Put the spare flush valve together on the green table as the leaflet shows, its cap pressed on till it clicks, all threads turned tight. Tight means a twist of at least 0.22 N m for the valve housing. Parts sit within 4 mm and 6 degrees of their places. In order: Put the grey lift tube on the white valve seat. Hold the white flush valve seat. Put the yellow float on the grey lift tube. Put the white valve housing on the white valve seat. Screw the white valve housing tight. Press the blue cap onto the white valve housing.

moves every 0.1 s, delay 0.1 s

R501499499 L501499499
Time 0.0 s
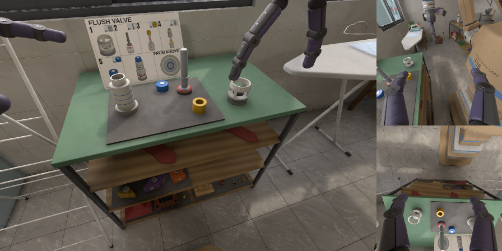C545 R532532319500600500404500471126t500426646i500574647e570471277 L450521299592536515514506401126t500575646i500426647e369533250 E483545

B501498500
B502493500
B504486500
B507478500
B510470500
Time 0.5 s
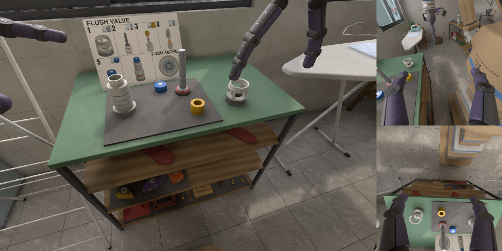C545 R533532320500600500404500471126t500426646i500574647e569471277 L451521299592535515514506401126t500575646i500426647e368533250 E483545

B512463500
B513457500
B515450500
B517445500
B519440499
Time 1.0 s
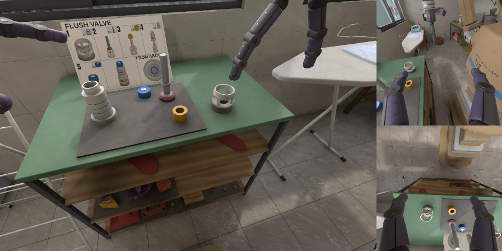C545 R533532319500600500404500471126t500426646i500574647e567471276 L451521299592535515514506401126t500575646i500426647e366533249 E483545

B520437499
B521433500
B522429500
B522427500
B522428500
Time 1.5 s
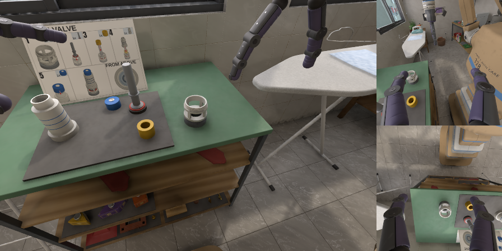C545 R533532319500600500404500471126t500426646i500574647e566471275 L450521299592536515514506401126t500575646i500426647e365533248 E483545

B523427500
B523428499
B522429499
B521431500
B521433500
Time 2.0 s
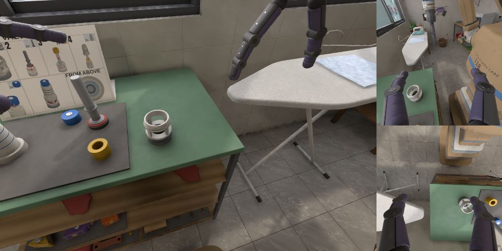C545 R532532319500600500404500471126t500426646i500574647e570471277 L450521299592536515514506401126t500575646i500426647e369533250 E483545

B519439500
B518442500
B516449500
B514454499
B512460499
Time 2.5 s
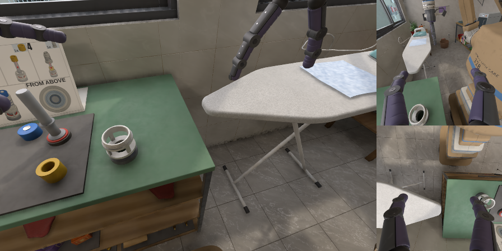C545 R532532319500600500404500471126t500426646i500574647e569471277 L450521299592536515514506401126t500575646i500426647e368533250 E483545

B510467500
B508475500
B506482500
B504490500
hold
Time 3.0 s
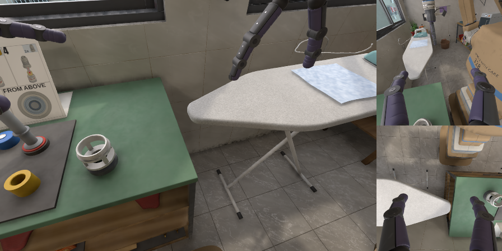C545 R532532319500600500404500471126t500426646i500574647e569471277 L450521299592536515514506401126t500575646i500426647e368533250 E483545

hold
hold
hold
hold
E506499
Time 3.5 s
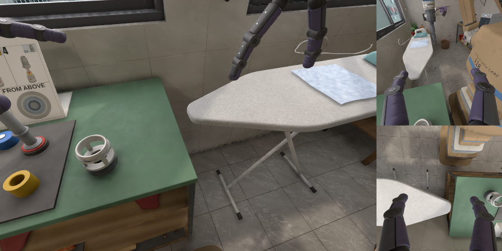C545 R532532319500600500404500471126t500426646i500574647e569471277 L450521299592536515514506401126t500575646i500426647e368533250 E483545

E527494
E559487
E594479
E623472
E638469
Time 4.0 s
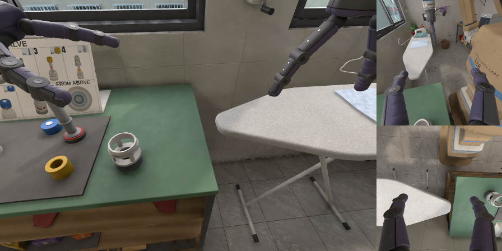C540 R563534298500600500400500509126t500426646i500574647e581473245 L480522310591536479475506403126t500575646i500426647e385534296 E505540

E640469
E625472
E597478
E561486
hold
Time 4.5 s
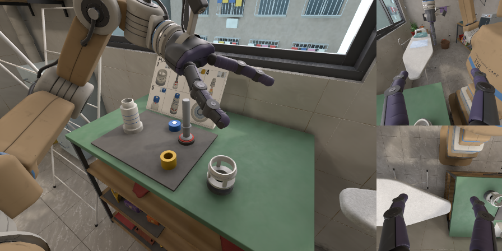C533 R589536252500600500420500560126t500426646i500574647e577475197 L524525306567536434429506430126t500575646i500426647e436537343 E537533

hold
hold
hold
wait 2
R500506505503505501500t500505500i500495500 L499501504507502496500t500495500i500506500
R500514513506510502500e525510495 L499503510516504490500t500488500i500512500
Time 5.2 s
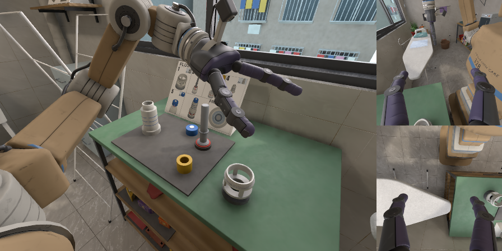C532 R589536249500600500422500562126t500426646i500574647e578476195 L526525305565536433427506432126t500574646i500426647e439536345 E538532

R500525523510518505500t500505500e540519494 L500507518528508484500t500488500i500512500e488479497
R499532531514524507500t500503501i500496501e549528496 L499509524538512480500t500490500i500511500e486472495
R497538538517528511500t500514503i500477504e556538500 L498511529545516478500t500493500i500511500e485467492
R495539539517529513500t500504501i500492502 L497511530546518478500t500495500i500511500e488470491
R493540540517530515500t500514502i500477502 L496512532548521479500t500495500i500511500
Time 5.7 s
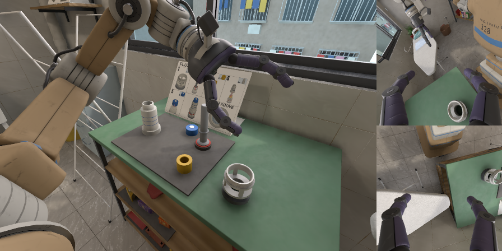C532 R588554267491597524455475586099t500440648i500555650e600490194 L525531319567552447429566475094t500557646i500446647e432524342 E538532

R489541540517531518500t500493498i500512497 L495512532549523481500t500494500i500511500
R486539538517530520500 L496512531549525484500t500493500i500511500e497474490
R483538536517529522500t500490497 L496513530548526487500t500492500i500510500e497474489
R480538535516528524500 L494512530549528489500t500492500i500505500
R477537534515526526500 L493512529548529492500t500492500i500504500
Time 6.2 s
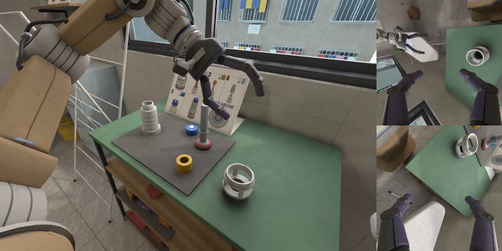C532 R580574288481581555516447583117t500433646i500566647e615511198 L523539337565569469460566564070t500547646i500461647e429512337 E538532

R473536533514524528500 L492513530547531494500t500492500
R470536531513523529500e512551519 L492513530547533497500t500504500
R465534530513521531500e508557520 L491513530547535500500t500493499i500516497
R461533528513520533500e503567522 L490513529546536502500t500496500i500501500
R458530525512517533500e497573521 L488513527543536505500t500488498i500514497
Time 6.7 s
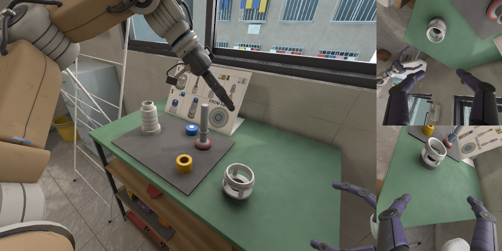C532 R566590304473557577566453558118t500432646i500567647e620538209 L519546352559580492509503600055t500540646i500469646e429506333 E538532

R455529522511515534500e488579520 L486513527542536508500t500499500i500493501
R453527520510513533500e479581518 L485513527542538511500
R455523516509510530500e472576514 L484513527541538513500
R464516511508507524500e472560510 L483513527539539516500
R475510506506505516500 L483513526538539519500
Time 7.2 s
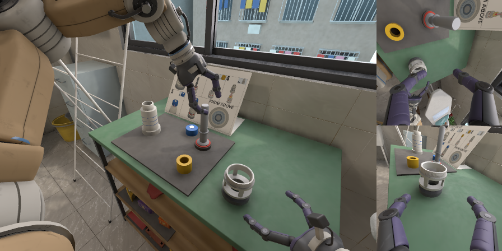C532 R543603315468526591594494534118t500432646i500567647e610572217 L510554369547586519574450544057t500537646i500464647e428501330 E538532

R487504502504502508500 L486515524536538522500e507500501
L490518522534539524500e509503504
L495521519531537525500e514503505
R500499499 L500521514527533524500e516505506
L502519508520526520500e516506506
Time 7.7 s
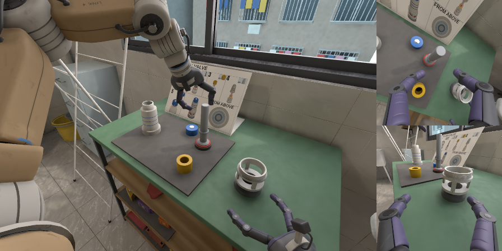C532 R540604316468521592595500532118t500432646i500567647e607578218 L505563380533585540593477471057t500537646i500464647e432502331 E538532

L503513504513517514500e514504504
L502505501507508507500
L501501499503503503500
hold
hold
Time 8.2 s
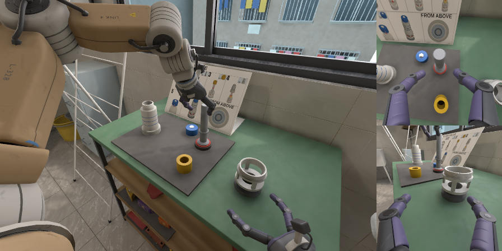C532 R540604316468521593595500532118t500432646i500567647e607578218 L506567383528583548586500449057t500537646i500464647e435503332 E538532

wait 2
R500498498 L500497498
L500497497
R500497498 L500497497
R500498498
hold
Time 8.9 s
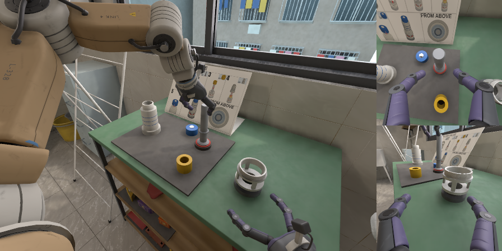C532 R540604316468521593595500532118t500432646i500567647e607578218 L506567382528583548586500449057t500537646i500464647e435502332 E538532

hold
R507499504 L502503502
R514499510 L504509506
R523500519 L507517510
R525502526e501488509 L508521513
R515503531 L509523513e513521513
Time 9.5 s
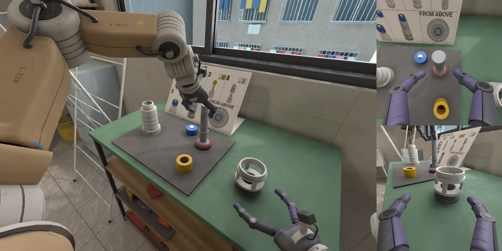C532 R548605323468521593595500532118t500432646i500567647e608575219 L508574386528584548586500449057t500537646i500464647e439506334 E538532

R501504531e484503520 L508522512
R492504528e480512518 L505518509
R491505523e480514514 L503511506
R492503519e481514512 L502504502
R494502514e484512508
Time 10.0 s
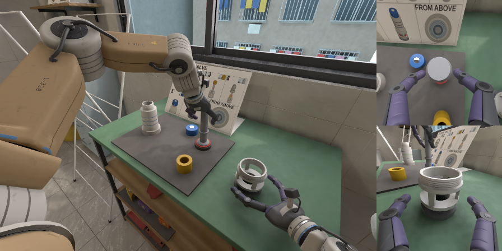C532 R546608338468521592594500533118t500432646i500567647e599579227 L511582391528583548586500449057t500537646i500464647e442512337 E538532

R497501507
hold
hold
hold
Rt500506500i500496499 Lt500495500i500505500
hold
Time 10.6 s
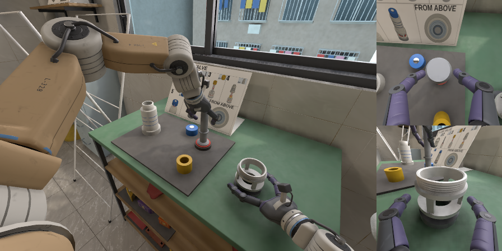C532 R545608340468521593595500533116t500434646i500566647e597581228 L511582391528583548586500449056t500536646i500464647e442512338 E538532

Rt500505500i500496500 Lt500495500i500505500
Rt500502500i500495500 Lt500495500i500505500
Rt500501500i500494500 Lt500495500i500505500
Rt500502500 Lt500495500i500505500
Rt500503500i500494500 Lt500495500i500505500
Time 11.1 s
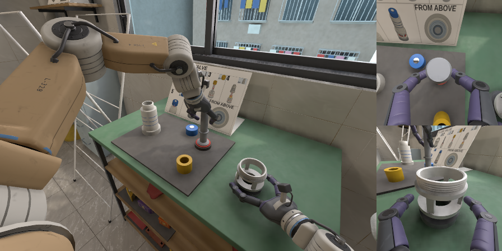C532 R545608340468521593595500532102t500440646i500558646e597581228 L511582391528583548586500449040t500528646i500472647e442512338 E538532

Rt500503500i500494500 Lt500495500i500505500
Rt500503500i500494500 Lt500495500i500505500
Rt500503500i500494500 Lt500495500i500505500
Rt500503500i500494500 Lt500495500i500505500
Rt500504500i500499500 Lt500499500i500502500
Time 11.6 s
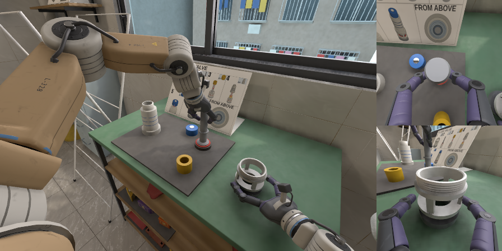C532 R545608340468521593595500532088t500445646i500550646e597581228 L511582391528583548586500449027t500521647i500478647e442512338 E538532

Rt500504500 Lt500488495i500518493
Rt500504500 Lt500476489i500535482
Rt500504500 Lt500467482i500546471
R500498499t500512500i500479499 Li500545472
Rt500526498i500458493
Rt500537494i500444484
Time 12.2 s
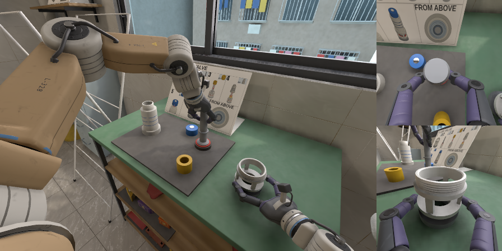C532 R545608340468521593595500532082t500449646i500548646e597581228 L511582391528583548586500449023t500519645i500480646e442512338 E538532

Ri500447484 L500493498i500545472
Rt500540491i500446482 L500485498500502500500
L502472496500505500500
Rt500540492 L505461490500507500500
L512456480500509500500
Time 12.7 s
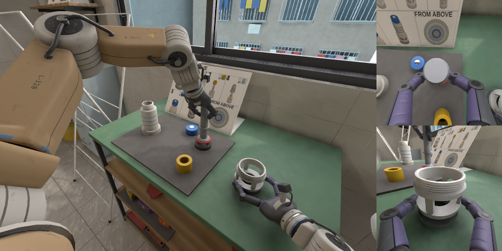C532 R545608340468521592595500533080t500451646i500547646e597581228 L513571389532583546582500443023t500519645i500480646e441508335 E538532

L519460468500509500500
L524467461500509500500
L527469457500510500500
L528474456500510500500
L529478455500509500500
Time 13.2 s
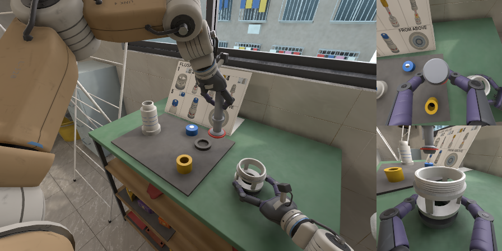C532 R545608340468521593595500533080t500451646i500547646e597581228 L524556371539583541573500431022t500519645i500480646e445499329 E538532

L529485453500509500500
L530490452500510500500e520489487
L530496452499510500500
L529500454499509500500
L523503463500508500500
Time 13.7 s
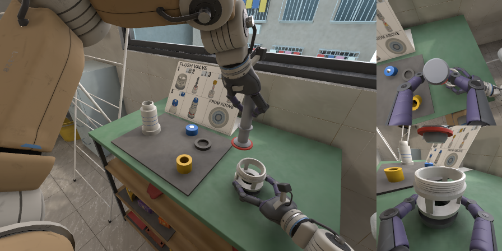C532 R545608340468521593595500532080t500451646i500547646e597581228 L541553346545583533559500420022t500519645i500480646e454494323 E538532

L516505474500506500500
L508505485500504500500
L503503493
hold
hold
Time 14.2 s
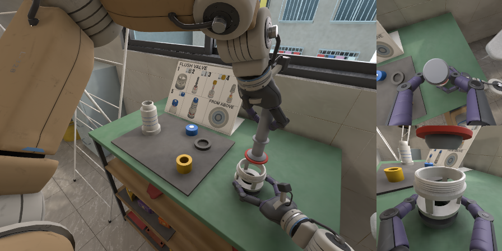C532 R545608340468521593595500532080t500451646i500547646e597581228 L544555341546583531555500417022t500519645i500480646e458494322 E538532

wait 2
L499500499500500501500
L499503499
L499510499500500501500
L499517499
L499521499
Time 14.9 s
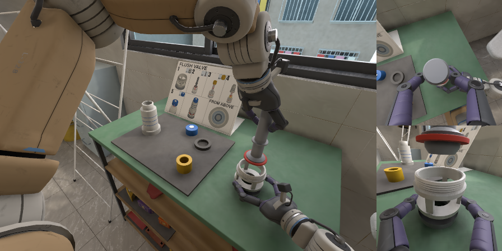C532 R545608340468521593595500532080t500451646i500547646e597581228 L544559341545584531555501417022t500519645i500480646e459496324 E538532

L500522499
L499524499
L499525499
L499525498
L500522498
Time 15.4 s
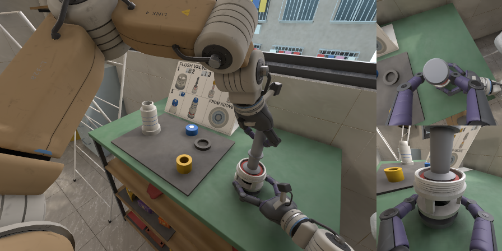C532 R545608340468521593595500532080t500451646i500547646e597581228 L544571341545584531555501417022t500519645i500480646e461501328 E538532

L500517499
L499513499
L499507499
L499502498
hold
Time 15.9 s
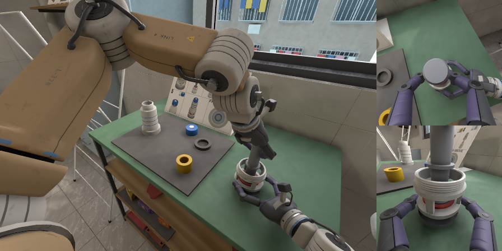C532 R545608340468521593595500532080t500451646i500547646e597581228 L544578341545584531555501417022t500519645i500480646e462505330 E538532

hold
Lt500476489i500536481
L499497499t500492497i500514496
L499496498t500501500i500499500
L498494498t500503500i500497500
L496488496t500504500i500495500
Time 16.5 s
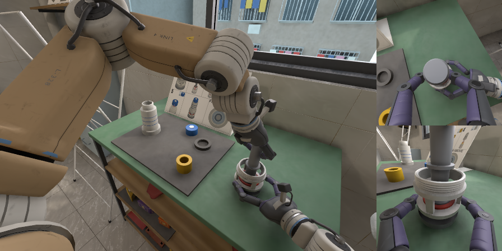C532 R545608340468521593595500533080t500451646i500547646e597581228 L544578340545584531555501417028t500521645i500477646e461504329 E538532

L492480495500501498500t500518500i500483500
L484469493499501497500t500529501i500472500e476486497
L474465493499501496500t500524501i500477500
L461480499498502496500t500513500
L450501506498502496500
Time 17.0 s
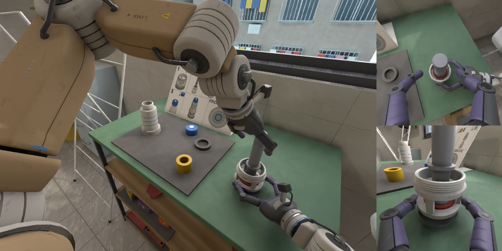C532 R545608340468521593595500533080t500451646i500547646e597581229 L533565339550581529554497416082t500550646i500451647e446499330 E538532

L445516512498501497500
L445520513499501498500
L447521512499500500500e445530505
L446522512e447530498
L448521511499498503500
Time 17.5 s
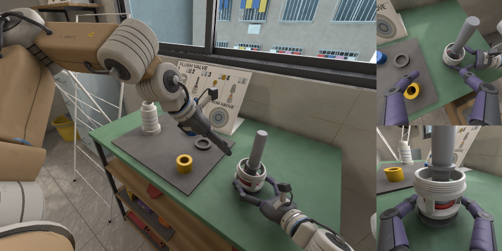C532 R545608340468521592595500533080t500451646i500547646e597581228 L509574344554580527553493415084t500550646i500450647e416514333 E538532

L449521511500497506500
L453523512500496507500
L461525513500496507500
L477523511500497506500
L491519508501498505500
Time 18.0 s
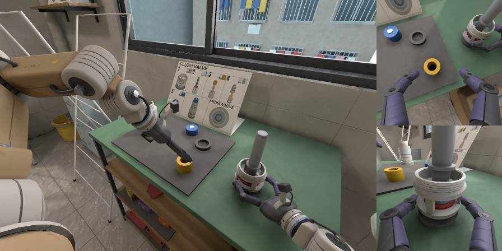C532 R545608340468521592595500533080t500451646i500547646e597581228 L486587351545584529557497418084t500551646i500450647e401527330 E538532

L500510503
hold
hold
hold
L503503501
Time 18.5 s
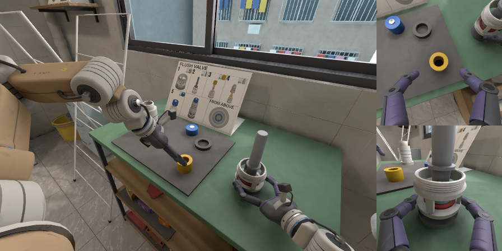C532 R545608340468521593595500532080t500451646i500547646e597581228 L485591353542585530558500419084t500551646i500450647e402527331 E538532

L506509504
L508517506
L511522508
L512523508500500500500
L511521507e515502508
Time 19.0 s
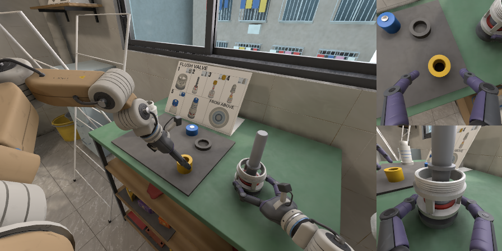C532 R545608340468521593595500532080t500451646i500547646e597581228 L490602357542586530558500419084t500551646i500450647e407529335 E538532

L509517505
L506511503
L503505501
hold
hold
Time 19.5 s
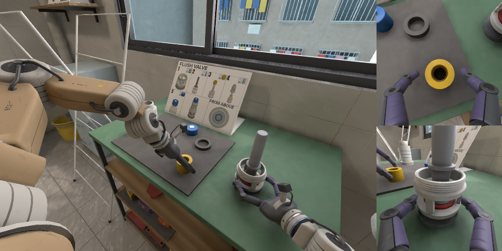C532 R545608340468521593595500532080t500451646i500547646e597581228 L492606359542586530558500419084t500551646i500450647e411529336 E538532

L500498498
Lt500493500i500505500
hold
Li500505500
Lt500499500i500505500
Li500505500
Lt500499500i500505500
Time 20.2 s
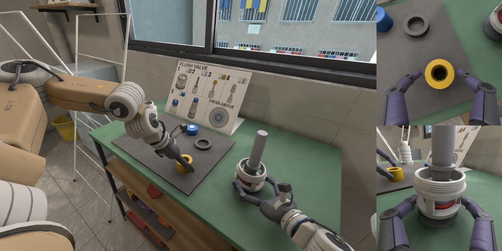C532 R545608340468521593595500532080t500451646i500547646e597581228 L492606359542586530558500419071t500544646i500457647e411529336 E538532

Lt500496500i500505500
Lt500495500i500505500
Lt500495500i500505500
Lt500495500i500505500
Lt500495500i500505500
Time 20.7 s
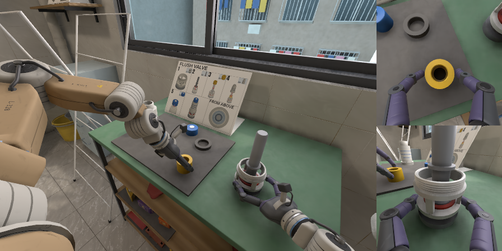C532 R545608340468521593595500532080t500451646i500547646e597581228 L492606359542586530558500419058t500538646i500464647e411529336 E538532

Lt500495500i500505500
Lt500495500i500505500
Lt500494499i500509499
Lt500481495i500528491
Lt500469489i500544480
L500497498t500465486i500548476
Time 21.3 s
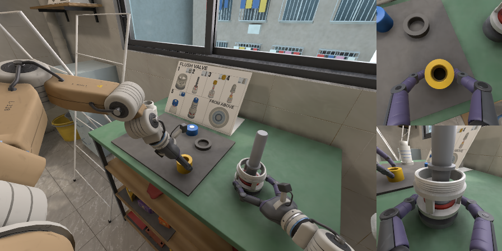C532 R545608340468521593595500532080t500451646i500547646e597581228 L492606359542586530558500419049t500534646i500468646e411529336 E538532

L500490498t500464486i500549476
L501480499
L503467498500501500500
L506457497500502500500
L513451494500503501500
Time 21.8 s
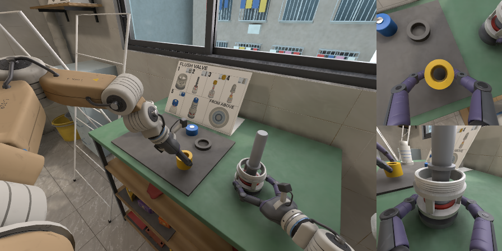C532 R545608340468521593595500533080t500451646i500547646e597581228 L493597359543585530557500418048t500533645i500468646e410525335 E538532

L521450491e521467498
L526451490500502500500e525465496
L527452489500502500500e525468495
L528452489500503500500
L528453489500503500500
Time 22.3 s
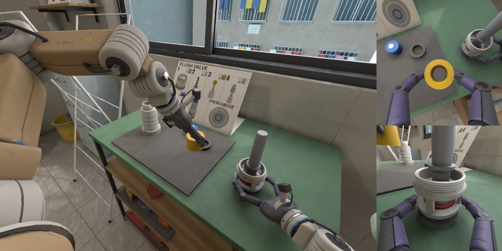C532 R545608340468521593595500532080t500451646i500547646e597581228 L504573355543586528554500416048t500533645i500468646e421509333 E538532

L530454488500503500500
L533455487
L536460486500502500500
L540464485501503500500
L543473483501503500500
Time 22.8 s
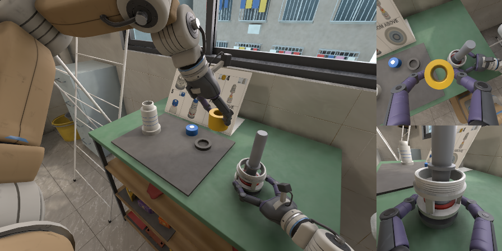C532 R545608340468521593595500532080t500451646i500547646e597581228 L522550348544586525550500413048t500533645i500468646e438496327 E538532

L547479482500503500500e546484483
L546490482500502499500
L541498485501502499500
L526508490501502499500
L513512494
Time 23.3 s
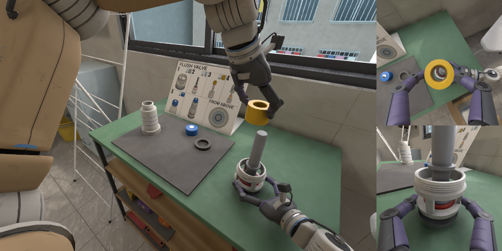C532 R545608340468521593595500532080t500451646i500547646e597581228 L543546341545586524546500411048t500533645i500468646e457492321 E538532

L502509498
hold
L499499499
hold
hold
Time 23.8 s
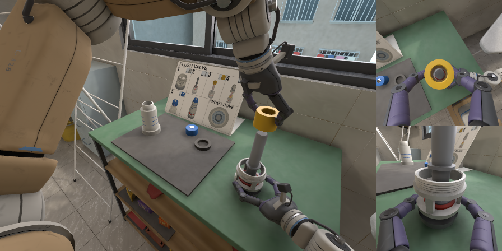C532 R545608340468521593595500533080t500451646i500547646e597581228 L544549341546586524546500411048t500533645i500468646e457493322 E538532

hold
hold
L499499499
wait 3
R500499499
L499499498
Re496497500 Le502497503
Re494495500 L499500499e502495504
R500500499e492492500 Le502493505
Re492492500 Le502493506
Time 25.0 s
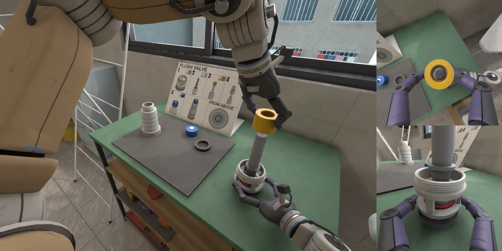C532 R545611340468521593595500533080t500451646i500547646e595582228 L544552341546586524546500411048t500533645i500468646e457494323 E538532

Re490490500 Le502491506
Re489489500 Le503490506
Re488488500 Le503489507
Re487487501 Le503489507
Re486488501 Le503489506
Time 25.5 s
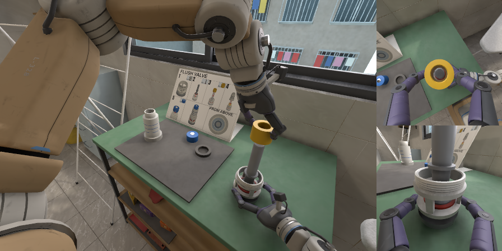C532 R546622342468521593595500533080t500451646i500547646e591587229 L545563342546586524546500411048t500533645i500468646e458499327 E538532

Re486487501 Le503489506
Re485487501 Le504490506
R499499498e484487502 L500498499e504490506
Re484488502 Le504490505
Re485489502 Le503492504
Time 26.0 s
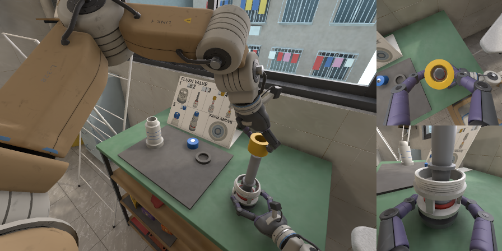C532 R547633342468521593595500533080t500451646i500547646e585591230 L546574343546586524546500411048t500533645i500468646e460504331 E538532

R500498499e487491502 Le503494504
Re490493502 L499498498e502496503
Le502497502
hold
hold
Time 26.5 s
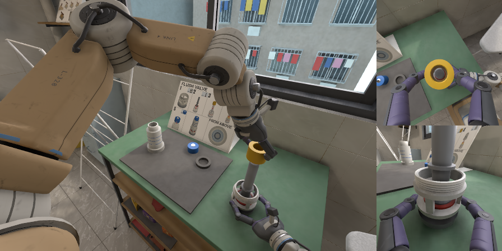C532 R547638343468521592595500533080t500451646i500547646e581593231 L546579343546586524546500411048t500533645i500468646e461507332 E538532

hold
hold
R500498498
R499498496 L499498497 B502500500
R497498493 L497498494 B505501500
R496498491 L496498490 B508501500
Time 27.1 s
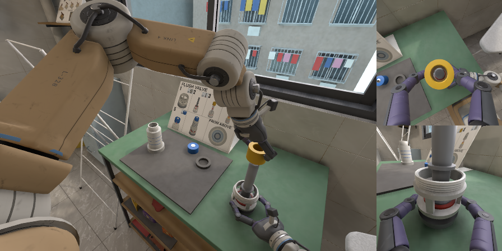C532 R547638342468521593595500532080t500451646i500547646e582594231 L546579343546586524546500411048t500533645i500468646e461506333 E538532

R495498489 L495498488 B511502501
R495498487 L494498487 B513502501
R494498486 L494499487 B514503501
R494498487 L494499487 B513503501
R494498488 L494498488 B512502501
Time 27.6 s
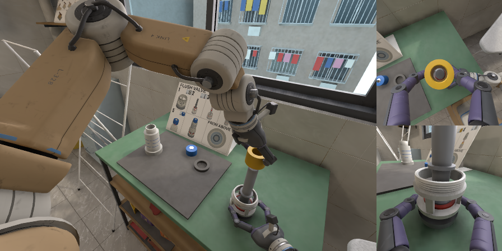C532 R544638336469521593595500532080t500451646i500547646e585595226 L543579337546586524546500411048t500533645i500468646e460505332 E538532

R495498491 L495498490500501500500 B509502500
R497498494 L498498493 B506501500
R499498497
hold
hold
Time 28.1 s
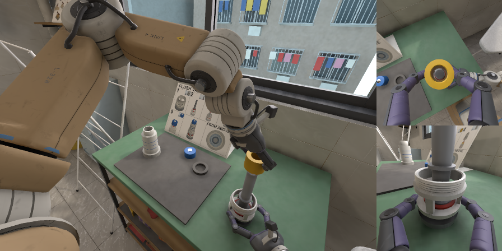C532 R542638333468521593595500532080t500451646i500547646e586596224 L542579334546585523545500411048t500533645i500468646e459504331 E538532

hold
hold
L500501499
L500503499
L500509499
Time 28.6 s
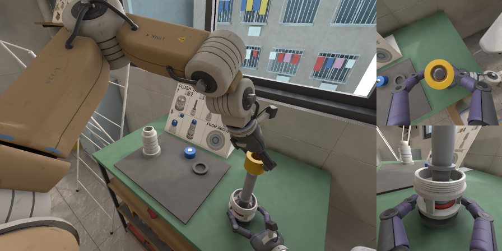C532 R543638334468521593595500532080t500451646i500547646e586596224 L542580335546586523545500411048t500533645i500468646e459505332 E538532

L500514499
L500516499
L499515499
L499521498
L499528498
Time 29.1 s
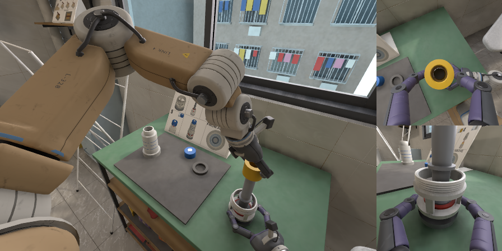C532 R543638334468521593595500532080t500451646i500547646e586596224 L542589335546586523545500411048t500533645i500468646e461510334 E538532

L500536498
L500538499
L499539499
L499535499
L499527498
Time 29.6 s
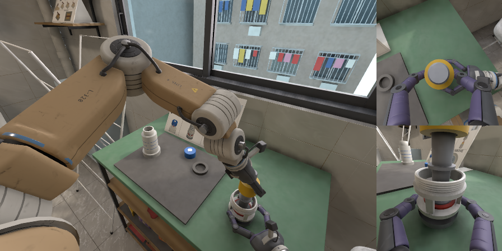C532 R543638333468521593595500532080t500451646i500547646e586596224 L542610335546586523545500411048t500533645i500468646e466522338 E538532

L499517498
L499508498
hold
hold
hold
Lt500482495i500527492
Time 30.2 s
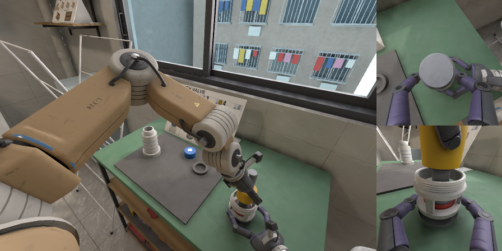C532 R543638334468521593595500532080t500451646i500547646e586596224 L542613334546586523545500411050t500534645i500467646e467526339 E538532

L499498498t500501500i500501500
L499497498t500502500i500498500
L498495498t500504500i500496500e499495499
L495488497500498500500t500509500i500490500
L492479495500496500500t500524500i500477500
L488467492501493500500i500478500
L483459491501490500500t500513500i500485500
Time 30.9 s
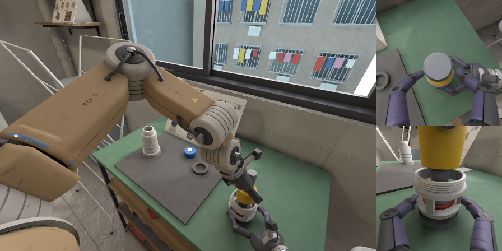C532 R543638333468521593595500532080t500451646i500547646e586596224 L538605333545585526550500413091t500555646i500448647e465519337 E538532

L474458497501487500500
L465464507501485500500
L459479520500485500500e469485500
L457493530500486500500e463497506
L456501535500487500500e461506509
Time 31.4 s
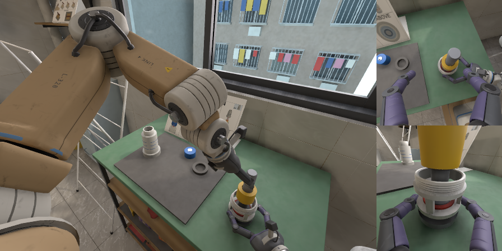C532 R543638334468521593595500532080t500451646i500547646e586596224 L523592338540585536567500426100t500558646i500442647e452508336 E538532

L456502536501488501500
L456502535501488501500
L456502535501487500500
L457501535501487500500
L457501535501487500500e461514499
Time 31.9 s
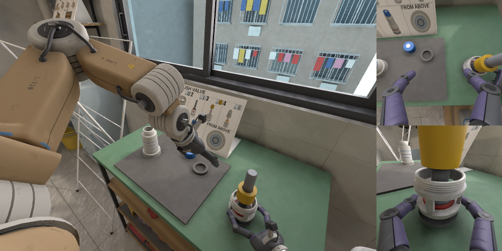C532 R543638334468521593595500532080t500451646i500547646e586596224 L501594356531584544582500442100t500558646i500442647e430515339 E538532

L457502535501487500500e464515497
L457502534501487500500e467515495
L457501534501487500500e469516494
L457501535501488500500e472515493
L457501535501488500500e475515493
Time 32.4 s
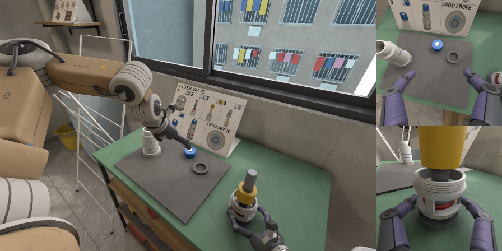C532 R543638333468521593595500532080t500451646i500547646e586596224 L479595375521584550592500462100t500558646i500442647e411523336 E538532

L457502535502487500500
L457502534502487500500
L458502534501487500500
L462505534501487500500
L468509533501488501500e501511503
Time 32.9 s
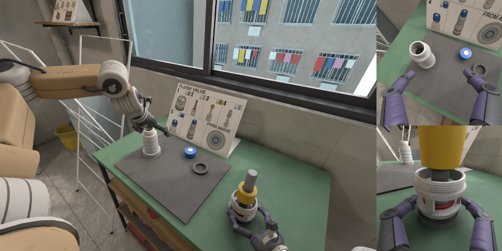C532 R543638333468521593595500532080t500451646i500547646e587596224 L456597394510584554599499483100t500558646i500442647e402530332 E538532

L480511524502491501500e504512505
L491511515502494500500
L498506507501497500500
hold
hold
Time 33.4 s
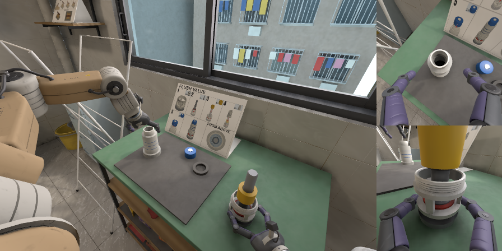C532 R543638333468521593595500532080t500451646i500547646e586596224 L449603404503583555600500495100t500558646i500442647e404534334 E538532

hold
hold
hold
L501498498
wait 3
L501506504
L501514510
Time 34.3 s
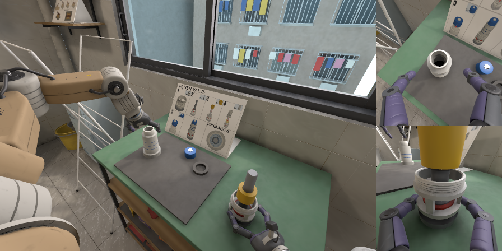C532 R543638333468521593595500532080t500451646i500547646e586596224 L449604405503583556600500494100t500558646i500442647e405534334 E538532

L501523516
L501527518
L501524515
L501517511
L501508505
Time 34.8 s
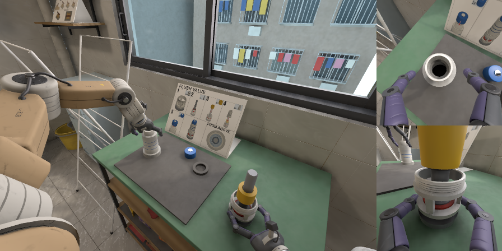C532 R543638333468521593595500532080t500451646i500547646e586596224 L450616413503583555600500495100t500558646i500442647e411537338 E538532

hold
hold
hold
L500498499t500492500i500505500
hold
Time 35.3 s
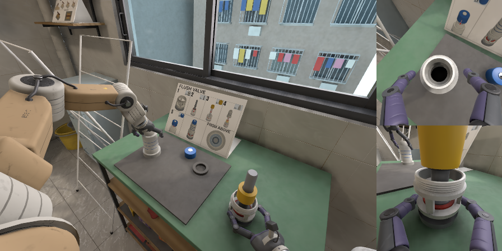C532 R543638333468521593595500532080t500451646i500547646e586596224 L450617413503583556600500495097t500557646i500443647e411538338 E538532

hold
Lt500499500i500505500
Li500505500
Li500505500
Lt500498500i500505500
Lt500497500i500505500
Lt500496500i500505500
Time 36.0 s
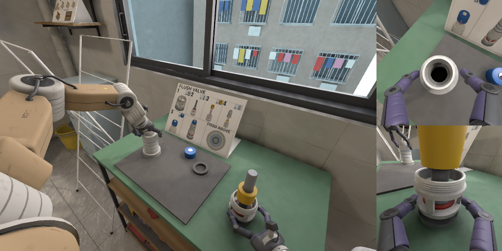C532 R543638333468521593595500532080t500451646i500547646e586596224 L450617414503583556600500494080t500550646i500453647e411538338 E538532

Lt500497500i500505500
Lt500497500i500505500
Lt500497500i500505500
Lt500502500i500501500
Lt500494500i500512499
Lt500481498i500530494
Lt500467493i500546484
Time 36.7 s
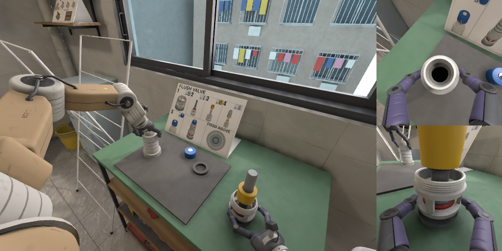C532 R543638333468521593595500532080t500451646i500547646e586596224 L450617414503583556600500495067t500545646i500461647e411538338 E538532

L500497498t500465491i500548480
L500489498500501500500t500461489i500551478
L501478498501504500500
L505465495501507500500i500551477
L512457491500510500500
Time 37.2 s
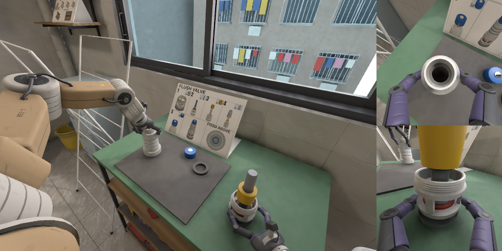C532 R543638333468521593595500532080t500451646i500547646e586596223 L450610413506583556599500489064t500543646i500462646e409536337 E538532

L523455484500511500500
L533459478500512500500
L538464475500512500500
L541464475499512500500
L541464474499512500500
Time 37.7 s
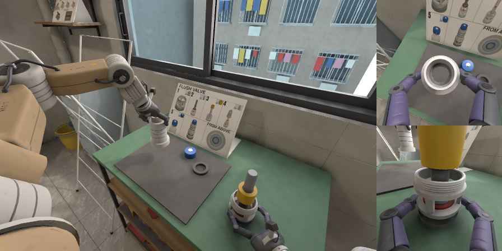C532 R543638333468521593595500532080t500451646i500547646e586596224 L466591403518583554595500469064t500543646i500462646e410529336 E538532

L540465474499512500500
L540465473500512500500
L540467472500512500500
L542467470500513500500e522477500
L541470469499513500500e522474497
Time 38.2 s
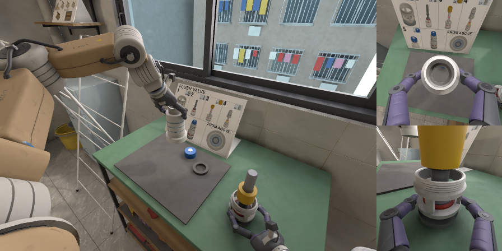C532 R543638333468521593595500532080t500451646i500547646e586596224 L487574390528583549586500450064t500543646i500462646e418519337 E538532

L540473468500513500500e522473495
L540475466500512500500e522474494
L539478464500512500500e523478495
L540479462499513500500e524482496
L539483461499513500500e524486496
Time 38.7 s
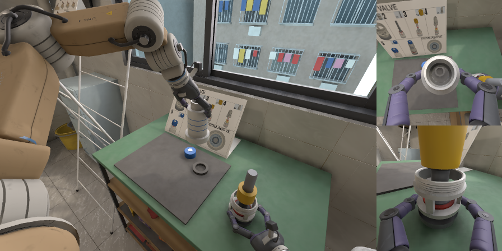C532 R543638333468521593595500532080t500451646i500547646e586596224 L508563373538583541573500432064t500543646i500462646e429507334 E538532

L538487459500512500500e524488496
L538490456500513499500e525490496
L537492456500512499500e525491496
L537494455500512500500e528491495
L536495456500512500500e529492494
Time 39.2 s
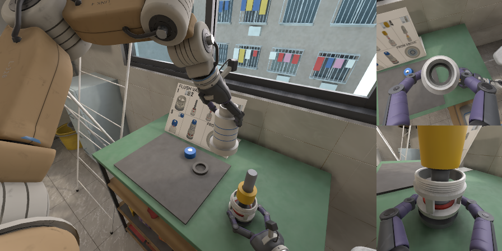C532 R543638334468521593595500532080t500451646i500547646e586596224 L527559352546583532557500418064t500543646i500462646e442500331 E538532

L534496458499512500500e528493493
L530497462499511500500
L523500471500509500500
L515503481500506499500
L507503490500504499500
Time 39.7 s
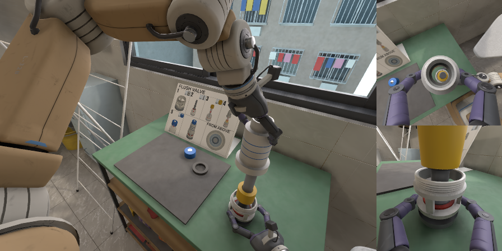C532 R543638334468521593595500532080t500451646i500547646e586596224 L541559335551583523542500409064t500543646i500462646e453498329 E538532

L501500496
hold
hold
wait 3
L499499499
hold
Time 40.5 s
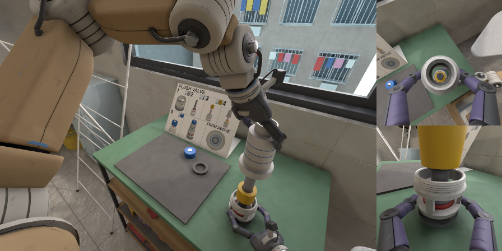C532 R543638334468521593595500532080t500451646i500547646e586596224 L541559335551583523541500409064t500543646i500462646e453498329 E538532

hold
hold
L500500499500500501500
L500503500
L500510500
L500518499
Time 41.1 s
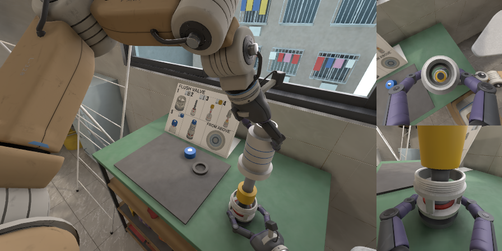C532 R543638334468521593595500532080t500451646i500547646e586596224 L541562335550583523541500409064t500543646i500462646e453499330 E538532

L500529498
L499538498
L499541498
L499537499
L500534498
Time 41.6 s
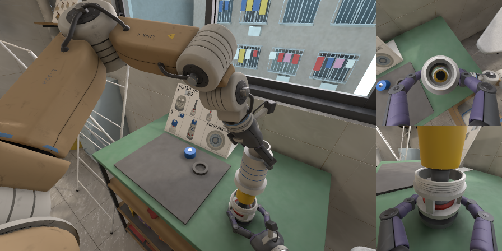C532 R543638334468521593595500532080t500451646i500547646e586596224 L541580335550583523541500409064t500543646i500462646e457509335 E538532

L499531498e508516506
L499528498
L499527498
L500520499
L500513498
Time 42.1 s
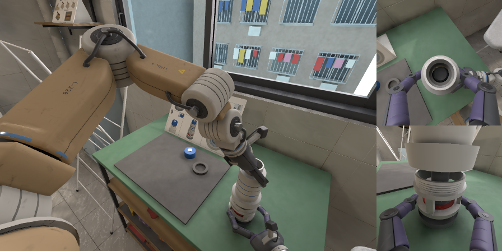C532 R543638333468521593595500532080t500451646i500547646e586596224 L541595335550583523541500409064t500543646i500462646e460516338 E538532

L499509498
L499508499
L499505499
hold
hold
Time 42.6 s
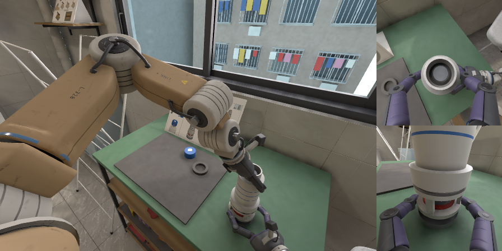C532 R543638334468521593595500532080t500451646i500547646e586596224 L541599335551583523541500409064t500543646i500462646e460519339 E538532

Lt500480497i500529493
L500498498500500501500t500501500i500501500
L500498498500500502500t500502500i500498500
L500498499498498503500t500504500i500497500
L500498499494492501500t500509500i500489500
L500498499489483499500t500509500i500488500
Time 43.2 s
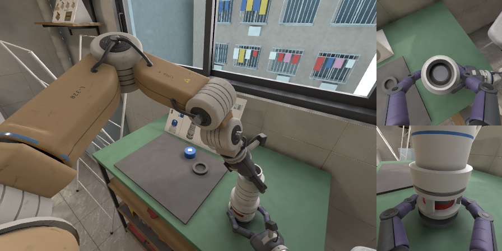C532 R543638334468521593595500532080t500451646i500547646e586596224 L541599335547586522548496412079t500550646i500455647e462518338 E538532

L500499499483471497500t500504500i500492500
L501499499478460496500t500499500
L501499498475453495500t500497500
L501499498474450496500i500501500
L500499498475448496500e512504497
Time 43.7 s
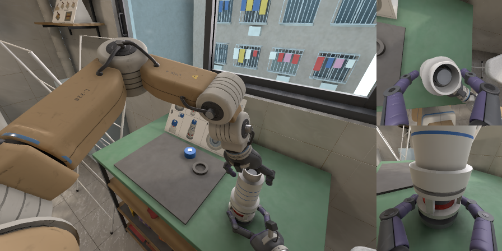C532 R543638334468521593595500532080t500451646i500547646e586596224 L542599335538591517591466477084t500551646i500450647e465521338 E538532

L500500499476446497500
L500499499478446497500
L501500499478446498500e513502495
L501500499480445499500e515497492
L501499499481445499500e515494491
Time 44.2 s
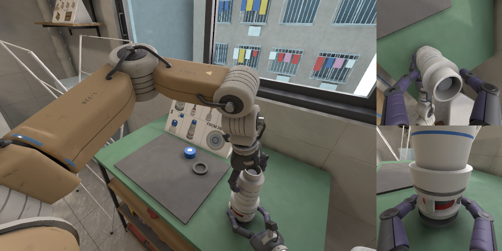C532 R543638333468521593595500532080t500451646i500547646e586596224 L542600335528595513572470563084t500551646i500450647e471522336 E538532

L500499498482444500500e514495491
L500499499484444500500e515497491
L501499499486444501500e517497489
L501499499487444502500e516495488
L500499499488443502500e517495487
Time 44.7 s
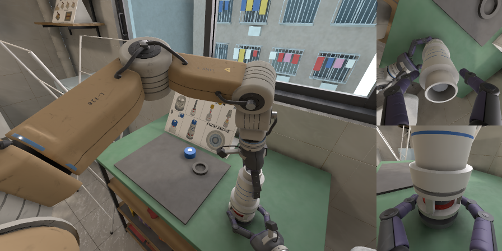C532 R543638334468521593595500532080t500451646i500547646e586596224 L542600335515599507473497596084t500551646i500450647e478519331 E538532

L500499499489443503500e517497487
L500500499491442503500e519499486
L500500499492443504500e518500486
L500499499494446504500e519501485
L500499499495450504500e519502485
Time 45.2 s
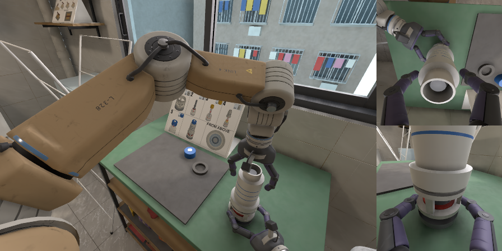C532 R543638334468521593595500532080t500451646i500547646e586596224 L542600335505600502408504539084t500551646i500450647e486517324 E538532

L500500498497460504500
L499499499498473503500
L499499499499486501500
L498499499500495500500
hold
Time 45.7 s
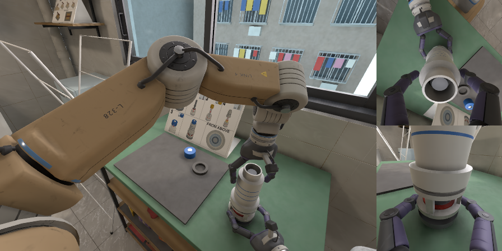C532 R542638333468521593595500532080t500451646i500547646e586596224 L542601335500600500400500496084t500551646i500450647e490519321 E538532

hold
L499499498
hold
hold
L498499498
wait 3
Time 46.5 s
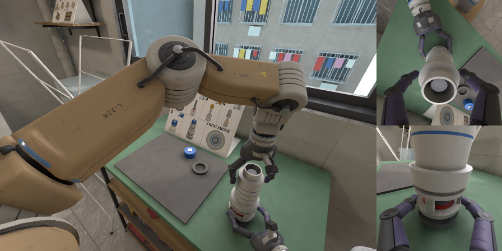C532 R543638333468521593595500532080t500451646i500547646e586596224 L542601335500600500400500496084t500550646i500450647e490519322 E538532

Lt500496500i500505500
hold
Li500505500
Lt500498500i500505500
Lt500498500i500505500
Lt500503500i500505500
Lt500501500i500501500
Lt500492500i500513499
Lt500477497i500531493
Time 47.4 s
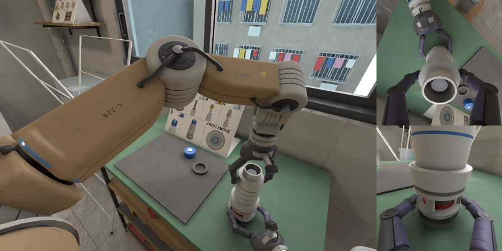C532 R542638334468521593595499532080t500451646i500547646e586596224 L542601335500600500400500496067t500544646i500460647e489519322 E538532

Lt500466493i500547484
Lt500466491i500550480
Lt500462489i500552478
L498499499500506500500e502497497
L499499499500518500500i500553478
L499499499500532500500
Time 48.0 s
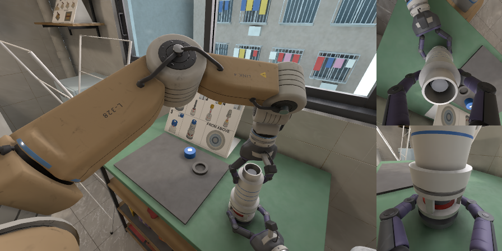C532 R543638334468521593595499532080t500451646i500547646e586596224 L542601335500600500401500513064t500541645i500461646e489518321 E538532

L498499499500544500500
L498499499500550500500
L499499499500553500500
L499499499500554500500
L499499499500555500500e502498496
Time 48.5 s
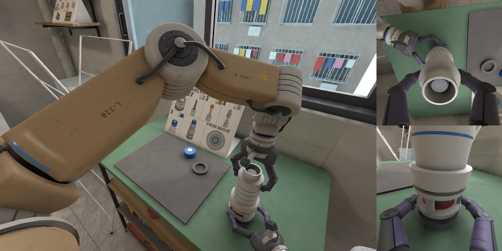C532 R543638334468521593595500532080t500451646i500547646e586596224 L542601335500600500441500581064t500541645i500461646e489514319 E538532

L498499499500554500500e501501499
L499499499500553500500e501503500
L499498499500553500500e502502499
L499499498500555500500e501503500
L499499498500554499500
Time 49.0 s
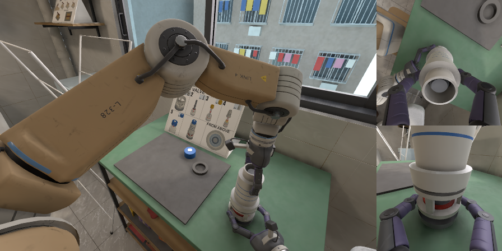C532 R543638334468521593595500532080t500451646i500547646e586596224 L542601335500600500532500595064t500541645i500461646e489514319 E538532

L499499499500553500500e501501499
L499498499500554500500e503505500
L499499499500554500500
L499499499500554500500e502502499
Rt500539493i500446481 L499499498500555500500e502502499
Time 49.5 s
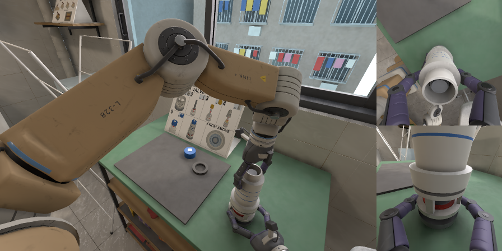C532 R543638334468521593595500532080t500451646i500547646e586596224 L542601335500600500598500520064t500541645i500461646e489514319 E538532

L499499499500554500500e502504500
R499499499 L499499499500554500500
L499499499500554500500e502501498
L499498498500555500500e501503500
L499498498500549500500
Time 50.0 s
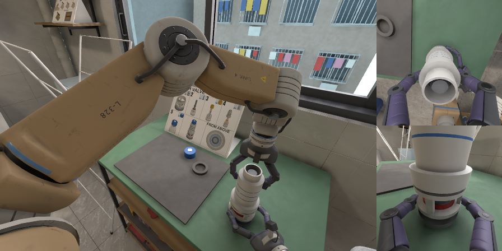C532 R542638333468521593595500532080t500451646i500547646e586596224 L542601335500600500573500432064t500541645i500461646e489513319 E538532

L499499499500540500500e501503500
L499499499500526500500
L498499499500513500500
hold
hold
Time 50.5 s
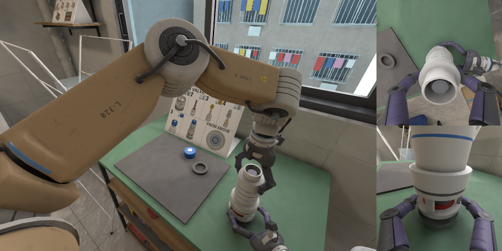C532 R542638333468521593595500532080t500451646i500547646e586596224 L542601335500600500548500412064t500541645i500461646e489513319 E538532

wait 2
L499498499500499500500t500472494i500542487
Lt500490499i500515498
L499498498500498500500t500501500i500499500
L499498498500495500500t500503500i500497500
L499499499500486500500t500505500i500496500
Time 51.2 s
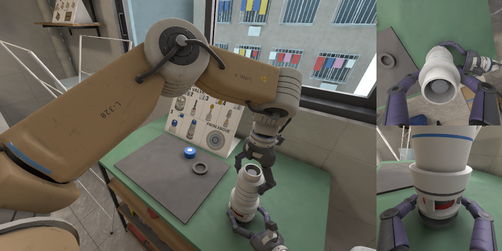C532 R542638333468521593595500533080t500451646i500547646e586596224 L542601335500600500550500413068t500543646i500458647e489513319 E538532

L499499499500475499500t500509500i500492500
L499499499500462500500t500506500i500492500
L498499499500452500500i500495500
L499499499500448500500
L498499499500447500500
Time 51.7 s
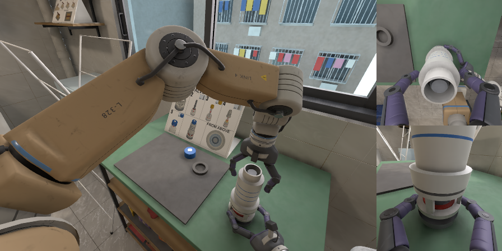C532 R542638334468521593595500533080t500451646i500547646e586596224 L542601335500600500594500465084t500550646i500450647e489517321 E538532

L499499498500447500500e504507500
L499499498500447501500e502502498
L499499499500447500500
L499498499500446500500e503501498
L498499499500445500500
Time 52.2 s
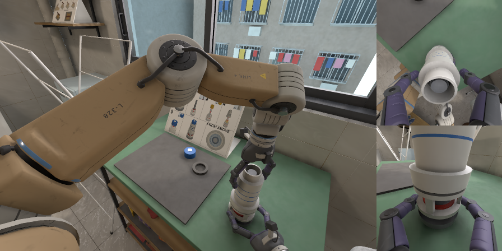C532 R542638334468521593595500533080t500451646i500547646e586596224 L542601335501600500588500548084t500550646i500450647e489519322 E538532

L498498498500447501500e503500497
L498499499500446500500e504500497
L499499499500446500500e503500497
L499499499500446500500e502502499
L499498499500447500500e503501498
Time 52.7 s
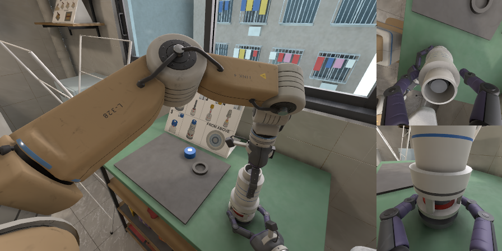C532 R543638334468521593595500533080t500451646i500547646e586596224 L542601335500600500503500600084t500550646i500450647e490518321 E538532

L499499498500447500500e502500498
L499499498500445500500
L499499499500446500500e502502499
L498499499500447500500e502500498
L498499499500447500500
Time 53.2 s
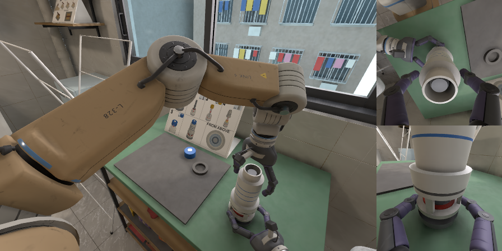C532 R543638334468521593595500532080t500451646i500547646e586596224 L542601335500600500421500561084t500550646i500450647e490518321 E538532

L499499499500447500500e502503499
L499499499500455500500
L498498498500467500500e503500498
L498499498500481500500
hold
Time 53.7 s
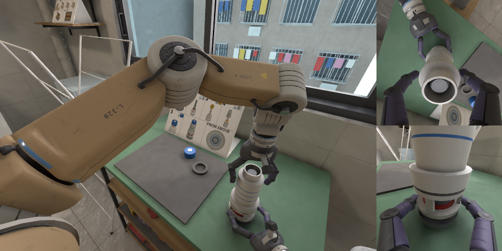C532 R543638334468521593595500532080t500451646i500547646e586596224 L542601335500600500400500497084t500550646i500450647e490519321 E538532

L499499499
hold
Lt500493501i500505500
hold
Li500505500
Lt500499500i500505500
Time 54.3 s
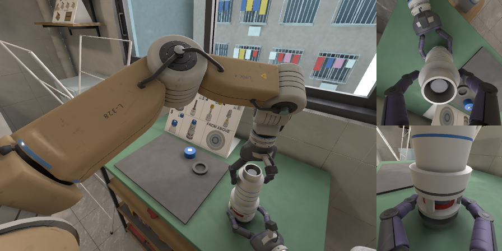C532 R543638334468521593595500532080t500451646i500547646e586596224 L542601335500600500400500496074t500545646i500454647e490519321 E538532

Li500505500
Li500505500
Lt500496500i500505500
Li500499500
Lt500500499i500499500
Lt500488498i500520497
Lt500474495i500541489
Lt500463490i500552480
L498499499500502500500
L498499499500511500500t500462488i500552478
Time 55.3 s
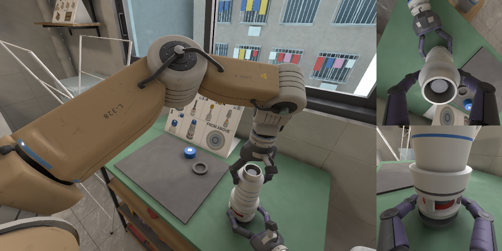C532 R542638334468521593595500532080t500451646i500547646e586596224 L542601335500600500400500497064t500541646i500460646e490519321 E538532

L499498499500524500500
L499498499500538500500
L499499499500549500500
L499499499500553500500e499490494
L499498499500553500500
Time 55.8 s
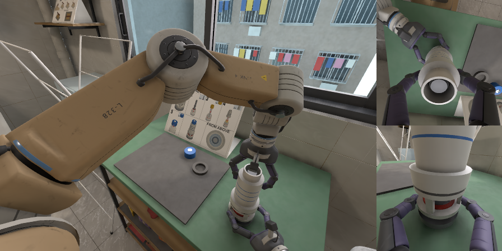C532 R543638334468521593595500532080t500451646i500547646e586596224 L542602335500600500426500568064t500540646i500460646e490515320 E538532

L499499498500554500500e501497497
L499499498500554500500
L499498499500554500500e501503500
L499498499500554500500
L499499499500554500500e501503500
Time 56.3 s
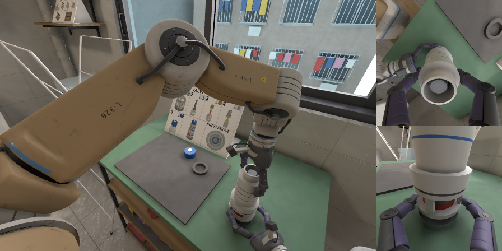C532 R543638333468521593595500532080t500451646i500547646e586596224 L542602335500600500503500600064t500540646i500460646e489514319 E538532

L499499498500554500500e501503500
L499499499500554500500e501503500
L499498499500554500500e501502500
L499498498500554500500e501502500
L498499498500555500500
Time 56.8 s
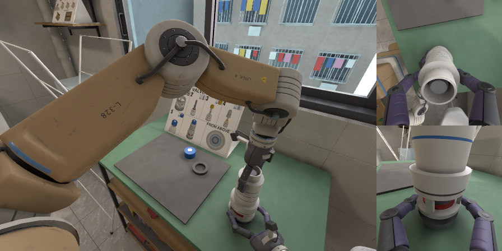C532 R543639333468521593595500532080t500451646i500547646e585596224 L542602335500600500589500546064t500540646i500460646e489514319 E538532

L498499499500554500500e501503500
L499499499500553500500
L499499499500554500500e501503500
L498498499500555500500e502503500
L498498499500554500500
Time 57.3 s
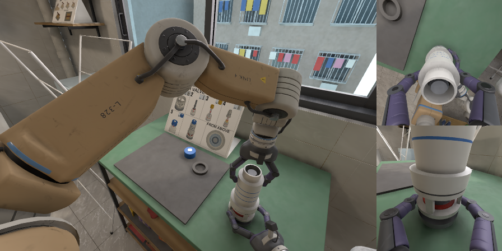C532 R542638333468521593595500532080t500451646i500547646e586596224 L542602335500600500589500455064t500540646i500460646e489514319 E538532

L499499499500553500500e502502499
L499499499500545500500
L499498499500533500500e502503500
L498498499500519500500
hold
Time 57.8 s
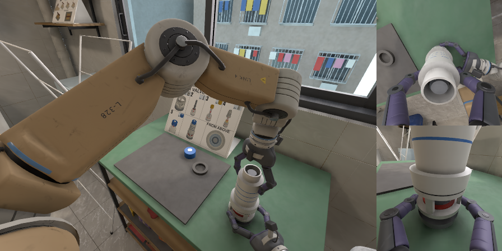C532 R542639334468521593595500532080t500451646i500547646e585596224 L542602335500600500548500412064t500540646i500460646e489514319 E538532

hold
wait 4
L498498500
hold
hold
L499498499
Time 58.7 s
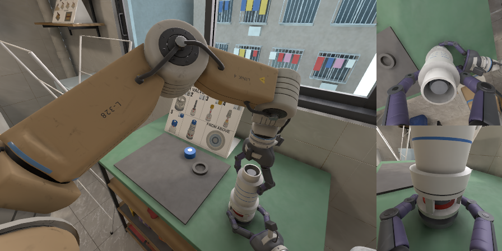C532 R542639334468521593595499532080t500451646i500547646e585596224 L542602335500600499548500413064t500541646i500460646e489514319 E538532

Lt500472493i500542487
Lt500490499i500515498
L499498499501499500500t500501500i500499500
L499498499501498500500t500503500i500497500
L498498499500495500500t500504500i500495500
L498498499500486500500t500508500i500491500
L499499499500476500500t500508500i500493500
L499499499500463500500t500505500i500496500
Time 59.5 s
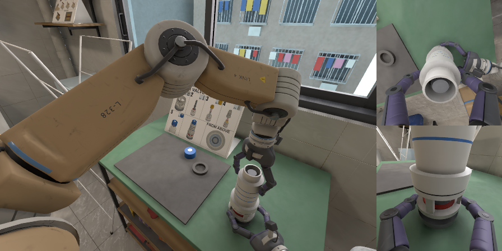C532 R543639334468521593595500532080t500451646i500547646e585596224 L542602335500600500560500420080t500549646i500452647e489515319 E538532

L499499498500452500500t500501500
L499499498500448500500t500499500
L499499499500447500500
L499499499500447500500t500499500e502507501
L498499498500447500500e502502499
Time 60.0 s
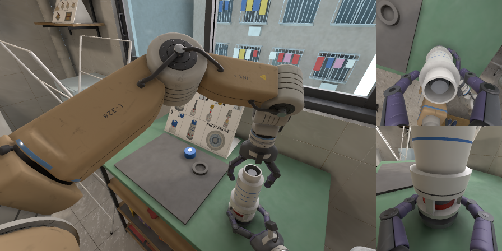C532 R543639334468521593595500532080t500451646i500547646e585596224 L542602335500600500600500502084t500551646i500450647e490519322 E538532

L498499498500446500500e502500498
L499499499500447500500
L499498499500447500500e503502498
L499499499500447500500
L498499499500447500500e503500498
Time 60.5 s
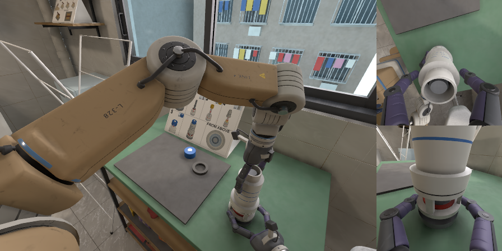C532 R542638334468521593595500532080t500451646i500547646e586596224 L542601335500600500557500582083t500550646i500450647e489519322 E538532

L498499499500446500500
L499498498500446500500e503499497
L499499498500446500500e504501497
L499499499500447500500e503501498
L499499499500446500500e502503499
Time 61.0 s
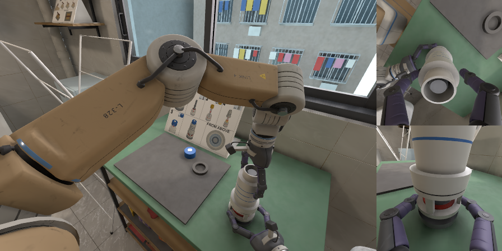C532 R543638334468521593595500532080t500451646i500547646e585596224 L542602335500600500475500597083t500550646i500450647e490519322 E538532

L498499499500447500500e502501498
L498499498500447500500e502501498
L499498498500447500500e501501499
L499498499500448500500e502502499
L499499499500456500500
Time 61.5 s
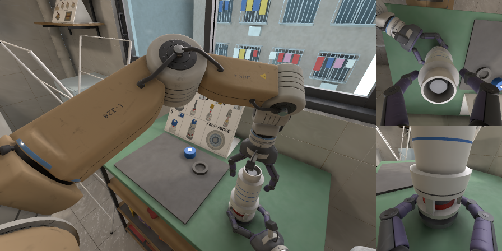C532 R543638334468521593595500532080t500451646i500547646e586596224 L542601335500600500406500535083t500550646i500450647e490519321 E538532

L499499499500467500500e502501498
L498499499500482500500
hold
hold
hold
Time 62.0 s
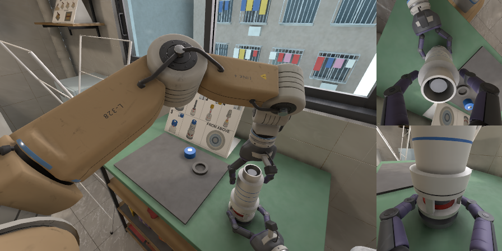C532 R543638334468521593595500532080t500451646i500547646e586596224 L542602335500600500400500496083t500550646i500450647e490518321 E538532

Lt500495500i500505500
hold
Li500505500
Lt500498500i500505500
Li500505500
Lt500503500i500505500
Lt500498501i500507500
Lt500486499i500523496
Lt500472495i500540489
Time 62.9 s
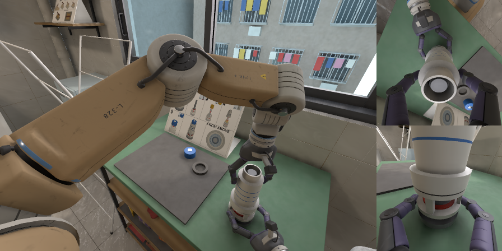C532 R542638334468521593595500533080t500451646i500547646e585596224 L542602335500600500400500497070t500545646i500458647e490518321 E538532

Lt500465491i500550481
L499499499500506500500
L499499499500517500500t500463489i500553478
L498498498500532500500
L498498498500544500500
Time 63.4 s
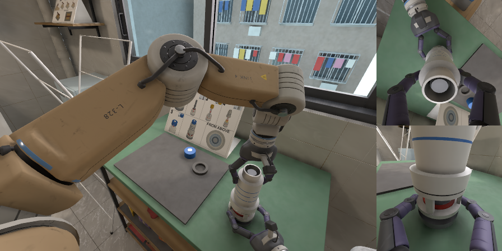C532 R542638334468521593595500532080t500451646i500547646e585596224 L542602335500600500401500512064t500541646i500460646e490518321 E538532

L498499499500552500500
L498499499500554500500
L498498499500556500500
L498499499500554500500e501499498
L499499499500555500500e502502499
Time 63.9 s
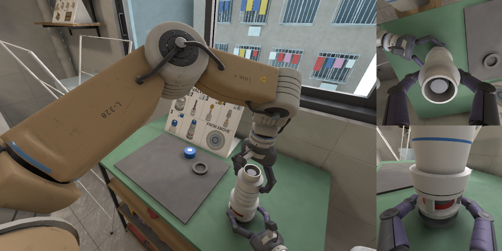C532 R542638334468521593595499532080t500451646i500547646e585596224 L542602335500600500450500587064t500541646i500460646e489514319 E538532

L499499499500555500500e502503500
L499498499500555500500e502504500
L498499499500556500500
L498499499500556500500e501501499
L498498499500555500500e502501499
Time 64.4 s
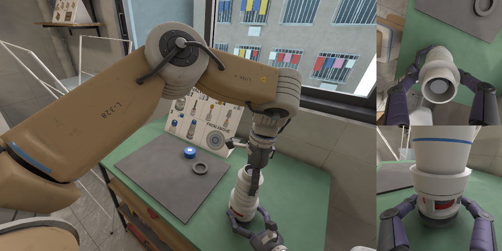C532 R542638334468521593595499532080t500451646i500547646e586596224 L542602335500600500553500585064t500541646i500460646e489514319 E538532

L499499499500554500500e502503500
L499499499500556500500e502504500
L499499499500555500500
L498498500500555500500e501501499
L498498500500555500500e502503500
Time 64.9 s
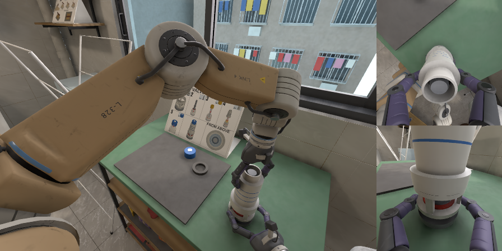C532 R543638334468521593595500532080t500451646i500547646e586596224 L542602335500600500599500515064t500541646i500460646e489514319 E538532

L499499499500555500500e502504500
L499499499500551500500
L499498499500542500500e502501498
L499498499500533500500
L499498499500525500500e502504500
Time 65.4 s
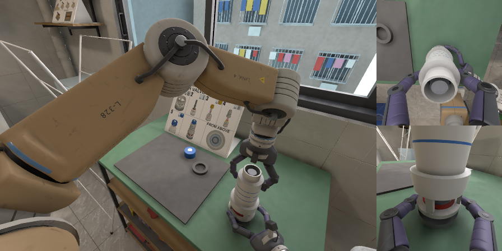C532 R543638334469521593595500532080t500451646i500547646e586596224 L542602335500600499573500432064t500541646i500460646e489514319 E538532

L499498499501521500500
L499498499501517500500
L499498499500514500500
L498498499500511500500
L499498499500509500500e502504501
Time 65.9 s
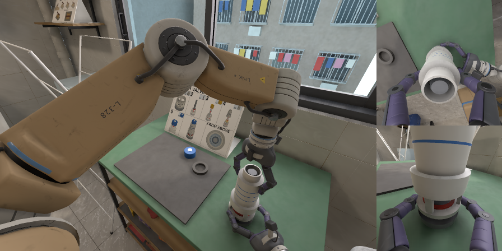C532 R543638334470521593595500531081t500450646i500547646e585596224 L542602335500600500553500415064t500541646i500460646e489513319 E538532

Ri500448482
hold
hold
L499498498t500472494i500542487
L499497498t500490499i500515498
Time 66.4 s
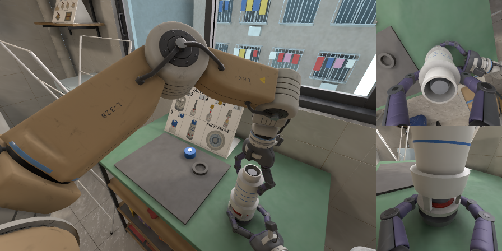C532 R543639333470521593595500531080t500451646i500547645e585596224 L542602335500600500549500413065t500541646i500460646e489515319 E538532

L499496498t500501500i500499500
L499494498t500503500i500497500
L499486499t500505500i500496500
L498476499501500499500t500511500i500491500
L498463499502497498500t500508500i500491500
L496453502504494496500i500494500
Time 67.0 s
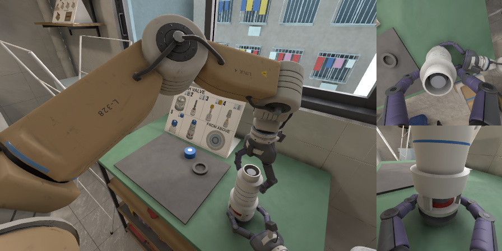C532 R542639333469521593595500532080t500451646i500547645e585596224 L542596335501600501549500413082t500550646i500451647e487509318 E538532

L486456514506491495500i500499500
L474469527508489494500
L465484538507489494500
L461494544507490493500
L462504544507490494500
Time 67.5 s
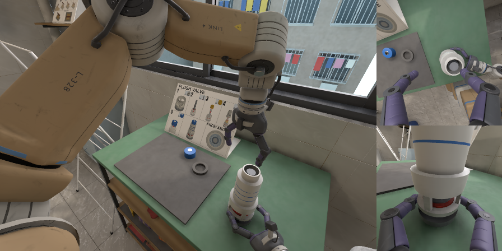C532 R543639334468521593595499532080t500451646i500547645e586596224 L532580348510599513563504422087t500552646i500448647e469500324 E538532

L462510543508490494500e461513526
L464518540507490494500
L465524540507490494500e464525525
L468530537508489494500e468529522
L469534536508489494500
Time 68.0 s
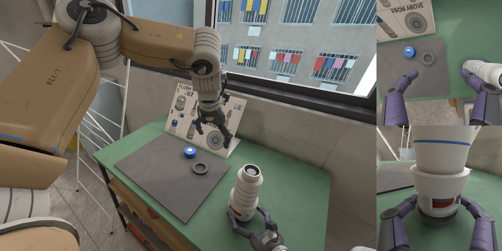C532 R543639333468521593595499532080t500451646i500547645e586596224 L514588370517595527576504435087t500552646i500448647e449510337 E538532

L471537533508490494500e472534517
L473539531508491494500e473537515
L474541530508491494500e474542513
L475541530508490494500e478539509
L478541529507490494500e484535506
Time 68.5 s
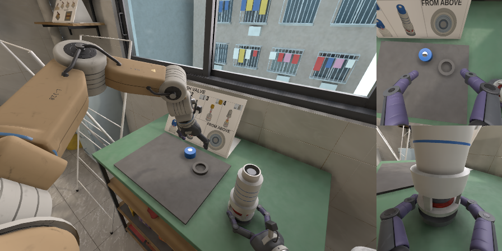C532 R543638333468521593595499532080t500451646i500547645e586596224 L499609388521588542587503450087t500552646i500448647e436528344 E538532

L483538527507491494500
L491530521506493495500
L498520513505496496500
L502510506
L502502501501500499500
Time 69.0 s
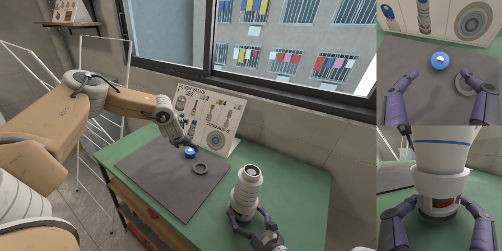C532 R543639333468521593595500532080t500451646i500547645e586596224 L493625399521582552592500462087t500552646i500448647e434539345 E538532

hold
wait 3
L501498498
L502498498
hold
L501498498
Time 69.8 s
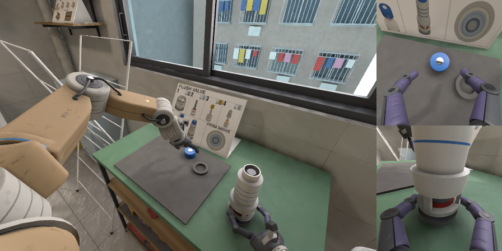C532 R543639333468521593595499532080t500451646i500547645e586596224 L494625400522582552592500462087t500552646i500448647e434539345 E538532

hold
hold
L502506503
L505515509
L507524515
L508526516
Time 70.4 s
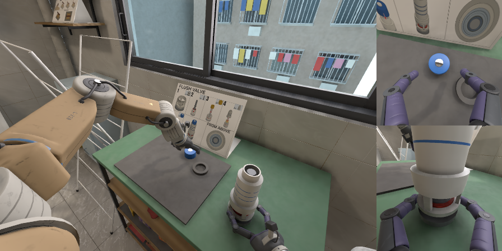C532 R543639333468521593595500532080t500451646i500547645e586596224 L496632403522582552592500462087t500552646i500448647e439543345 E538532

L506523514
L505518511
L502508505
hold
hold
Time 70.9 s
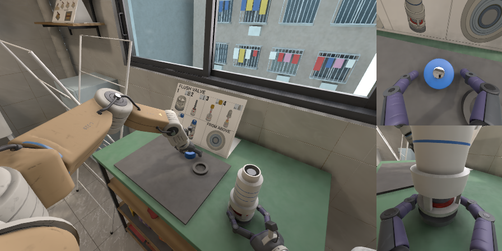C532 R543639333468521593595499532080t500451646i500547645e586596224 L498640408522582552592500462087t500552646i500448647e445549345 E538532

hold
Lt500494500i500505500
hold
Li500505500
Li500505500
Li500505500
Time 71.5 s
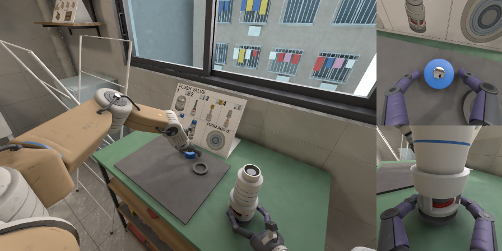C532 R543639333468521593595499532080t500451646i500547645e586596224 L498640408522582552592500462077t500546646i500453647e445549345 E538532

Lt500499500i500505500
Lt500498500i500505500
Lt500496500i500505500
Lt500495500i500505500
Lt500495500i500505500
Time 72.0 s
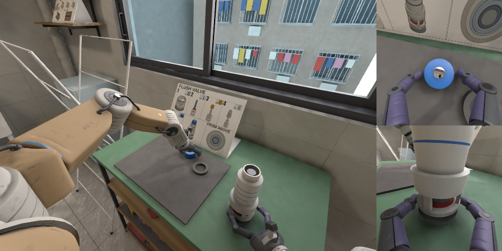C532 R543639333468521593595499532080t500451646i500547645e586596224 L498640408522582552592500462067t500543646i500460647e445549345 E538532

Lt500495500i500505500
Lt500495500i500505500
Lt500495500i500505500
Lt500499500i500501500
Lt500488498i500519496
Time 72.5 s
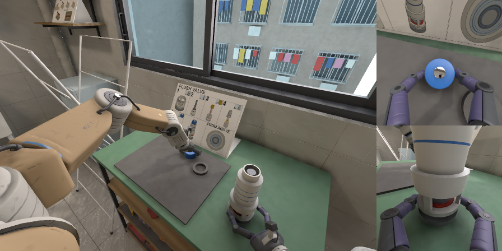C532 R543639333468521593595499532080t500451646i500547645e586596224 L498640408522582552592500462055t500537646i500465647e445549345 E538532

Lt500475493i500537486
Ri500447483 L500497499t500464487i500549476
L500489499500501500500i500547477
L501478498500503500500t500464487i500548477
L503464493500507500500
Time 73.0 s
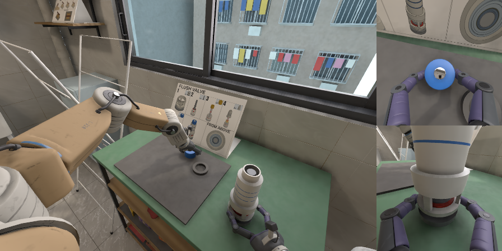C532 R543639333468521593595499532080t500451646i500547645e586596224 L498636408523582552592500460051t500535645i500468646e443547345 E538532

L506456486500509500500
L512455476500510500500
L518457467500511500500
L522459461500511500500
L523460460500511500500e500474496
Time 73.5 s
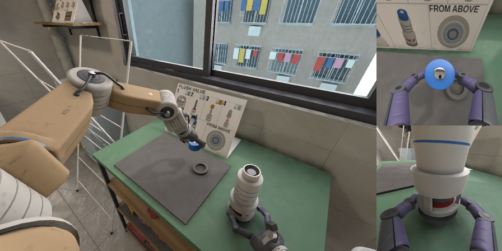C532 R543639333468521593595499532080t500451646i500547645e586596224 L505615396532582548583500445050t500535645i500468646e436534344 E538532

L523461459500511501500e505476496
L524462458499511501500e506476495
L525463457499511500500
L524466458499510500500
L525467456500511501500
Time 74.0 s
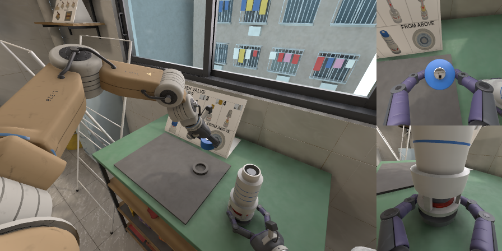C532 R543638333468521593595499532080t500451646i500547645e586596224 L517597376540582541572500430050t500535645i500468646e437522342 E538532

L526468454500511501500
L527472454499511500500
L527473453499511500500
L527476452500511500500
L527479452500510500500e525481488
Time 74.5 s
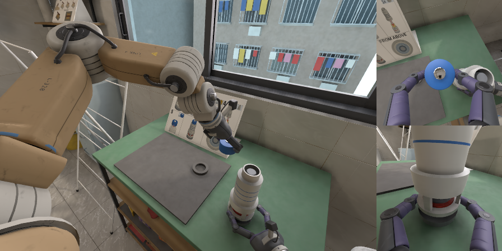C532 R543638334468521593595499532080t500451646i500547645e586596224 L532582350548582532555500417050t500535645i500468646e446512338 E538532

L527483453500511500500
L524488458499511501500
L516500470499509500500
L508510485500506500500
L502509494500504500500
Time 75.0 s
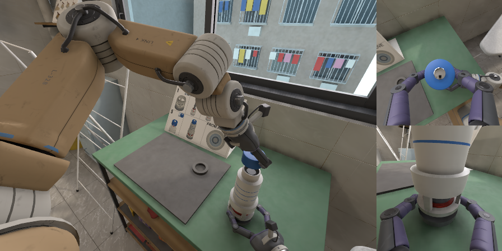C532 R543638334468521593595500532080t500451646i500547645e586596224 L541581335551582524542500409050t500535645i500468646e456508335 E538532

hold
hold
L499499499
hold
hold
hold
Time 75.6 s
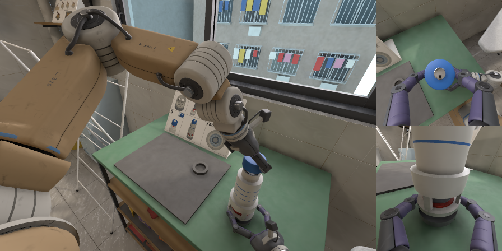C532 R543638334468521593595499532080t500451646i500547645e586596224 L541582335552582524541500409050t500535645i500468646e455508335 E538532

L499500499
hold
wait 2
L501500499
L502503499
L501508499
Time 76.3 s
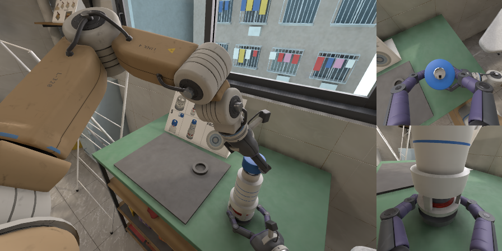C532 R543638334468521593595499532080t500451646i500547645e586596224 L541583335552582524541500409050t500535645i500468646e456509335 E538532

L500511498
L499513498
L500513498
L500513499
L499513499
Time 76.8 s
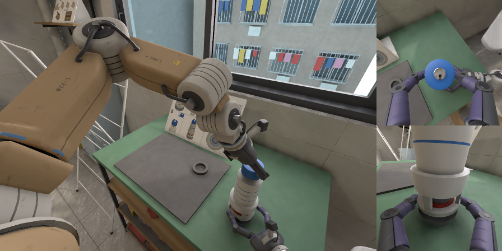C532 R543638333468521593595499532080t500451646i500547645e586596224 L541590335552582524541500409050t500535645i500468646e458513337 E538532

L499512498
L500510498
L499508498
hold
L499503499
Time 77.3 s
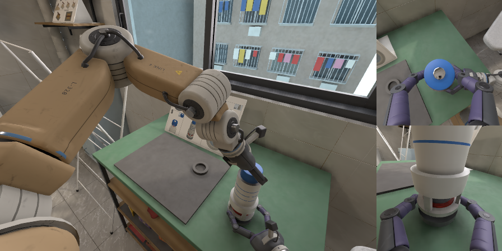C532 R543638334468521593595499532080t500451646i500547645e586596224 L541593336553582524542500409050t500534645i500468646e458515338 E538532

L499499499
L499496499
L499494498
L499494498
L500494498
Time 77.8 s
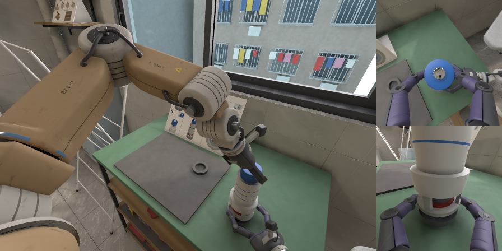C532 R542638334468521593595499532080t500451646i500547645e586596224 L541592335552582524542500409050t500535645i500468646e458514337 E538532

hold
hold
Rt500530496i500458491 L500498498t500473492i500539485
Rt500510500i500485500 L499499498t500491498i500514497
Rt500499500i500501500 Lt500501500i500499500
R500498498t500497500i500503500 L498496498t500503500i500497500
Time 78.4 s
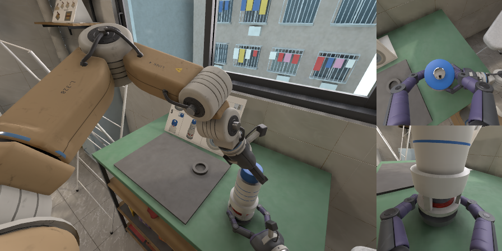C532 R543638333468521593595499532082t500449646i500548646e586596224 L541592335552582524542500409053t500536645i500466646e458515337 E538532

R501498496t500495500i500504500 L496489497t500504500i500496500
R502497493t500483499i500516500 L493482496t500517500i500483500
R504496487t500482499i500520500 L489471494t500522501i500474500e487481494
R505494481t500488500i500515500 L486462493t500517501i500480500
R509489472i500506500 L485456491t500507500i500491499
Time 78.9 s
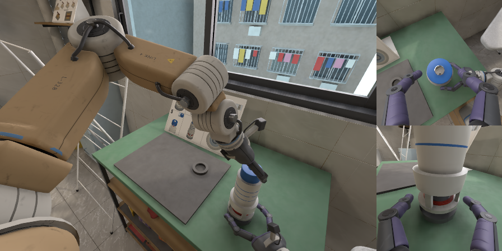C532 R544638330469521593595499532117t500432645i500566646e590596220 L538583334552582524541500409092t500555646i500446647e452508335 E538532

R512483464 L485458492
R513477463t500501500 L489468493
R512474465e529486474 L493477495
R509478474t500501500 L496488497
R506484482
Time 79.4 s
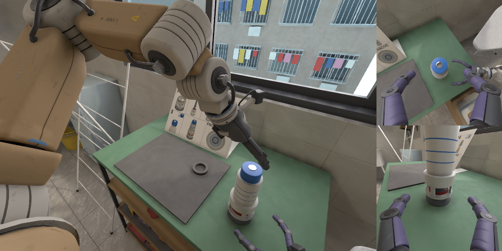C532 R550628313469521593595500532121t500431646i500568646e604591207 L532567331552582524541500409100t500558646i500442646e445501332 E538532

R502491492
R500495497
hold
hold
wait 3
R498499500
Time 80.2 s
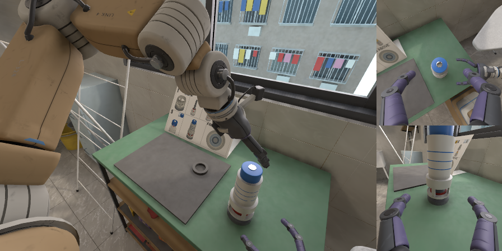C532 R551625310468521593595500532120t500431646i500568646e605590205 L532567331552582524541500409100t500558646i500442646e445501332 E538532

hold
hold
R500498499
hold
hold
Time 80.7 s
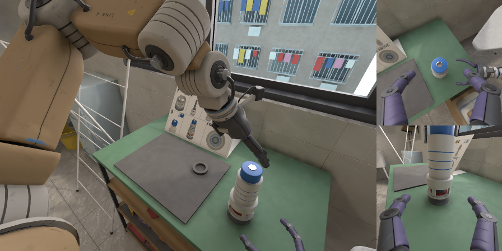C532 R550625311468521593595500532120t500431646i500568646e605590205 L532567331552582524541500409100t500558646i500442646e445501332 E538532

hold
hold
hold
hold
hold
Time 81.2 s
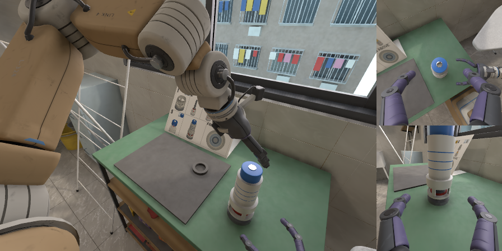C532 R550625311468521593595500532120t500431646i500568646e605590205 L532567331552582524541500409100t500558646i500442646e445501332 E538532

done
